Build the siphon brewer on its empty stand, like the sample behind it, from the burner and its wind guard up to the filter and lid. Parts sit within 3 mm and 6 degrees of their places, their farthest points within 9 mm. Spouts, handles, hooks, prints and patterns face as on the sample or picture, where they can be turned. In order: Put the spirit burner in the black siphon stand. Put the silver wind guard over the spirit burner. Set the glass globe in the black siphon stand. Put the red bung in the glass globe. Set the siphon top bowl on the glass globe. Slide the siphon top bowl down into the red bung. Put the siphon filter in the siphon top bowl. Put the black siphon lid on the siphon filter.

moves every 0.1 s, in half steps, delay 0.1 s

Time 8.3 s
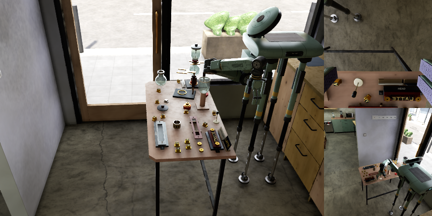C533 R645740649500600500507500400120e585713707

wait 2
B500503500
B500506500
B500509500
B500511500
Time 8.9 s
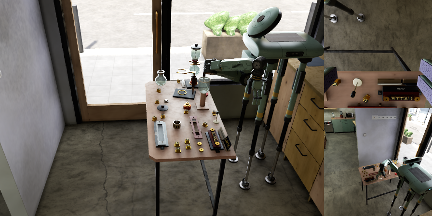C533 R645740646500600500507500400120e585713705

B500514500
B500516500
B500519500
B500522500
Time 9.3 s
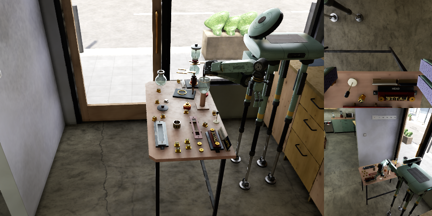C533 R646740640500600500507500400120e586713698

B500524501
B500526501
B500528500
B500531500
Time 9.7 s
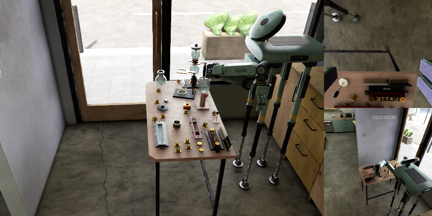C533 R647740627500600500508500400120e587713687

B500533500
B501534500
B501536500
B500538500
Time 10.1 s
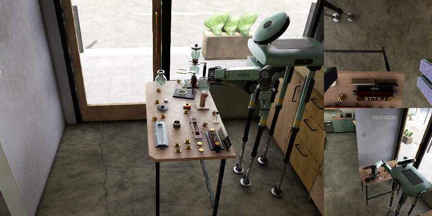C533 R647740613500600500508500400120e588713672

B500539501
B500541501
B500542500
B500543500
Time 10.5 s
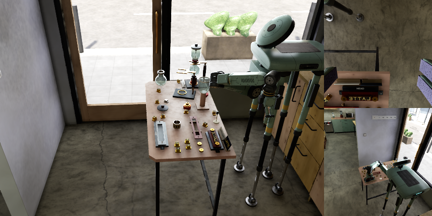C533 R649740593500600500508500400120e589713654

B500544500
B500545501
B500545501
B500546500
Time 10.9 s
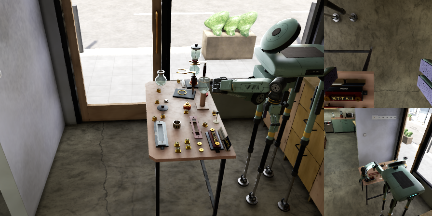C533 R651740576500600500508500400120e591713634

B501546500
B501546500
B500545501
B500545500
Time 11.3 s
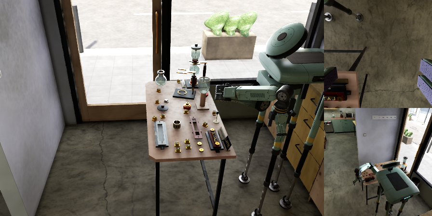C533 R652740556500600500508500400120e592713614

B500544500
B500543501
B500543501
B500542500
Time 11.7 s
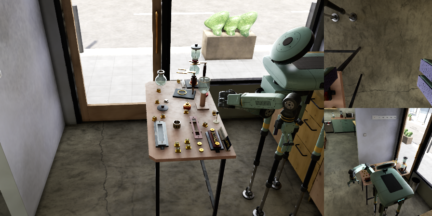C533 R654740537500600500508500400120e594713595

B500541500
B500539500
B500538500
B500537501
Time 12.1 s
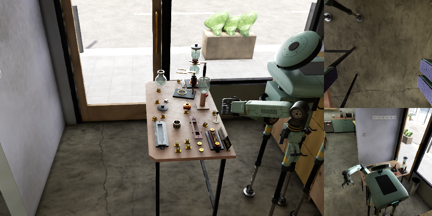C533 R655740519500600500508500400120e595713578

B501535501
B501533500
B500530500
B500528500
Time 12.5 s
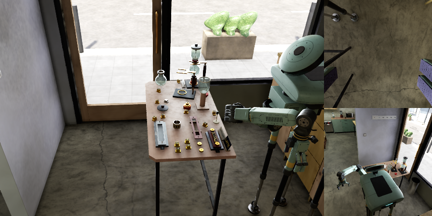C533 R657740503500600500508500400120e596713563

B500526500
B500524500
B500521500
B500519500
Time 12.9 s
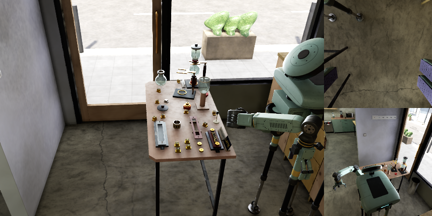C533 R657740494500600500508500400120e597713552

B500516501
B500514501
B500511500
B500508500
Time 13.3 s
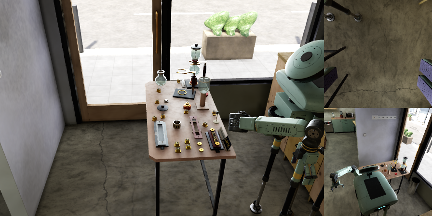C533 R658740487500600500508500400120e598713546

B500505500
B500503500
hold
B500502498
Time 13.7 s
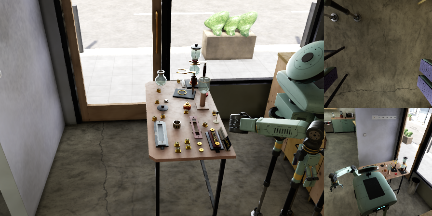C533 R658740486500600500508500400120e598713544

B501504496
B501506494
B502508492
B502510490
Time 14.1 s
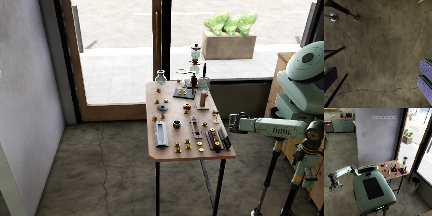C533 R656740485500600500507500400120e597713544

B502512489
B502514487
B503516485
B503518483
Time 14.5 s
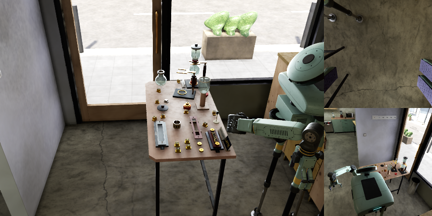C533 R650740481500600500502500400120e594713543

B504519482
B504521480
B504523478
B504525476
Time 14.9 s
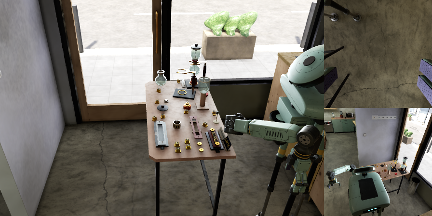C533 R643740477500600500497500400120e591713542

B505526475
B506528473
B506529472
B506531470
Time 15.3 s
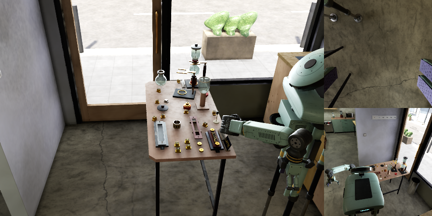C533 R633740472500600500489500401120e585713540

B506533468
B507534467
B507535466
B508537465
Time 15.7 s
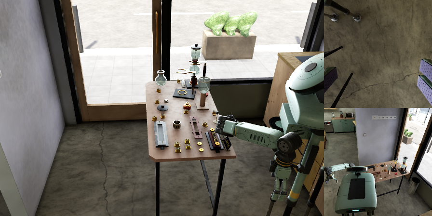C533 R620740466500600500479500402120e579713540

B508537464
B508538463
B508540461
B508541461
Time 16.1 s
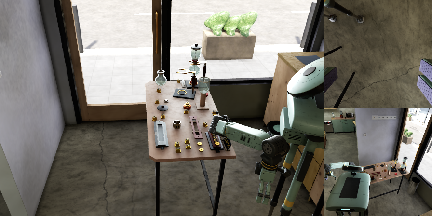C533 R603740462500600500468500405120e572713539

B508541461
B508541460
B509543458
B509544457
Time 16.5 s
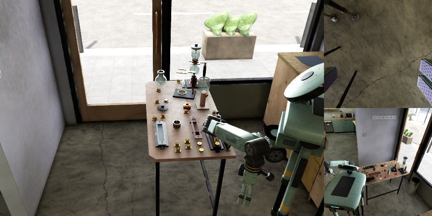C533 R586740459500600500456500410120e564713540

B510545457
B510545457
B509545457
B509546456
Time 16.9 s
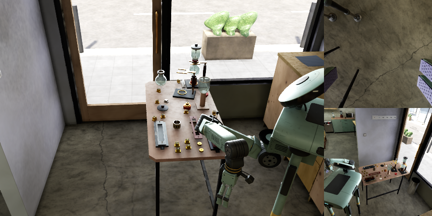C533 R564740459500600500443500418120e555713542

B509545456
B510545456
B510546455
B510546456
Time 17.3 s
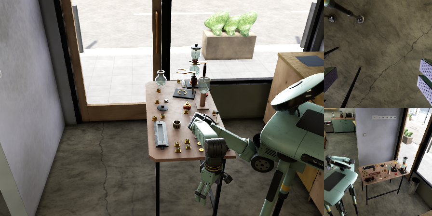C533 R547740461500600500434500425120e547713545

B509546456
B509545456
B509544457
B510545456
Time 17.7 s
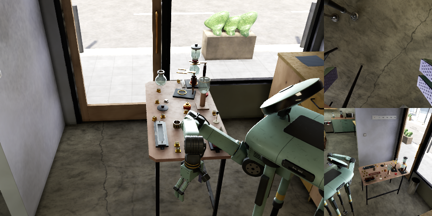C533 R525740467500600500423500436120e539713549

B510545457
B509544458
B509544458
B509543458
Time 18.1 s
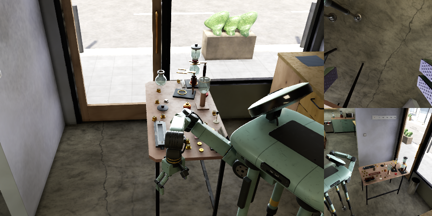C533 R510740473500600500417500445120e532713554

B509543458
B508542459
B508541461
B508540462
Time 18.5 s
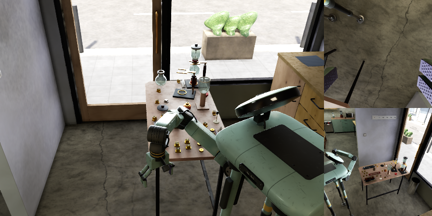C533 R494740481500600500410500456120e526713559

B508538463
B508537464
B507536466
B507536466
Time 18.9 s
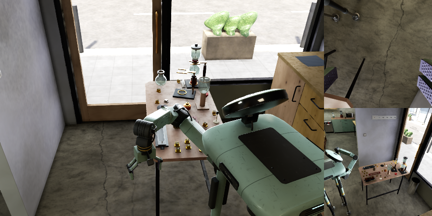C533 R480740492500600500406500467120e522713564

B506533468
B506532469
B506530471
B506529472
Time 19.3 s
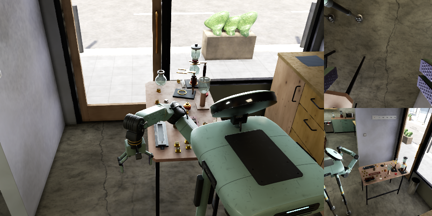C533 R471740500500600500403500475120e518713569

B506527473
B505526475
B504524477
B504523478
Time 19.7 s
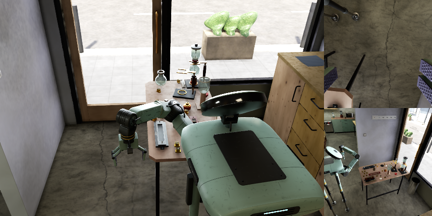C533 R462740509500600500401500483120e516713574

B504521480
B504519482
B503517483
B503515485
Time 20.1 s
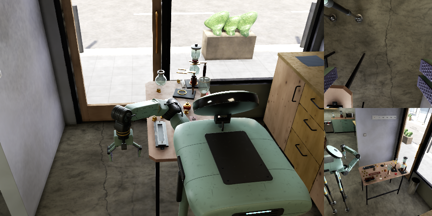C533 R458740515500600500401500488120e514713577

B502513488
B502512489
B502510491
B501508493
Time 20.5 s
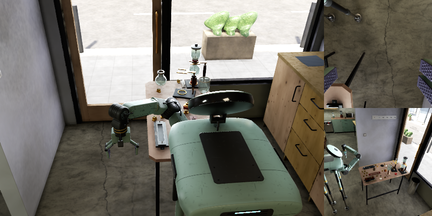C533 R455740519500600500400500492120e513713579

B501505495
B501503496
hold
hold
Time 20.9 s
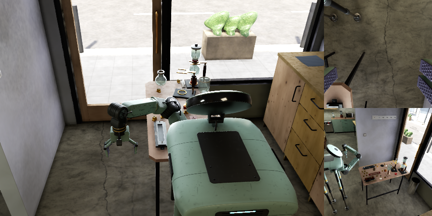C533 R454740520500600500400500493120e513713580

hold
hold
B500501499
B500502498
B501504497
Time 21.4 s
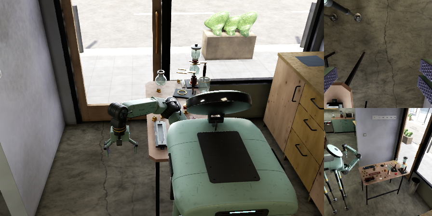C533 R454740520500600500400500493120e513713580

B501505497
B501506496
B501508495
B501509494
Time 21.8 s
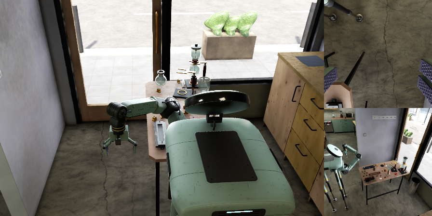C533 R452740522500600500400500494120e512713581

B501510494
B501511493
B501513491
B501514490
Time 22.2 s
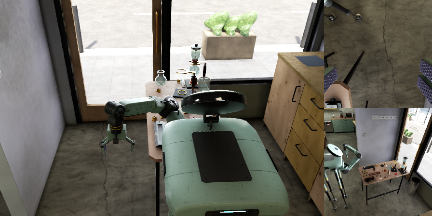C533 R449740524500600500400500496120e510713582

B502515490
B502516490
B502517489
B502518487
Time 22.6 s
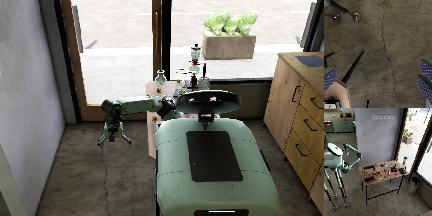C533 R444740528500600500400500500120e507713584

B502520486
B503521486
B503522486
B503523485
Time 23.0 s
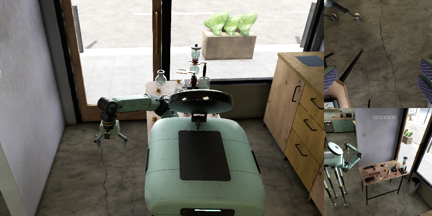C533 R439740533500600500400500503120e503713586

B503524483
B503526482
B503527482
B503528481
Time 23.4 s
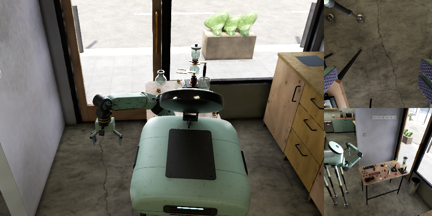C533 R432740540500600500400500508120e499713590

B504528481
B504529480
B504531480
B504532479
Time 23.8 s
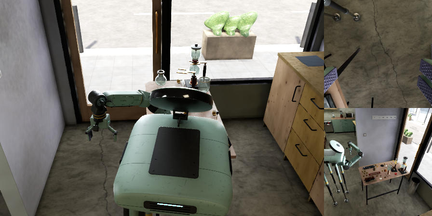C533 R424740549500600500401500515120e495713594

B504533478
B504533477
B504534477
B505535477
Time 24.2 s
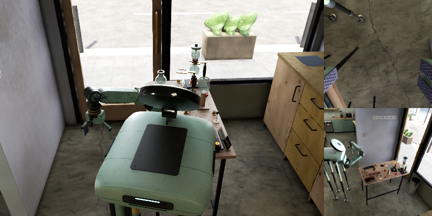C533 R417740558500600500402500521120e490713599

B505537476
B505537475
B505538474
B505538474
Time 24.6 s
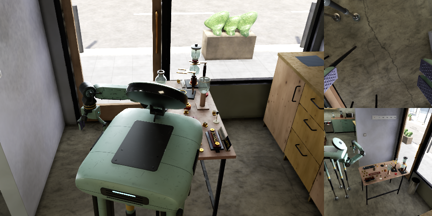C533 R409740569500600500404500528120e485713605

B505539474
B505539474
B505540473
B505541472
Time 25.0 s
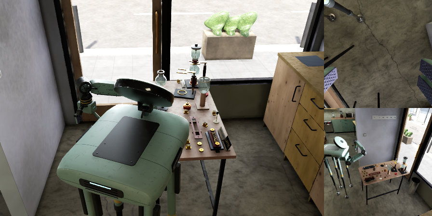C533 R402740582500600500407500536120e480713612

B506542471
B506543472
B506543472
B506543471
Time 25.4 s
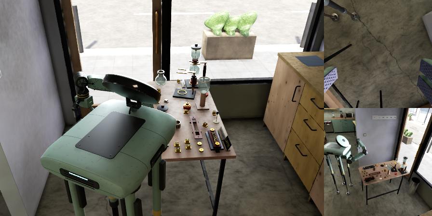C533 R395740597500600500410500544120e475713620

B506544470
B506544470
B506545470
B506545470
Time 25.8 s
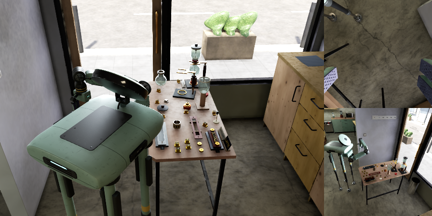C533 R389740613500600500415500552120e471713628

B506545470
B506546468
B506545469
B506546469
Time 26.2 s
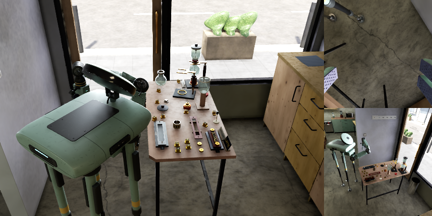C533 R385740630500600500420500560120e468713637

B507547469
B507547469
B506546469
B506547468
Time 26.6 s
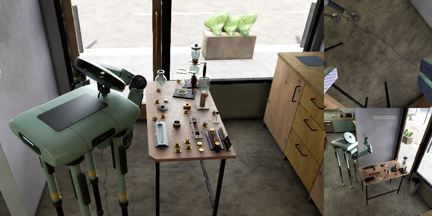C533 R382740649500600500427500568120e465713647

B506547468
B507548468
B507547469
B506546469
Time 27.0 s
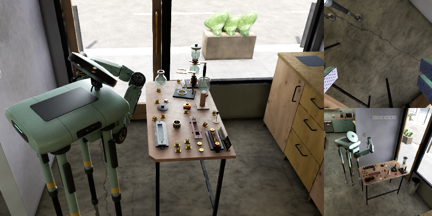C533 R381740665500600500433500574120e464713657

B506547468
B506547468
B507546469
B507546469
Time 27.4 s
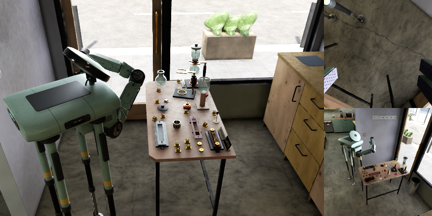C533 R381740683500600500440500580120e463713667

B506546469
B506546469
B506545470
B506545470
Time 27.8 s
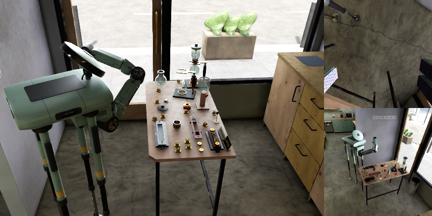C533 R383740700500600500448500585120e464713676

B506545469
B506544470
B506544470
B506544471
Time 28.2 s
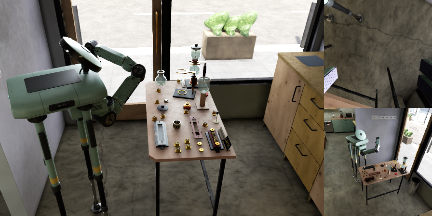C533 R387740717500600500456500590120e465713686

B506543472
B506542472
B505541471
B505541472
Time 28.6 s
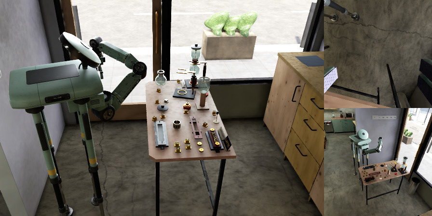C533 R392740733500600500464500593120e467713694

B505542472
B505540473
B505539474
B506539474
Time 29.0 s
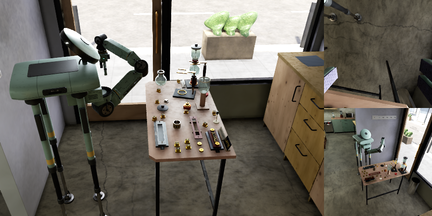C533 R398740747500600500472500596120e469713703

B505538474
B505538475
B505536476
B505535476
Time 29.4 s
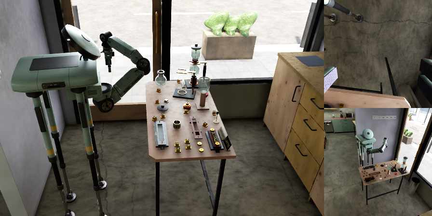C533 R406740761500600500481500598120e472713710

B504535476
B504535477
B504533478
B504531479
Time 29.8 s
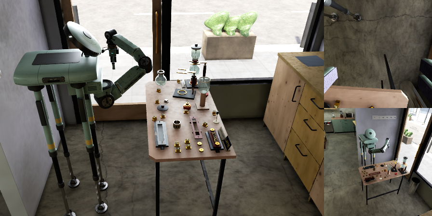C533 R412740771500600500487500599120e475713717

B504530479
B504529480
B504530480
B503529481
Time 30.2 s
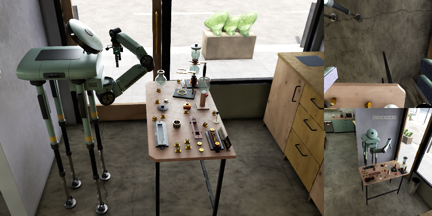C533 R419740780500600500493500600120e479713722

B503527482
B503526483
B503525483
B503523484
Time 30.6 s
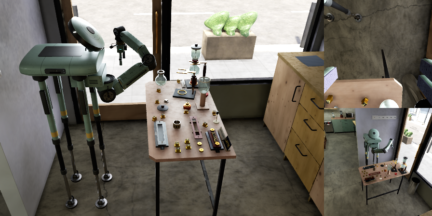C533 R425740789500600500499500600120e482713727

B503522485
B503521486
B503520487
B502519487
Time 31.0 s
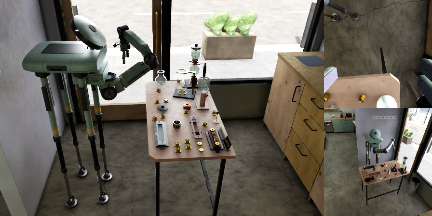C533 R432740795500600500504500600120e485713730

B502518488
B502517489
B502516490
B501514490
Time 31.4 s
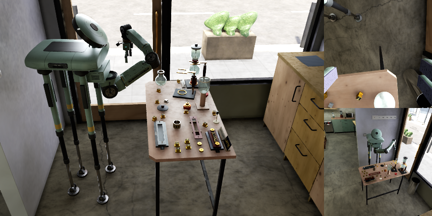C533 R436740800500600500507500600120e487713733

B501513491
B501512492
B502510493
B501509494
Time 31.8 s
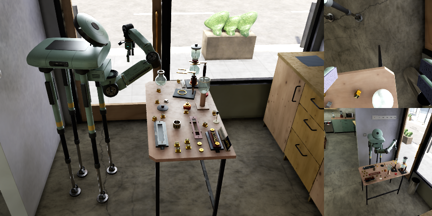C533 R439740803500600500510500600120e488713735

B501508495
B501507496
B501505496
B500504497
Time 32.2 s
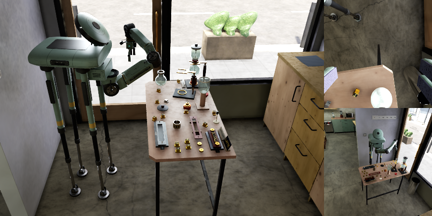C533 R441740805500600500511500599120e489713736

hold
B500501499
hold
hold
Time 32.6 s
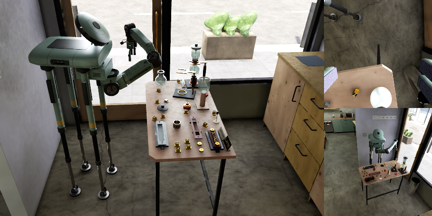C533 R442740805500600500511500599120e489713736

hold
R514506484498518496460
R532514466495538493500
R550520447493558489500
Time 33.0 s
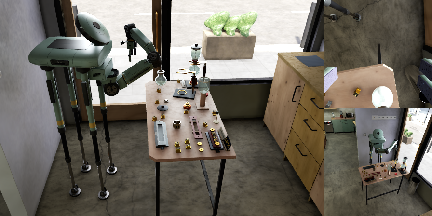C533 R444741803502600499521501598118e490712732

R560524434490576483500
R567528427489584479500
R569528425493584477500
R569528425497582474500e492478424
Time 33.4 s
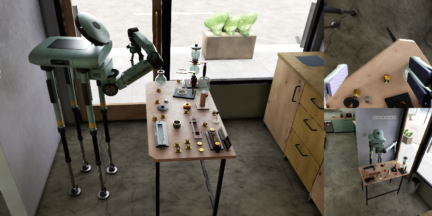C533 R457747788511599488571500571086e490705714

R571528424496584472500e500498436
R573528426498584470500e492492437
R574528428500582468500e484484438
R576526430503582463500e493498442
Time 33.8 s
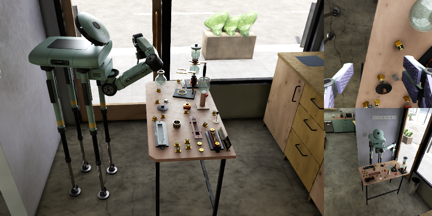C533 R473753772521595477597482516080e488703699

R576528432507580459500e491500447
R578528434509578457500e481488448
R578526436511576456500e492504455
R579526438512574454500e497512460
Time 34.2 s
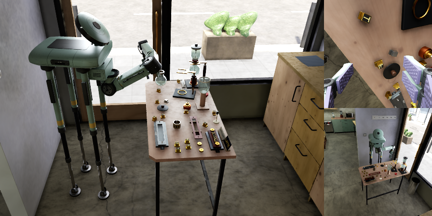C533 R490759757532588465579456459080e486703688

R583528437514574452500e490500465
R581526439516570450500e484492470
R581524441517568447500e502520469
R585526443521566443500e508532471
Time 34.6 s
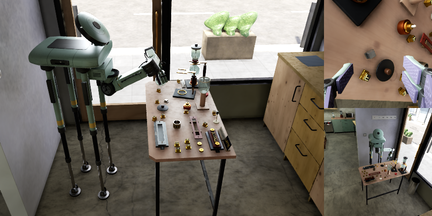C533 R510766741541578453518443420080e485705680

R588526444523564443500e503520477
R586524445523562441500e500510482
R586524445524560438500e504516485
R584526447526556438500
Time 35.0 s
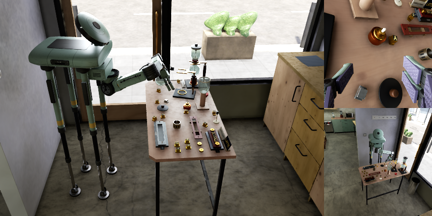C533 R526771730548569445462460417080e486709676

R579524452527548440500
R562516464520536453500
R543512474514524466500
R521506489508512483500
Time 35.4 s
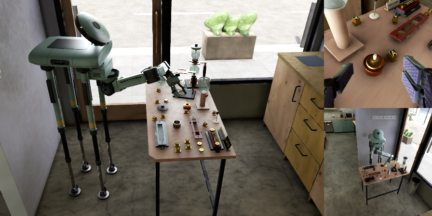C533 R541775720553559439427495431080e487714674

hold
hold
hold
hold
R509518493
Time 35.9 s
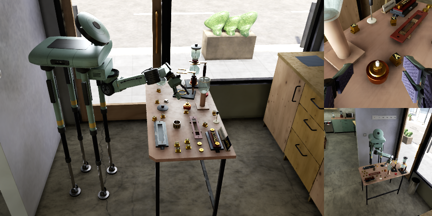C533 R543776719554558439425500434080e487714673

R518540482
R523556475
R525562473
R520552479
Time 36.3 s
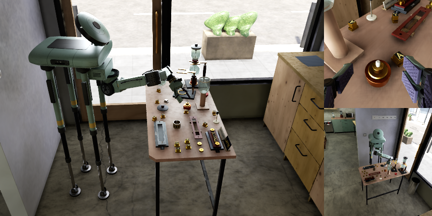C533 R547785715554558439425500434080e489720671

R512534486
R503516496
R500504498
hold
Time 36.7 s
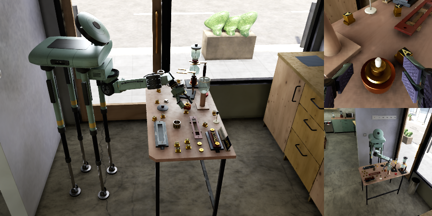C533 R549791713554558439425500434080e490723671

hold
R500500500500500500464
hold
hold
hold
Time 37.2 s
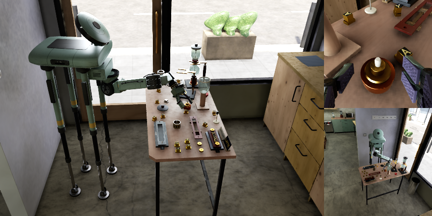C533 R549791713554558439425500434072e489723670

hold
hold
hold
hold
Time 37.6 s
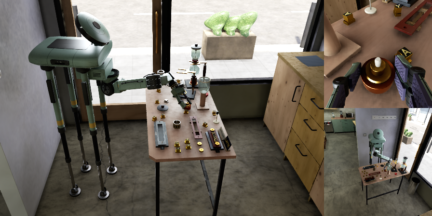C533 R549791713554558439425500434055e489723670

R500496500
R500482500
R500464502500498500500
R495446509500492500500
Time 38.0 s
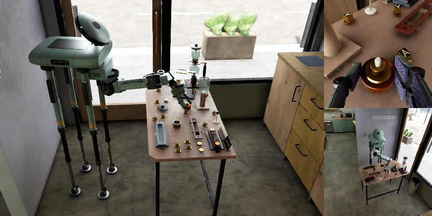C533 R549789713554558439425500434054e488721670

R486438520500486500500
R473448540498480498500
R459468558498478498500
R449488573500476500500
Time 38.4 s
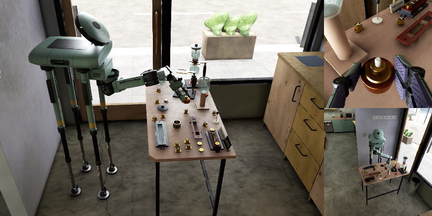C533 R545778719562557446434500425054e485714670

R444502582500474502500
R446508585500472500500
R447512591500470500500
R456512594500472500500
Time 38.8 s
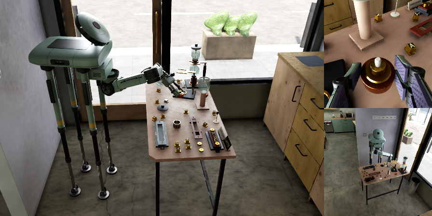C533 R531778740572557461453500412054e489713678

R464510599500472500500
R474508598500474502500
R482506595500474502500
R491504574500480500500
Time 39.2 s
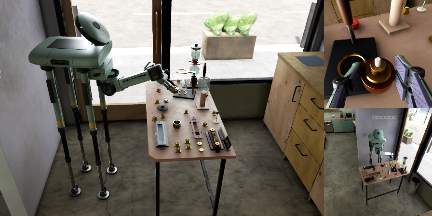C533 R526780759578557474469499405054e494715692

R498500549502486500500
R501498524502492500500
hold
R500500500
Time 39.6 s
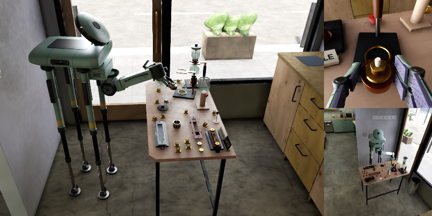C533 R525780768580557482478500402054e495716695

hold
R502500500
R516500496
R533502490
R549504486
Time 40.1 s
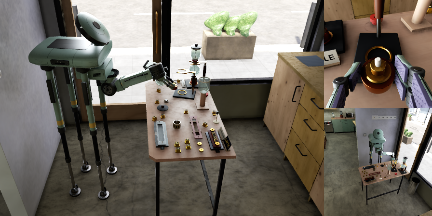C533 R527780767580557482478500402054e495716694

R557506487e506532471
R555510487e509538473
R547516488
R529518492
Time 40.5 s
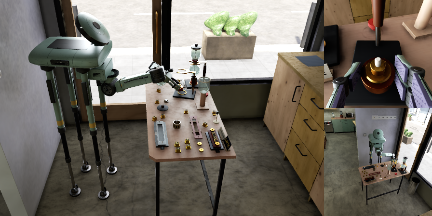C533 R539783764580558482478500403054e496722689

R514522496
R506522499
R502518500
R500510500
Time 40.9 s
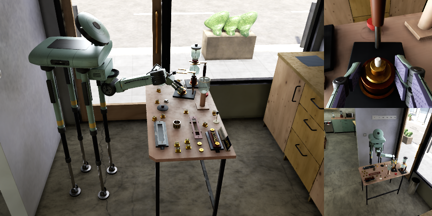C533 R542788763580557482478500402054e497724689

hold
R498502500
hold
R498502500500500500524
hold
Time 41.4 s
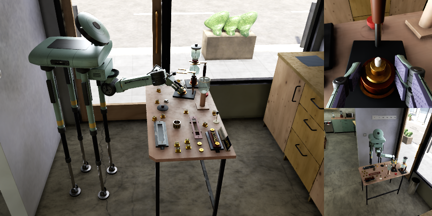C533 R542788763580557482478500402055e497725689

hold
hold
hold
hold
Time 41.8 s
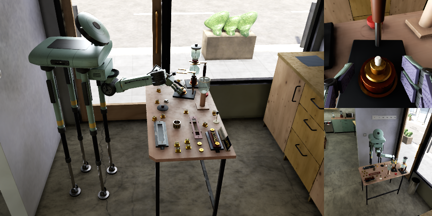C533 R542788763580557482478500402079e497725689

hold
hold
R484486504
R465472507500502500500
R443460499500512500500
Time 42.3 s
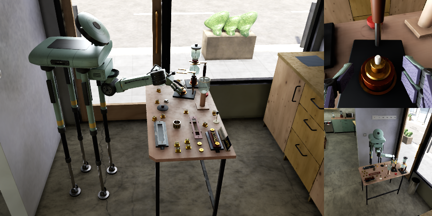C533 R538785764580557481477500403079e496723690

R435456484500522500500
R439462451498528500500
R449474420498534500500
R465488400500538500500
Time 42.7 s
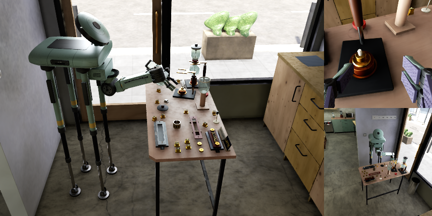C533 R525777754575557466459500409079e495719689

R476496390500538500500e482490450
R486500387498538500500e475480447
R492500386498540500500e469474445
R498502385498540500500e465476444
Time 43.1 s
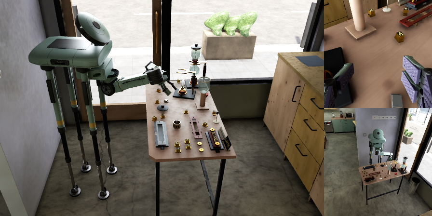C533 R522776731563557447435500424079e489716677

R502504387498538500500e464486442
R504504389498538500500e466494442
R508504388500538500500e464496442
R510504390500538500500
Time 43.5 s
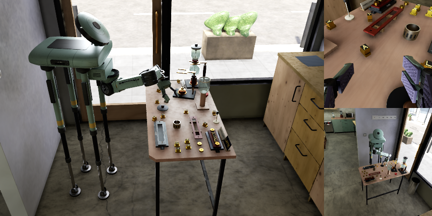C533 R523777703543557429415500448079e481714664

R512504392498536498500
R512504392498536498500
R513504394500536500500
R513504394500536500500
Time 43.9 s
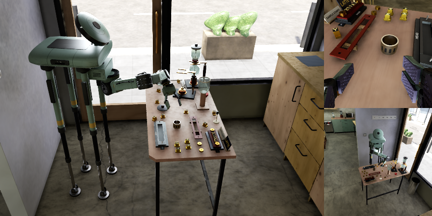C533 R526778679522556420404500473079e474714653

R514504403498532498500
R510502422498526498500
R508502449500518500500
R503502475
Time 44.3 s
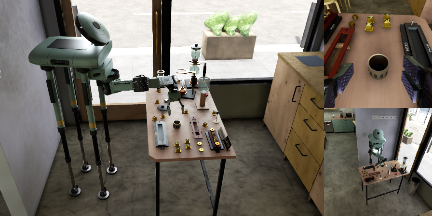C533 R528779664507556417400500491079e470716648

R501500494
hold
hold
R501516492
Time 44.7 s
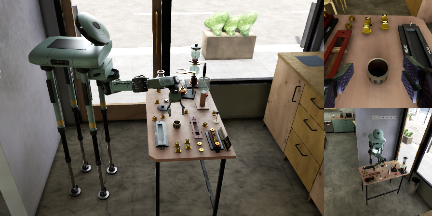C533 R528779664508556417400500491079e469716648

R503534479
R504548469
R504550465
R502544471
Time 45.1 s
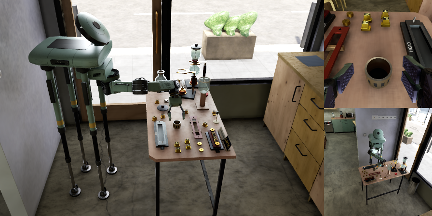C533 R528788658508556417400500491079e469720645

R502528482
R501514490
R499504496
hold
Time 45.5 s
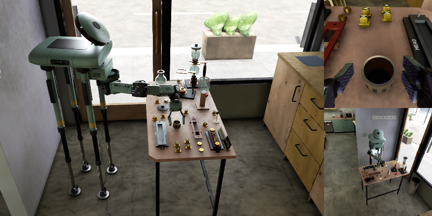C533 R529792655508556417400500491079e469722644

hold
R500500500500500500461
hold
hold
hold
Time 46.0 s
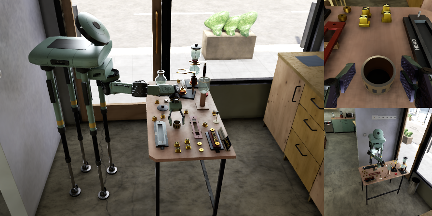C533 R529792655508556417400500491066e469722644

hold
hold
hold
hold
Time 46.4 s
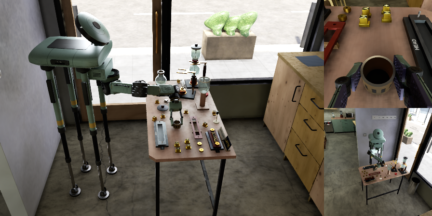C533 R529792655508556417400500491050e469722644

R500496500
R500478500
R501458504500496500500
R499440524500486500500
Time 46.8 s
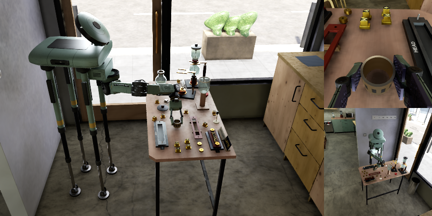C533 R529787655509556417401500489050e467719644

R500430548500478500500
R502442576498472500500
R500456599498468500500
R500468609500466500500
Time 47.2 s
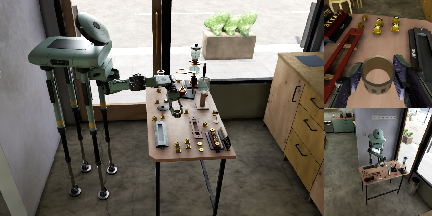C533 R529774674528555422406500466050e467711648

R500476609500466500500
R500484613500466500500
R500488615500466500500
R502490613500468502500
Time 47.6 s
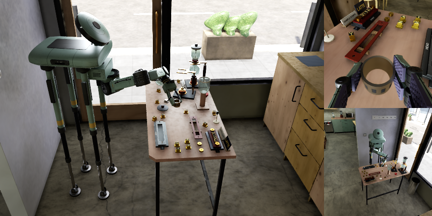C533 R529770699547555431418500443050e473708658

R503492617502466502500
R504494612502466500500
R508494614500466500500
R512496613500466500500
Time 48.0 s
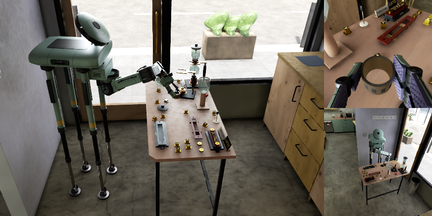C533 R530769721561556443432499427050e482707670

R517500615500464500500
R518502613502464500500
R524504612502466500500e534530548
R528506609500466500500e540546543
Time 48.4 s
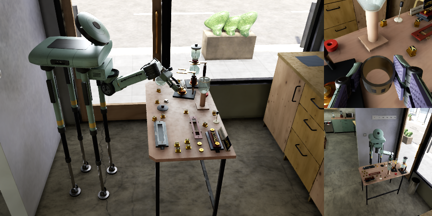C533 R534769746573556461453499412050e489710683

R531510603500468500500
R526508579502474500500
R521506552502482500500
R513504525
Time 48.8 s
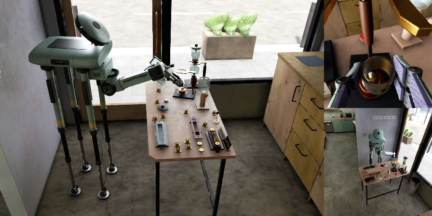C533 R539771764579556476472499404050e494715691

R505502505500496500500
hold
hold
hold
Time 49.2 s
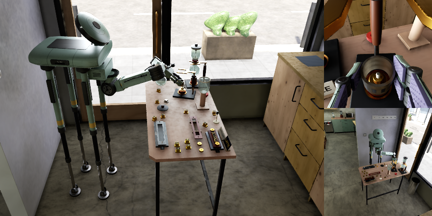C533 R540771764580556477473499404050e494716691

hold
R510508497
R517518494
R517528494
R512532497
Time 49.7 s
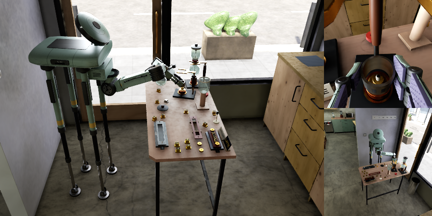C533 R543776763580556477473499404050e494718690

R506530499
R502528500
R500524500
R500520500
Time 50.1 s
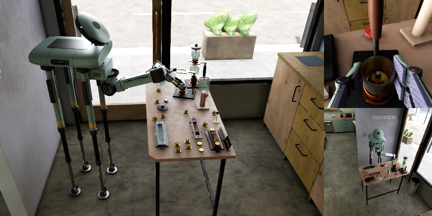C533 R543781763580556477473499404050e496721691

R500510500
hold
R500506500
hold
R500506500502500502534
hold
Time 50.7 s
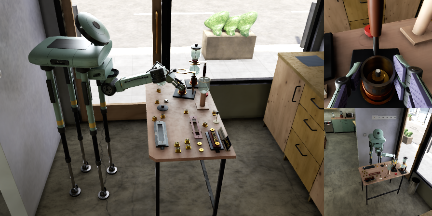C533 R543782763580556477473499404050e496722691

R500502500500500500500
hold
hold
hold
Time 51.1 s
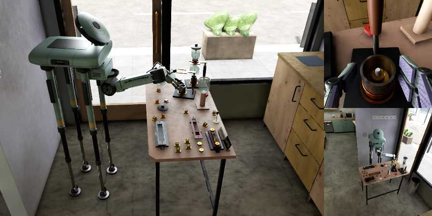C533 R543782763580556477473499404081e496722691

hold
hold
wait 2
R481490506
R457480513500500502500
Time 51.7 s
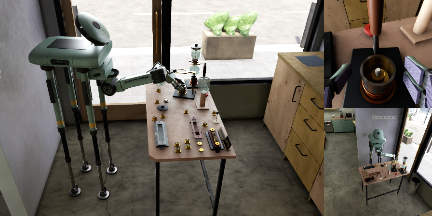C533 R542781764580556477473499404084e496721691

R434468522501496510500
R425460528500490518500
R428454533501486526500
R439452540502484532500
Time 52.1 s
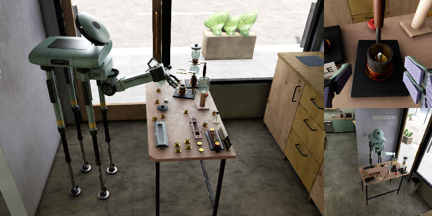C533 R528774769575563481478498403084e495717692

R447450545502482534500
R454450550502482534500
R454452554503482536500
R453458556500482534500
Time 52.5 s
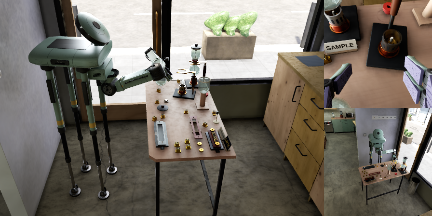C533 R517763779559580492492496400084e495715696

R449466561502482534500
R448474567502480534500
R450484565502482532500
R450490563502484532500
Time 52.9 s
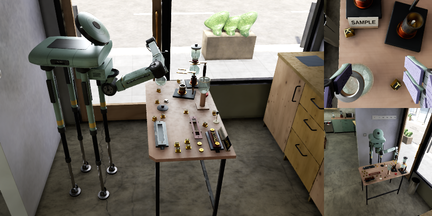C533 R506756793537593499507496400084e496717707

R460496547501488524500
R472498532502490516500
R486500516
R497500506501498504500
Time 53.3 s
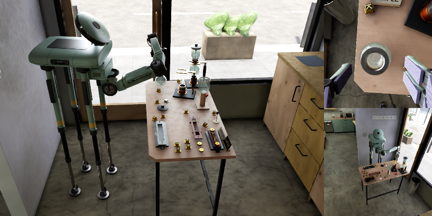C533 R498755802521598503516499401084e497719714

R502500500500500502500
hold
R500504500
R502516500
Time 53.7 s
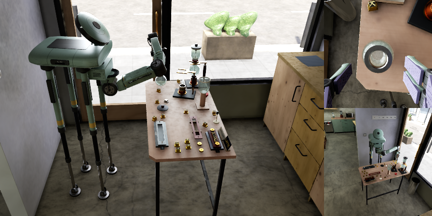C533 R498756802520598503516500401084e497719714

R506528499
R508538501
R510542501
R508538501
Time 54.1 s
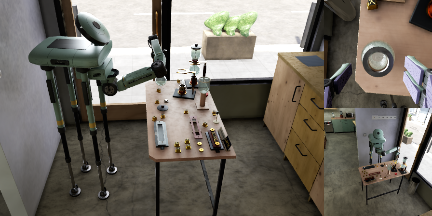C533 R499762802520598503516499401084e498722713

R504524501
R502512500
hold
hold
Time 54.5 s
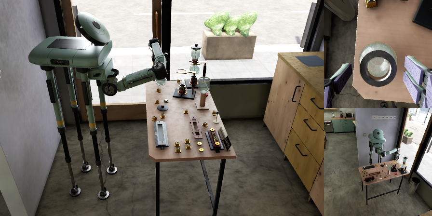C533 R500767802520598503516499401084e499724712

hold
R500500500500500500463
hold
hold
hold
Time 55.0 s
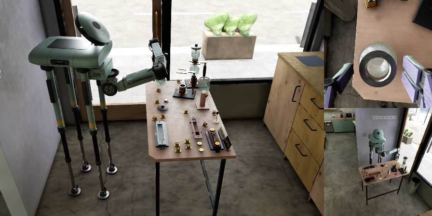C533 R500767802520598503516499401072e499724712

hold
hold
hold
hold
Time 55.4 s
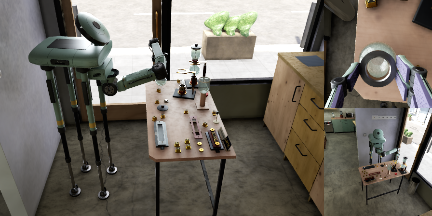C533 R500767802520598503516499401058e499724712

R500490500
R500476500e499496504
R502458498
R507442489
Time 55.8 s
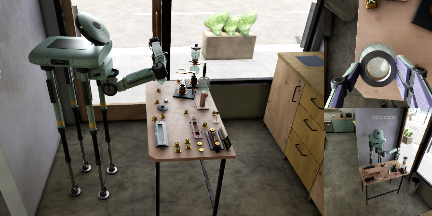C533 R500761802520598503516499401058e498723713

R515440478
R524446465502498500500
R534454449
R544458436500498500500
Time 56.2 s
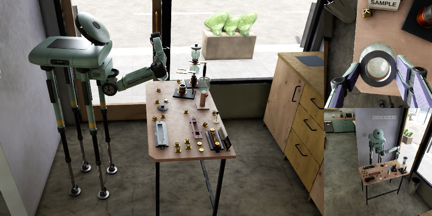C533 R505751794520598504517500402058e497718706

R549464427498496500500
R553466423
R552472421500498498500e492506438
R551478423500498498500e484494436
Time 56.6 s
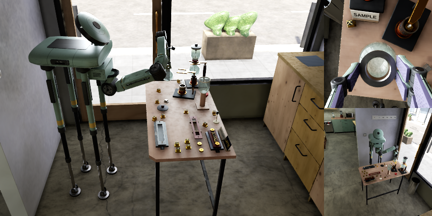C533 R518743776520598504520500402058e495718692

R543482438500498500500e477478444
R531486456
R517492474
R507496489
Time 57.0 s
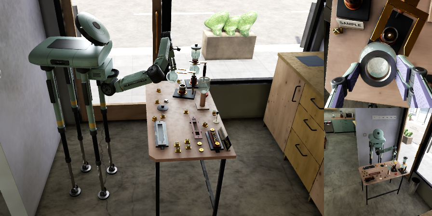C533 R524741767520598504520500402058e492716684

hold
hold
hold
R520498495
R541498491
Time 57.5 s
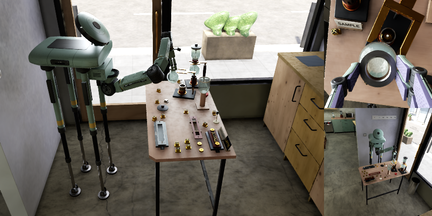C533 R524741767520598504521500402058e492716684

R557500487
R561500486
R557500487
R547500490
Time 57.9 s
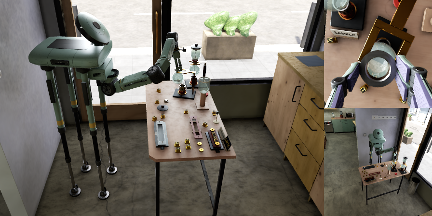C533 R537741764520598504520500402058e493717685

R531504492
R516506496
R508504499
hold
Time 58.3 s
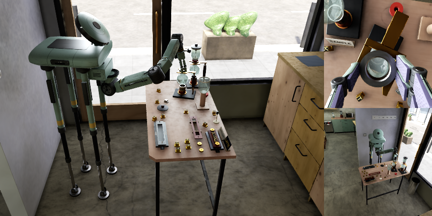C533 R543742763520598504520500402058e493718686

hold
hold
R500504500500498500518
hold
R500504500500500500500
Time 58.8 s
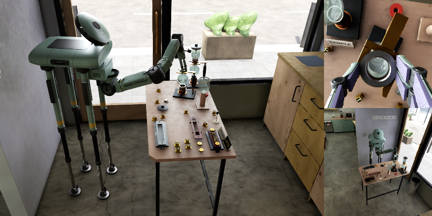C533 R543743763521598504521500402060e493718686

hold
hold
hold
hold
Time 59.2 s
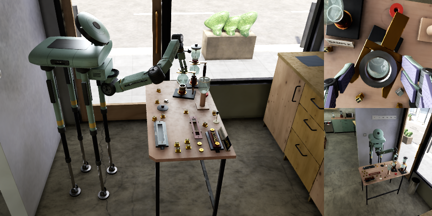C533 R543743763521598504521500402076e493718686

hold
R494478499
R494456497500498500500
R507442495500494500500
R531440490500490500500
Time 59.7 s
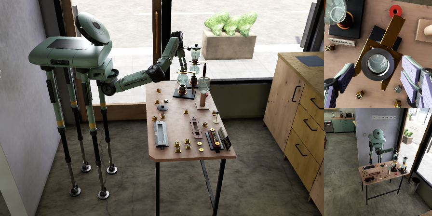C533 R543735762520598505523500403076e492714687

R562446484500488500500
R588460481500486500500
R598476479500484500500
R594490482500484498500
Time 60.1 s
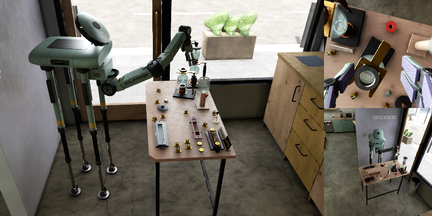C533 R559726759518598507533501406076e492710699

R589512483500486498500
R577534484499488496500
R567562485499486496500
R557582489500484498500
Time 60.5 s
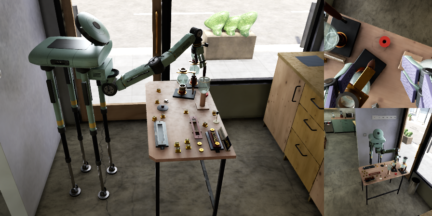C533 R577735755518598510545501411076e495714710

R545596492498484498500
R531604494500484498500
R522608495500484498500
R514606496500484500500
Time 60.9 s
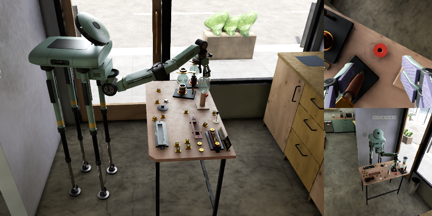C533 R584755754517598511554500416076e499725705

R510604499500484500500
R508596499502486500500
R506576497502488500500
R504550498500492500500
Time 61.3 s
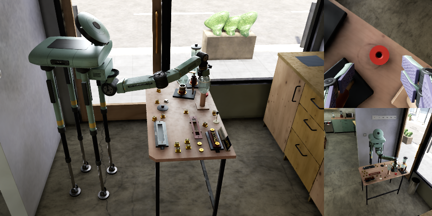C533 R585775753516598513563500422076e501736698

R500522500e504520498
R500508500
hold
hold
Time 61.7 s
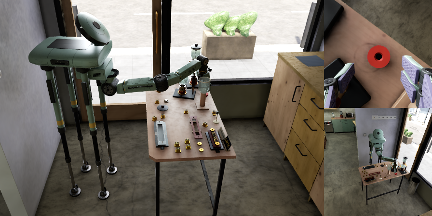C533 R586778753516598513564500423076e502739698

R504514503
R509532505
R511544507
R511546507
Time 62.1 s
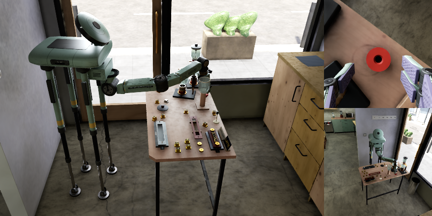C533 R587784754516598513564500423076e502742699

R509540505
R506530503
R502514502
hold
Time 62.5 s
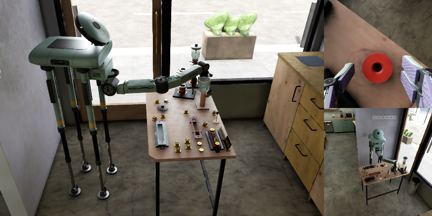C533 R588791755516598513564500423076e502745700

hold
R500500500500500500462
hold
hold
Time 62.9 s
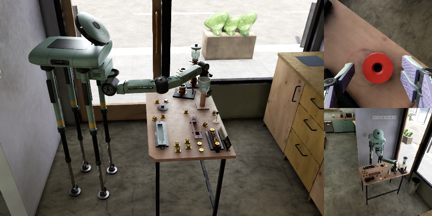C533 R588791755516598513564500423071e502745700

hold
hold
hold
hold
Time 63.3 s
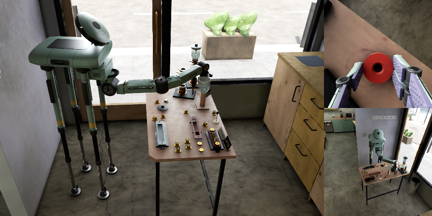C533 R588791755516598513564500423048e502745700

hold
R500496500
R500480500
R500460500
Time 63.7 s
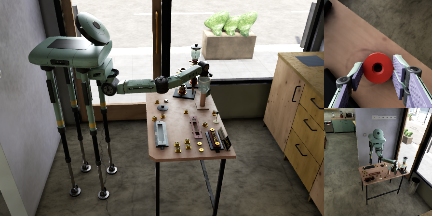C533 R589789755516598513564500423048e502744701

R498432500500502500500
R496408501500504498500
R494394501500506500500
R494390501500508500500
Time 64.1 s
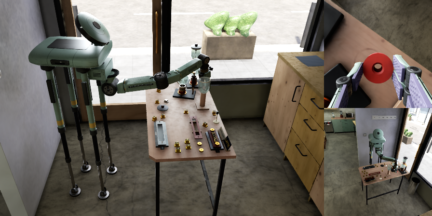C533 R588768755516598513561500421048e501734704

R492388503500508500500
R490392501498508500500
R484392502498508500500
R478402503498506500500
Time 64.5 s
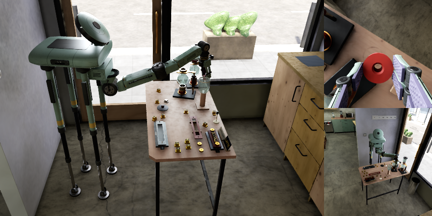C533 R585744755517598512557500418048e497721716

R462410505500506500500
R444426507500506500500
R430444505500506500500
R416464509500506500500
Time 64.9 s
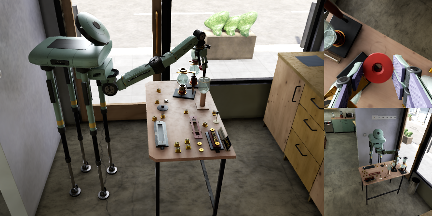C533 R572729757519598510553499415048e494713710

R405480510500508502500
R394492509500508502500
R390504510500506502500e493510426
R393514512500506502500
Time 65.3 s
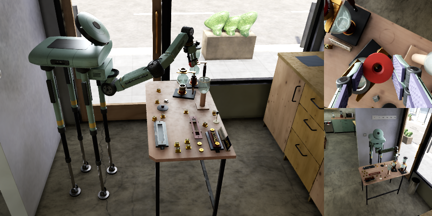C533 R552728759520598509549498413048e492712691

R416516509501506504500
R438512506501504504500
R464508503
hold
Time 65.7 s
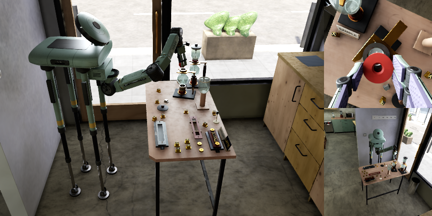C533 R539730760519598509546499411048e491713684

hold
hold
R513506508
R524514515
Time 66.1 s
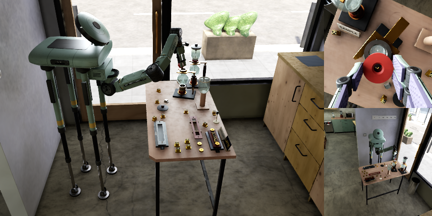C533 R540731762518598509546500411048e491714685

R522526513
R513530506
R506528501
R502526500
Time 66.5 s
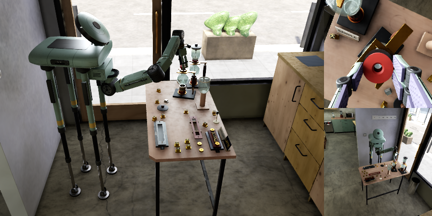C533 R543736763519598509546499411048e493716686

R500522500
R502526502500500502500
R504530501499500504500
R506532501
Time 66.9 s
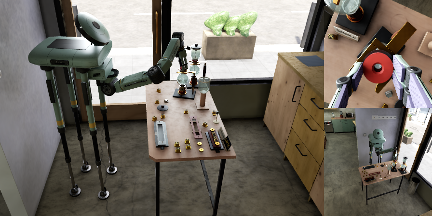C533 R543739763518598509546500411048e493718685

R504528501
R504528501499500504500
hold
hold
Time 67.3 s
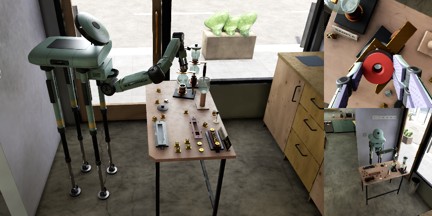C533 R543739763518598508546498411048e494718686

R504518499502500502500
R502508500
R500498500504500499500
R500492500
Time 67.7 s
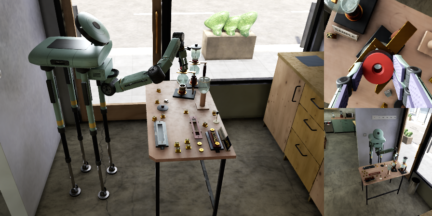C533 R543739763518598508546499411048e493718686

R500490500
hold
R498494500
hold
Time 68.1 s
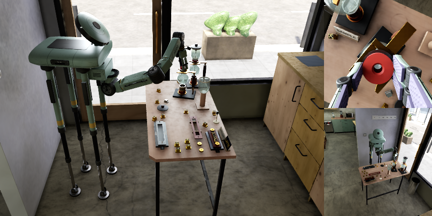C533 R543738763518598509546500411048e493717686

hold
R500504500
R500508498
R500506498
hold
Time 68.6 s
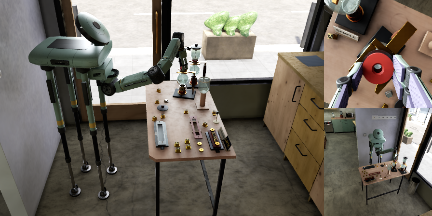C533 R543739763518598509546500411048e493718685

hold
R500502500500500500524
hold
hold
hold
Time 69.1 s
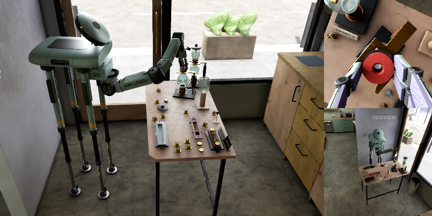C533 R543739763518598509546499411058e493718685

hold
hold
hold
hold
R496480497502500498536
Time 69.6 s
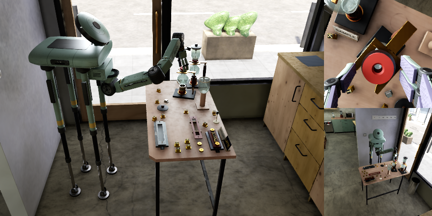C533 R543739763518598509546500411072e493718685

R491460493501502496500
R494452481504506487500
R500458470507510477500
R508474455508512471500e476500437
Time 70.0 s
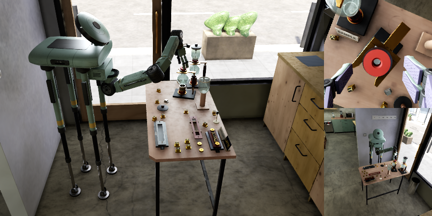C533 R542731760526596511543499410090e489714680

R515490446508512469500e475514427
R521504441508512469500
R523510443508512469500
R525514444508512469500
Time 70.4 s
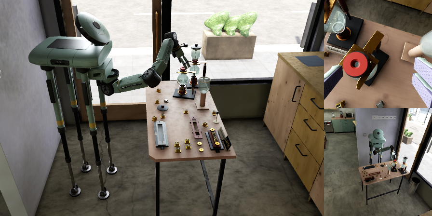C533 R546730747552585513532495406108e483718663

R523518445508512469500
R523520447508512469500
R523522447508512469500
R523524447508512469500
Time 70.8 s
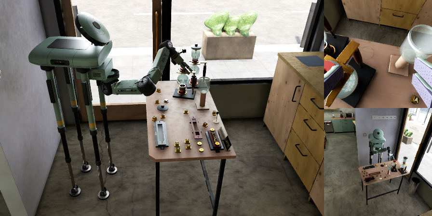C533 R550734736569571513524494403108e476725649

R521524447508512467500
R521528447510512466500e468560454
R522528449510512468500
R520530453508512471500
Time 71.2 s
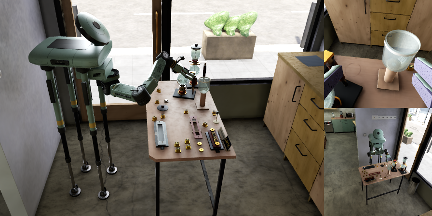C533 R555739725585552510513497401108e469738639

R517530458506510471500
R512524468505508477500
R509518479504506485500
R505508489
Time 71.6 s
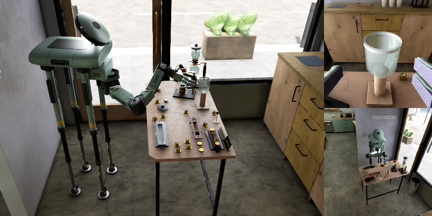C533 R559745716594534506506500400108e464748634

R502502498500502498500
hold
hold
R514504500
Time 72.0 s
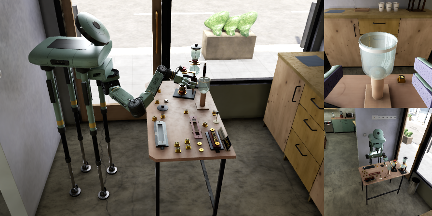C533 R559746716594533505505500400108e464749634

R533510502
R555518505
R569522505
R567520504e527508521
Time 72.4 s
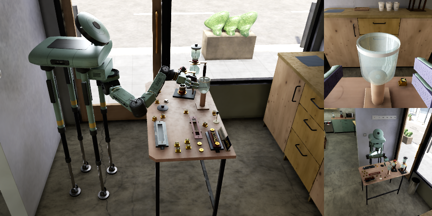C533 R568748717594533505505500400108e469751638

R555516503e522506517
R538510501e513504510
R526508501
R514504500
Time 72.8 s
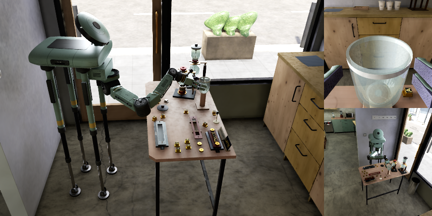C533 R579752717594533505505500400108e473752641

hold
hold
hold
R500498500500500500462
hold
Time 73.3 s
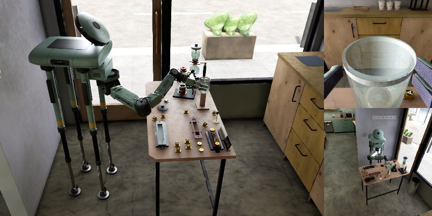C533 R580752717594533505505500400108e473752641

R500500500
hold
hold
hold
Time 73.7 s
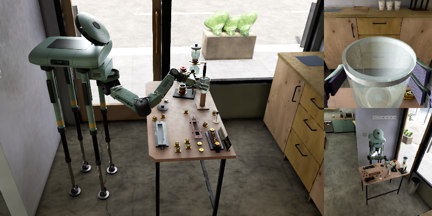C533 R580752717594533505505500400081e473752641

hold
hold
R500490500
R500470500
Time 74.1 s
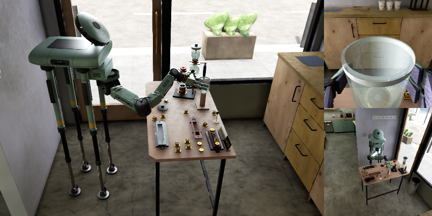C533 R580752717594533505505500400081e473752641

R500444500
R500416500
R500398500e503438510
R498390500e502432512
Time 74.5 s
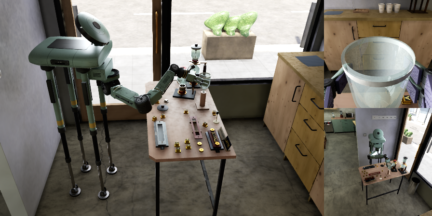C533 R580735717594533505505500400081e474742643

R498388500500498498500e500436514
R496384502
R488390514502496498500
R476398531500494498500
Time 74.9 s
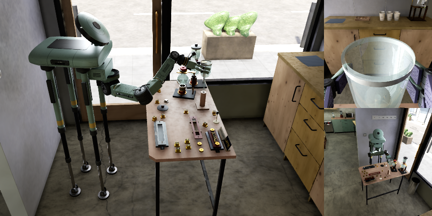C533 R579713718594533506506500400081e474728647

R462410549500494500500
R450428565500494500500
R443444576500494498500
R436458585500492498500e519472538
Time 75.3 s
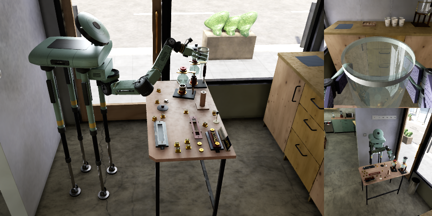C533 R568694732594532511512500401081e475717654

R434472587500492500500e530490543
R432486587500492500500e528490545
R434498587500494500500e535502550
R434508587500494500500e535502552
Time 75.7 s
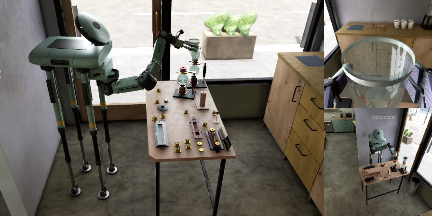C533 R556690748593532516517500401081e482715663

R443518576500494500500
R458516554500494500500
R477510529
R491506511
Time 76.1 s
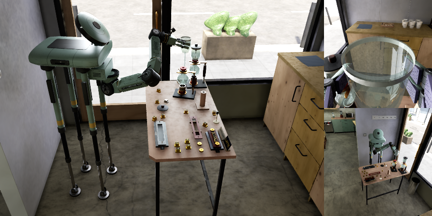C533 R545693763593532520521500402081e485714670

hold
hold
hold
R500500500
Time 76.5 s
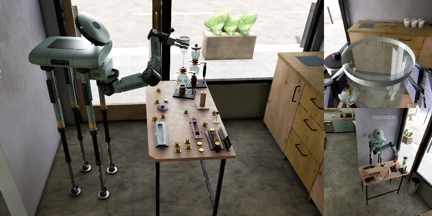C533 R544693763593532520521500402081e485714670

R500506500
R500516500
R500526500
R498530500
R498544500
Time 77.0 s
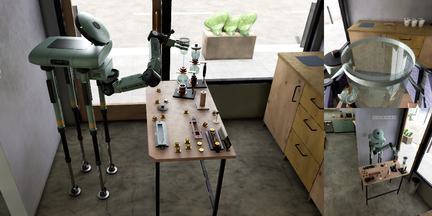C533 R544698763593532520521500402081e486716669

R500570500
R506602501
R508610503
R504600503
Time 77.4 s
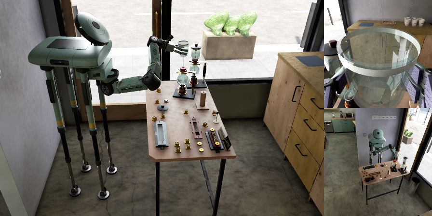C533 R544712763593530520521500402081e487723665

R504580501
R504562501
R504550503499500506500
R502528502499500506500
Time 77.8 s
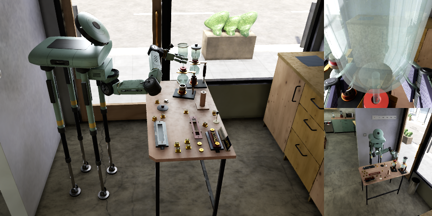C533 R544725763593532520521500402070e488729664

hold
R502504500
hold
R500500500500500500532
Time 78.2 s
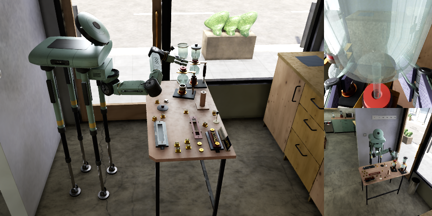C533 R545727763592534520521500402070e488730664

hold
hold
hold
hold
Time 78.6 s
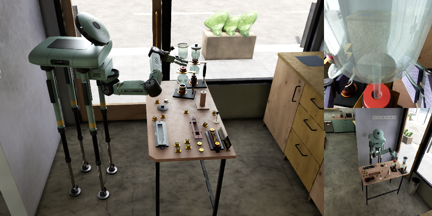C533 R544727763592534520521500402089e488730664

hold
hold
hold
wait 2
R500484500
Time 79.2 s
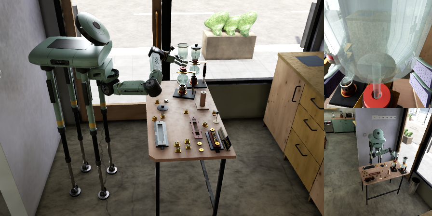C533 R544727763592534520521500402102e488730664

R500464500
R498444502500500498500
R498434502
R500428502
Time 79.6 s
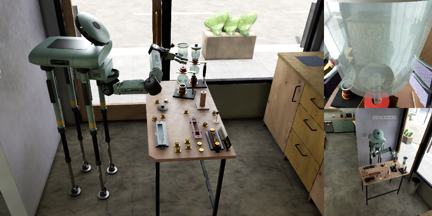C533 R544716764592533520521499402102e488724666

R502432502502500498500
R500446500
R500466500
R500480500
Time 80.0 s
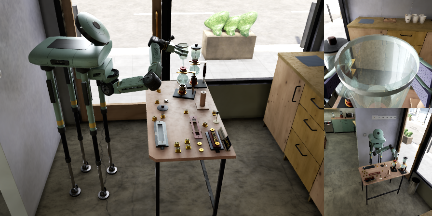C533 R544705764592533520521500402102e487719668

hold
hold
hold
R500500500500500500466
hold
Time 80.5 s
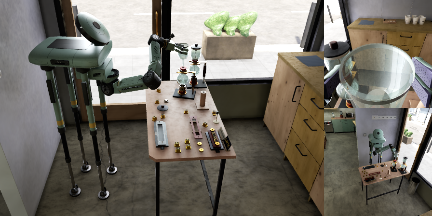C533 R544704764592532520521500402102e487719668

hold
hold
hold
hold
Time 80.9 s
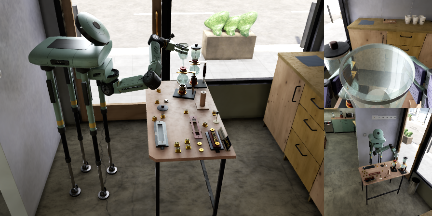C533 R544704764592533520521500402081e487719668

hold
hold
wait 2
R504500499498500502500
R508500501499500504500
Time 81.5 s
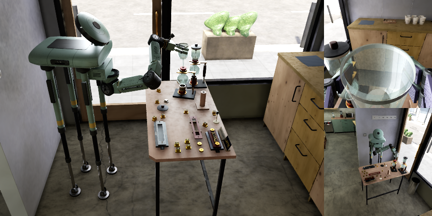C533 R544704764592533520521500402080e487719668

R510498501499500506500
R510496501499500506500
R508496499499500504500
R502496500
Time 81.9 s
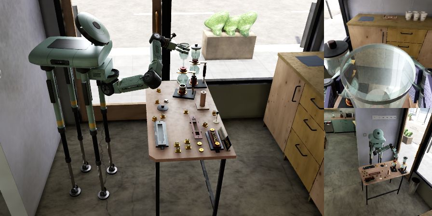C533 R547704764591538520521500402080e487718670

hold
hold
R498500498
R498504498
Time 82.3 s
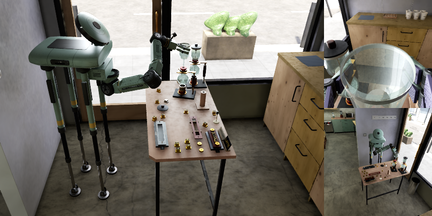C533 R547704764591538519521500402080e487718670

R500510498500500502500
R500516500
R502522500
R504530499499502504500
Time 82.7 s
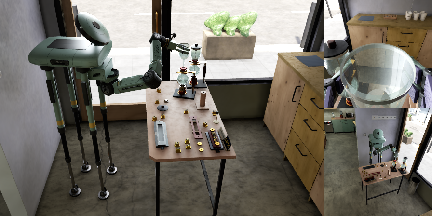C533 R546704764591537520521500402080e487718669

R504536501
R504536503
R504534501
R504534501
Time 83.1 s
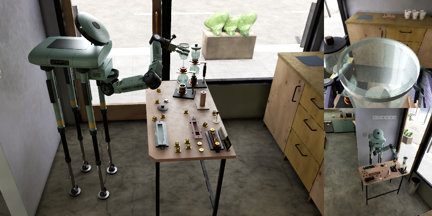C533 R546707763591537518520499402080e487719669

R504530501
hold
hold
R504520501501498504518
hold
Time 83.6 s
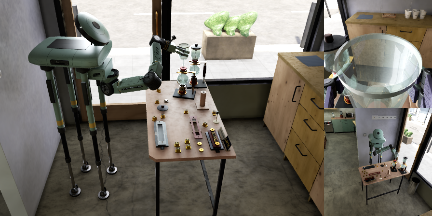C533 R546708763591537519520500402079e487720668

R506512501500500502500
hold
hold
hold
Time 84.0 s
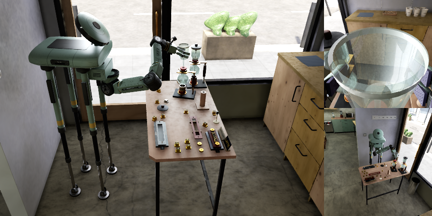C533 R547711764590539519521500402098e488721668

R500498500
R498482500
R496466501500500498500
R494458501497498488500
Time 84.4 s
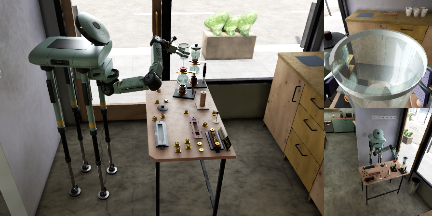C533 R547708764590538519521500402098e487719669

R494454499495498474500
R494456499494498469500
R494458501494498469500
R494458501494496469500
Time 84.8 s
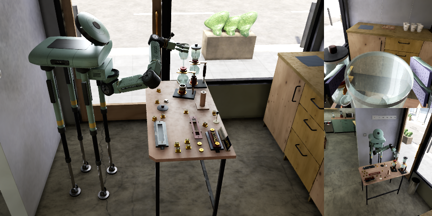C533 R545699764596522519521492403098e485716667

R492460499494496470500
R494470499495498476500
R496480501496500482500
R498490502
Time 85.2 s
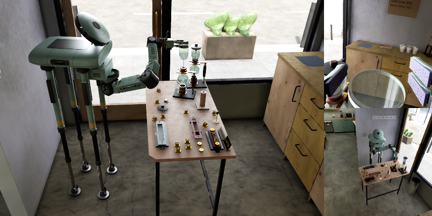C533 R544691763598504520521483404098e483715665

hold
hold
hold
R500500500500500500472
hold
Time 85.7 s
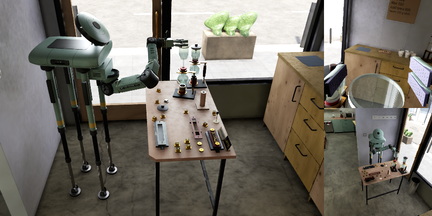C533 R544690764598502520520483404098e483715665

hold
hold
hold
hold
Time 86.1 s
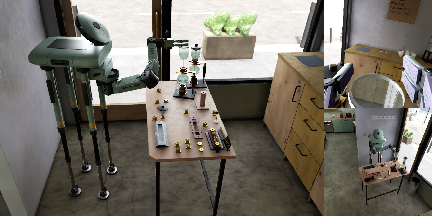C533 R544690764598502520520483404071e483715665

hold
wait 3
R500504498
R500510498
R500512500500498500500
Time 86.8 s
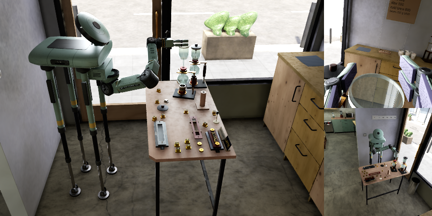C533 R544691764598502520520483404070e483715664

R500512500
R502514500500500502500
R506520503501500504500
R511528505
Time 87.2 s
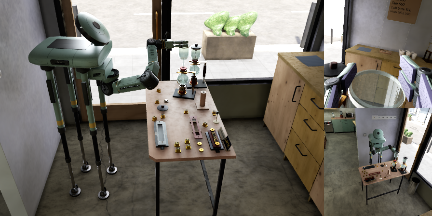C533 R544692763598501521521483404070e483716664

R511536505499500506500
R511542505
R506542503
R504536501
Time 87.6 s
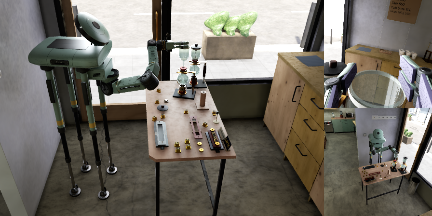C533 R545695764598501521521483404070e484718664

R504528501
hold
hold
R504532503499500508500
R502542504
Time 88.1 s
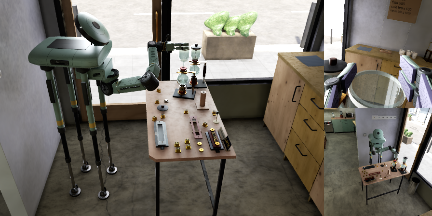C533 R545696764598501521521483404070e484719664

R502548502
R504550501
R504552501499500508500
R504552503
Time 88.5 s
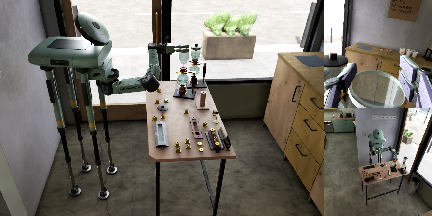C533 R545702764598501521521483404070e485721663

R504552501
R502552502
R502552502
R504548501
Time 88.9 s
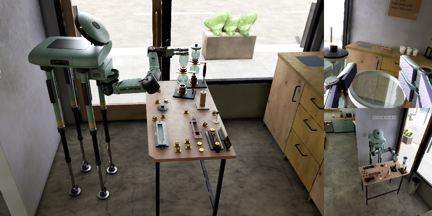C533 R545708764598502521521483404070e486724662

R504546503499500508500
R504542503499500510500
R504542503498500512500e500500500
R507546505e502504500
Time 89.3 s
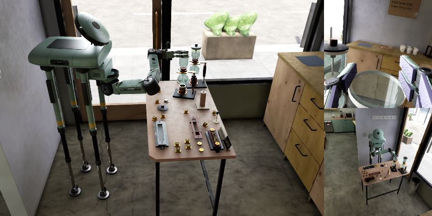C533 R545711764598502521521483404070e486725662

Re504510499
R509546505498498514500
hold
hold
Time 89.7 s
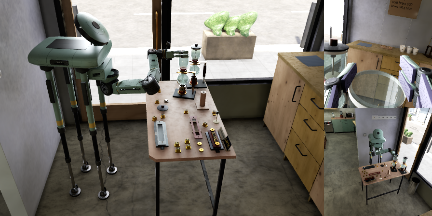C533 R545711764598502521521483404070e486725662

R506534503499500508500
R504520501501500504500
R502508500501500504500
R500496500500500502500
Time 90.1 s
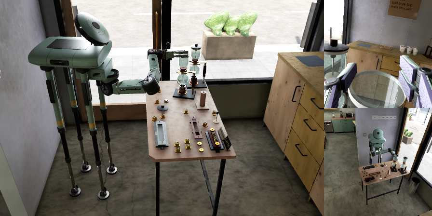C533 R545711764598501521521483404070e486725662

R500494500
R500494500
hold
hold
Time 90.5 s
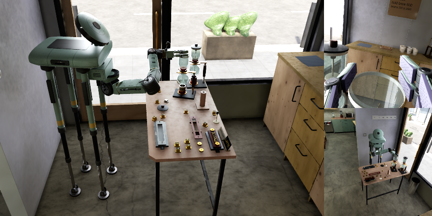C533 R545710764598502521521483404070e485725662

R500500500500500500532
hold
R500502500
hold
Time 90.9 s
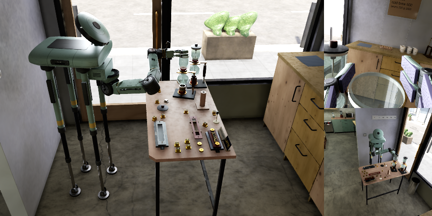C533 R545710764598502521521483404082e485724662

hold
hold
hold
hold
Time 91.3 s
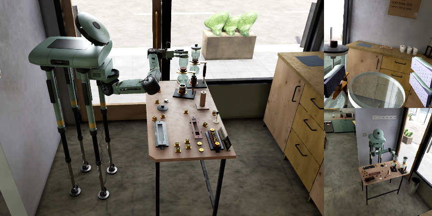C533 R545710764598502521521483404102e485725662

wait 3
R500506500501500504500
R500514500503500510500
R500524498504502518500
R500534498507502523500
R500542498508502529500
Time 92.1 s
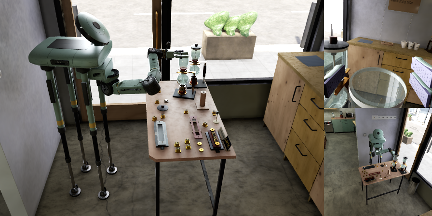C533 R545714764597511520521487403102e487726663

R502546498508504533500
R502540498508504529500e507508507
R500528498507502521500
R500514498
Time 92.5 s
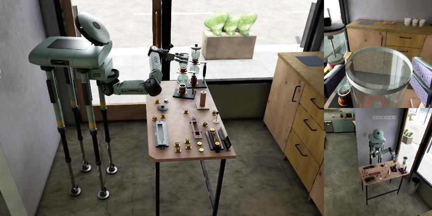C533 R545723763593530519521498402102e488729664

hold
hold
hold
R500500500500500500466
hold
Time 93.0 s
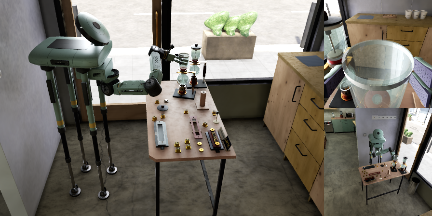C533 R545724763593532519521500402102e488729664

hold
hold
hold
hold
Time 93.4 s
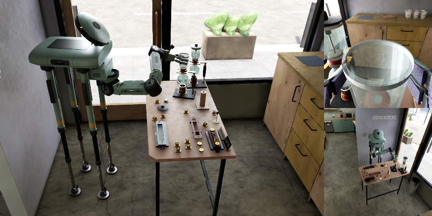C533 R545724763593532519521500402080e488729664

hold
hold
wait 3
R500496500
R500490500
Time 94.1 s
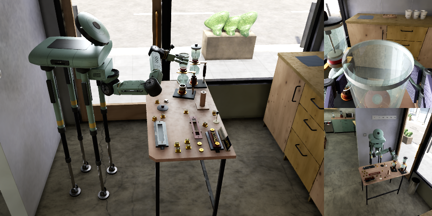C533 R545724763593532519521500402080e488729664

hold
hold
hold
hold
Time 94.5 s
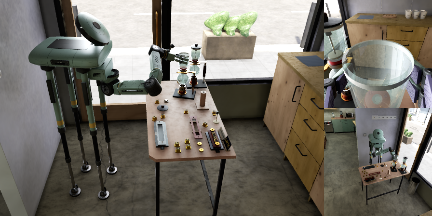C533 R545723763593532519521500402080e488729665

R498506500500500500500
R500512500
R500510500
hold
hold
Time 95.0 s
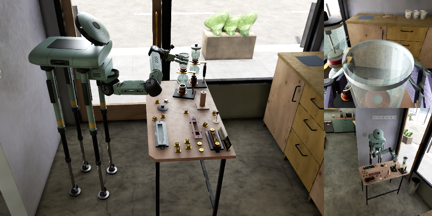C533 R545724763593532519521500402080e488729664

R500508500500500502524
hold
hold
hold
hold
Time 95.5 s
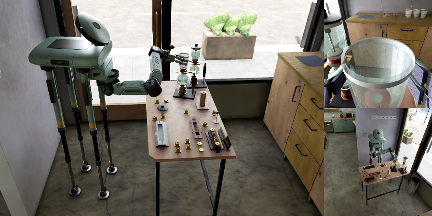C533 R545725763592533520521500402096e488730664

hold
hold
hold
R479496495
R454490490
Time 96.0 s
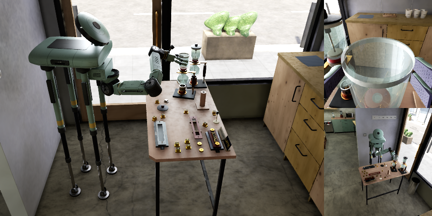C533 R544725763592533519521500402104e488729664

R428484485498500502500
R413484479
R419492468501504506500
R438500457500506512500e481486478
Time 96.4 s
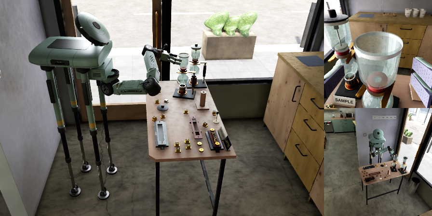C533 R526722758592535519520500402104e485726661

R472516439500508516500e459486451
R506530421501508520500e451510434
R535540411499510522500e457534435
R551542413499510522500e467548446
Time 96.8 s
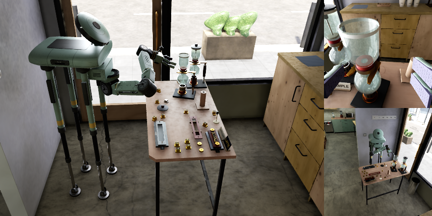C533 R524726745588545514515502401104e477728649

R558542418499510522500
R562540419501510522500
R567538423501510522500
R569538423501510522500
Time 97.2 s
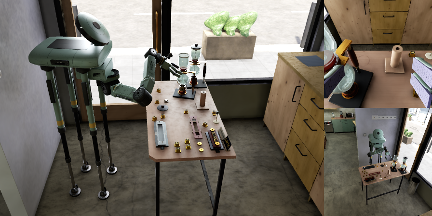C533 R537735727580559508507504400104e471738641

R567536425499510520500
R567536427499510520500
R572534428499510520500
R572536428501510520500
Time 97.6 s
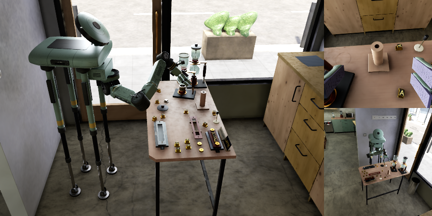C533 R555744708568573502498504400104e470741639

R572536428501510520500
R571536426499510520500
R570534429499510520500
R572534428499510520500
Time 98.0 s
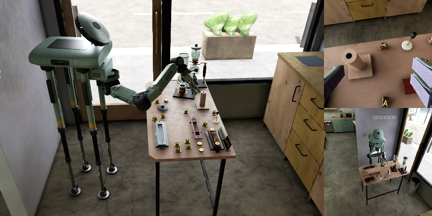C533 R568751694557582499492504400104e474741642

R572534428499512520500
R572534428499512520500
R568532433498510518500
R566530435498508516500
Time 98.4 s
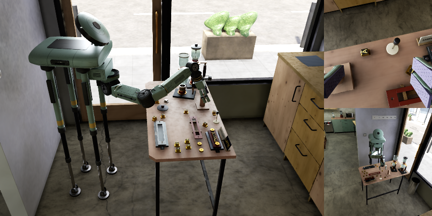C533 R584759679542590495483502401104e482739652

R552522451500506512500
R534512467499506508500
R516504486
R506498497
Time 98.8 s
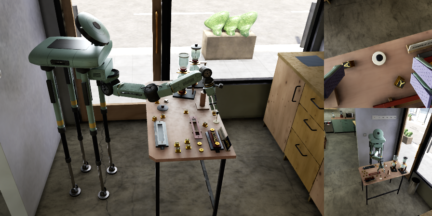C533 R594764668533594493479500402104e489736662

hold
hold
hold
hold
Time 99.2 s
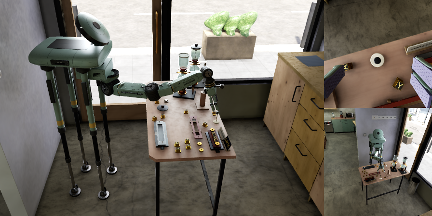C533 R594764668534594493479500402104e489736662

R506516499500500500460
R510532499500500500460
R514546498500500500460
R516550498500500500460
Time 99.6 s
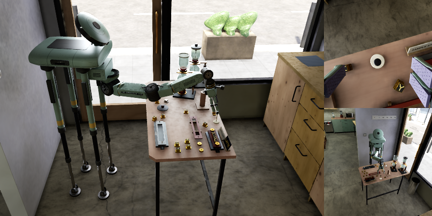C533 R595768668534594493479500402095e489739662

R512542498500500500460
R508528499500500500462
hold
R502502500
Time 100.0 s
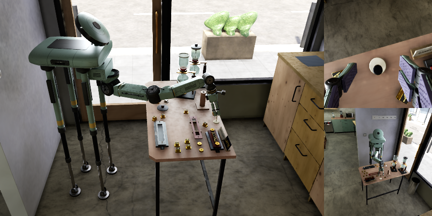C533 R598776668533594493479500402055e490742663

R500500500
hold
R500500500500500500463
hold
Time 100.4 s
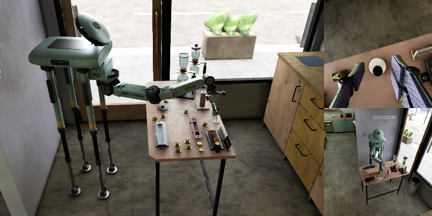C533 R598776668533594493479500402044e490742663

hold
hold
hold
hold
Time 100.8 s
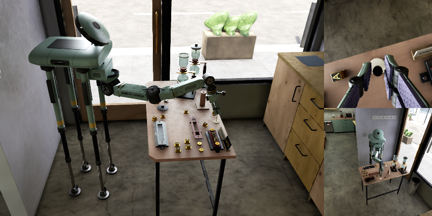C533 R598776668533594493479500402016e490742663

hold
hold
R500496500
R500480500500498500500
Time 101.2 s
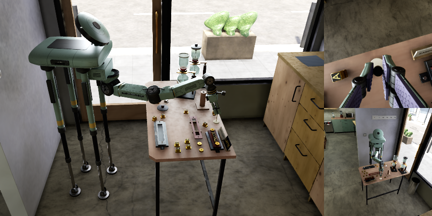C533 R598776668533594493479500402015e490742663

R498460502500496500500
R493434509500490498500
R486412518499482496500
R477402529502478498500e490462501
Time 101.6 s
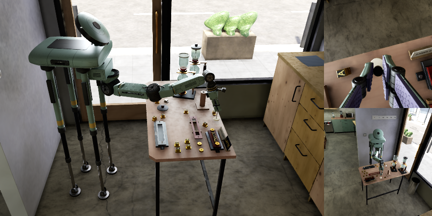C533 R596763670535593495486500401015e490735664

R469402540502476498500e492464499
R466406547502474498500
R462406549502474498500
R458410552502474498500
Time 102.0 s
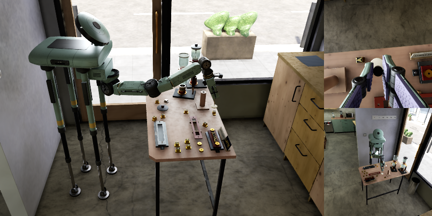C533 R590744678537593502503501400015e487727663

R457412556501474496500
R457414556501474496500
R457414556504474498500
R457416556504474498500
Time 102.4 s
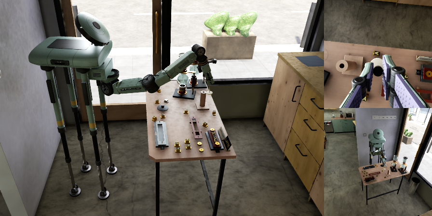C533 R580725690539591510522501403015e484719664

R457414556502474498500
R457414558502474498500
R455416562502474498500
R454424564501474496500
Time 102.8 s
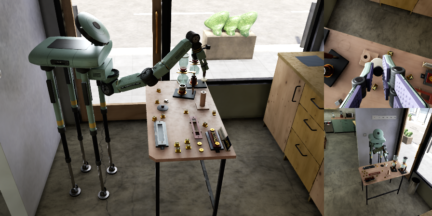C533 R571706703538590520541503409015e483709671

R455432570501474496500
R453442577502474498500
R452448585502474498500e501480538
R451460589501474496500
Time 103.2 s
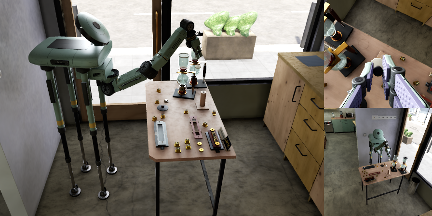C533 R559690721535589529561502420015e482702678

R452470595501474496500
R452482597502476498500
R454494599502476498500
R458504598502474498500
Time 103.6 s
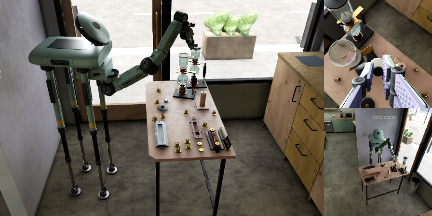C533 R549686740532588535573500432015e483701684

R462510594504476498500
R471510572504482498500
R480508547502486500500
R489504524
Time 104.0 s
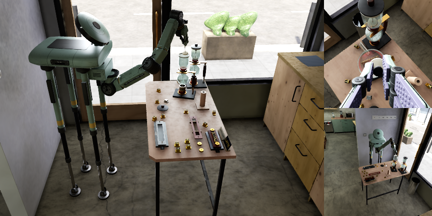C533 R542688758528587541583500444015e486703689

hold
hold
hold
R507520505494500503500
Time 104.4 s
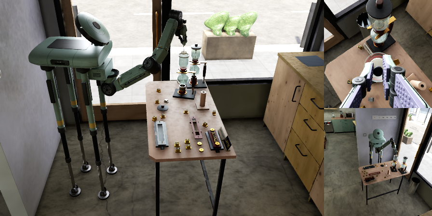C533 R541688760527587542584500446015e486703689

R509542509489500505500e514516514
R512560513485500508500
R510566513485500510500
R505568509487500510500
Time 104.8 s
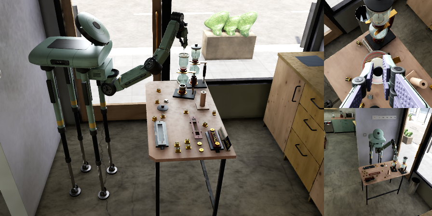C533 R543698762523591534584499446015e489707692

R505570507491500507500
R502562502
R500552500
R500540500500500500500
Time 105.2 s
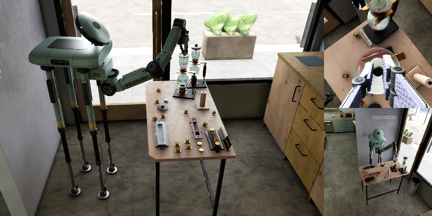C533 R544713763519594529584500446015e492714689

R502526500
R500512500
R500504498498500500500
hold
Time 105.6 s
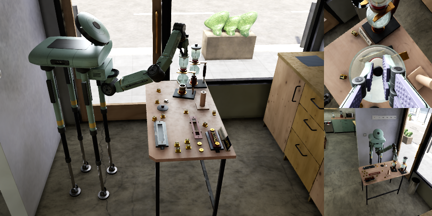C533 R544716763519594529584500446015e493716687

hold
R500504500500500500510
R500504500500500500506
hold
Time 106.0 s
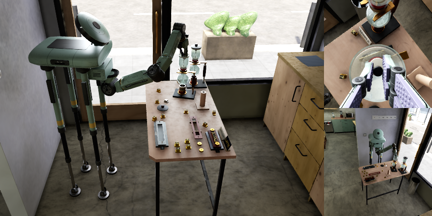C533 R544717763519594529584499446016e493716687

hold
R500498500
hold
hold
R500478500
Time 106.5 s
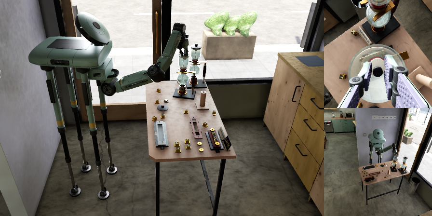C533 R544717763519594528584499446021e493716687

R500454500
R496438499500502500500
R491438493
R473458477500506500500e489480495
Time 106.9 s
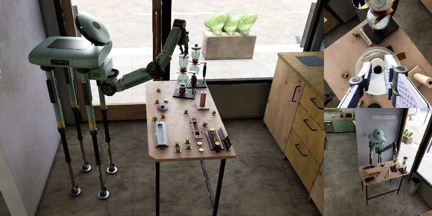C533 R543706762519594528583500445021e490708692

R453488462500510500500
R439514445500514500500
R432536440498514502500e473516401
R436558438498514502500e466524393
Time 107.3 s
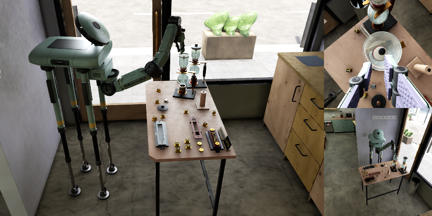C533 R531706752522594526578499438021e487710677

R444572439498516502500e459526396
R452582440501516504500e453528401
R456586441501516504500
R461586445499514504500
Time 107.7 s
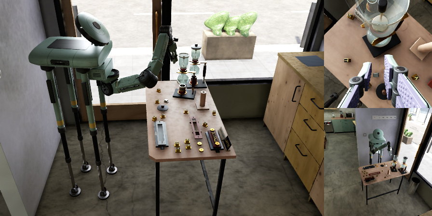C533 R521721740524594523571499430021e477717656

R465588448498514502500e446528426
R467590448500516502500e438524427
R467590446500516502500
R471588447499514504500
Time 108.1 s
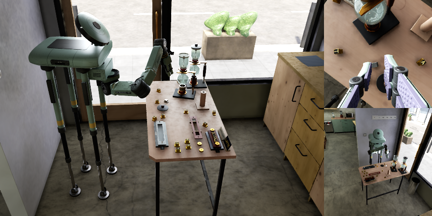C533 R513740729526594520562500422021e466725640

R471592447499514504500
R469588449500516502500
R469586449500516500500
R469588449498516502500
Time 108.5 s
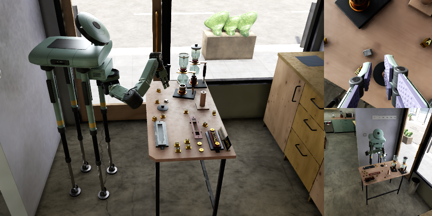C533 R506763716527595516551500414021e454737629

R472580453498514502500
R479562464498510500500
R485540476498506500500e472534485
R492520487e487520494
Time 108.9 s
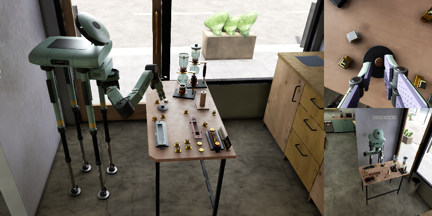C533 R501776709528595514545500411021e444747624

R498506496500502502500
hold
hold
R502510502500500500527
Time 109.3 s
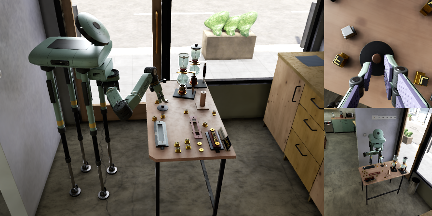C533 R501777708528595513544500410021e444747623

R504520503
R505522505
R504522503
R504522503
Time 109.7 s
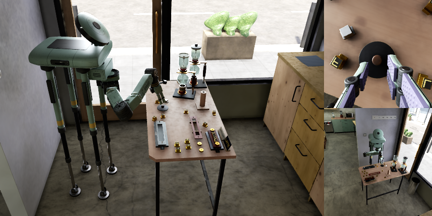C533 R502782708528595513544500410044e444750624

R504522503
R504524503
R506526503
R506526503
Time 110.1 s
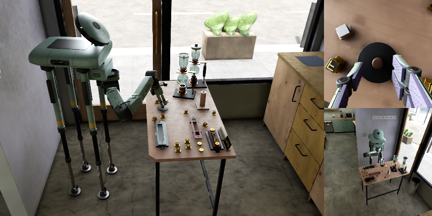C533 R503786709528595513543500410048e445752624

R506522503
R504514501
hold
hold
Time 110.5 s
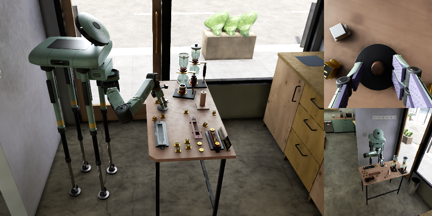C533 R504790710528595513544500410048e445754624

hold
R500500500500498500462
hold
hold
hold
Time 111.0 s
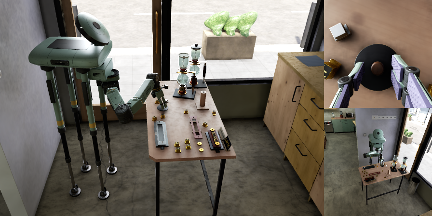C533 R504790709528595514544500410038e445754624

hold
hold
hold
hold
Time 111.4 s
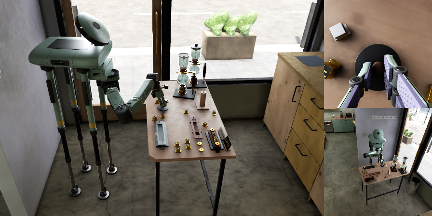C533 R504790709528595514544500410020e445754624

R500490500
R500472500
R501446504
R501422508
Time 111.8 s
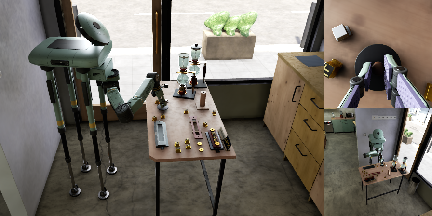C533 R504786710528595514544500410020e446750624

R502406516
R505400524
R506400531e540436529
R507398535e541432535
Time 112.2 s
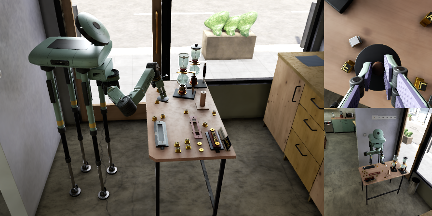C533 R504766714528595514544500410020e453736629

R507402535e537432540
R507402537
R507402539
R507402539
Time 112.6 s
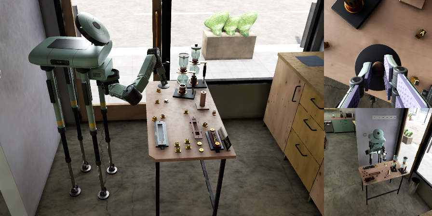C533 R506741723527595514544500410020e460721638

R509404539
R509404541
R512406545500498498500
R516408546
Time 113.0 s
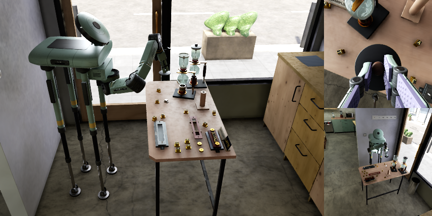C533 R508719732527595514545500411020e464706650

R524414549e521446572
R537422554e536460580
R550434560e554480590
R560454563e560496595
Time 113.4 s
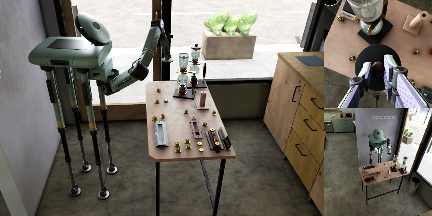C533 R516702744527595514545500411020e472697668

R570474562e554504594
R578494559500500498500e543506583
R571506549e531506567
R553512536
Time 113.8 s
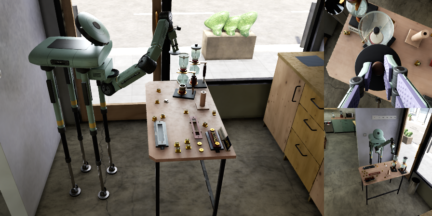C533 R529698755527595514545500411020e482698687

R533510518
hold
R504504499
hold
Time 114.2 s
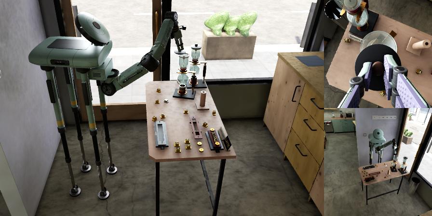C533 R535700759528595514545500411020e483698689

hold
R515502508
R530506516
R535512520
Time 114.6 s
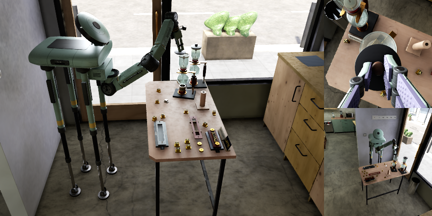C533 R537700760528595514545500411020e484698692

R532516516
R521520507
R509522505
R502520502
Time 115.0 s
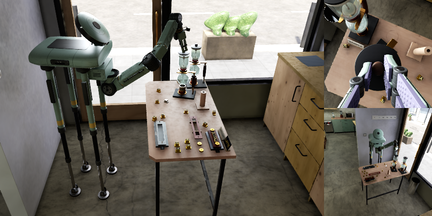C533 R543705763528595514545500411020e486700694

R500518500
R500512500
hold
hold
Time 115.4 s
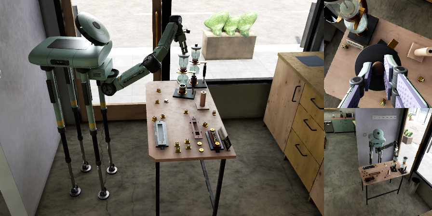C533 R543707763528595514545499411020e486701693

R502506500500500502528
hold
hold
R500500500
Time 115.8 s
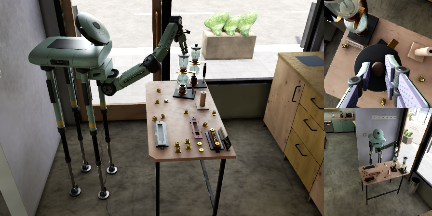C533 R543708763527595514545500411031e486702692

hold
hold
hold
hold
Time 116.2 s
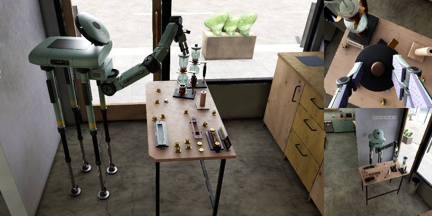C533 R543708763527595514545500411048e486702693

R492484497
R485466492502500498500
R476446489505500489500
R474438485508500483500e483484476
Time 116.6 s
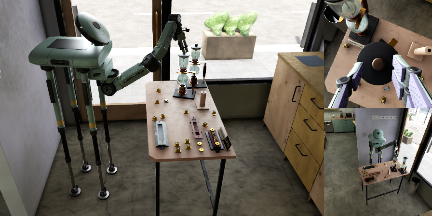C533 R539699761532593516545500411048e484699691

R476446489508500483500e489492479
R487466492505500489500e494498487
R494484497
hold
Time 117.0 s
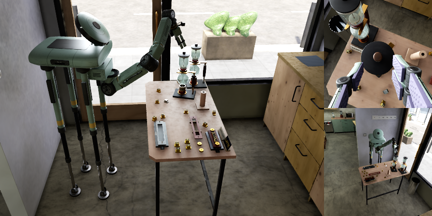C533 R536692760539590519545499411048e482698688

R500500500500500500500
hold
hold
hold
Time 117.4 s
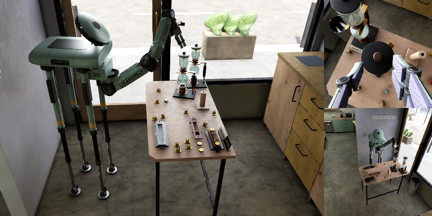C533 R536692760539590519545499411048e482697688

hold
hold
hold
hold
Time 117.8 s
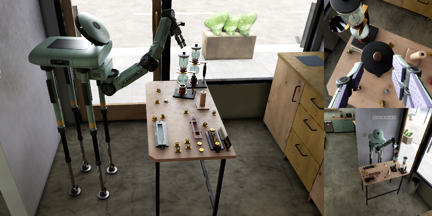C533 R536692760539590519545499411048e482698688

done
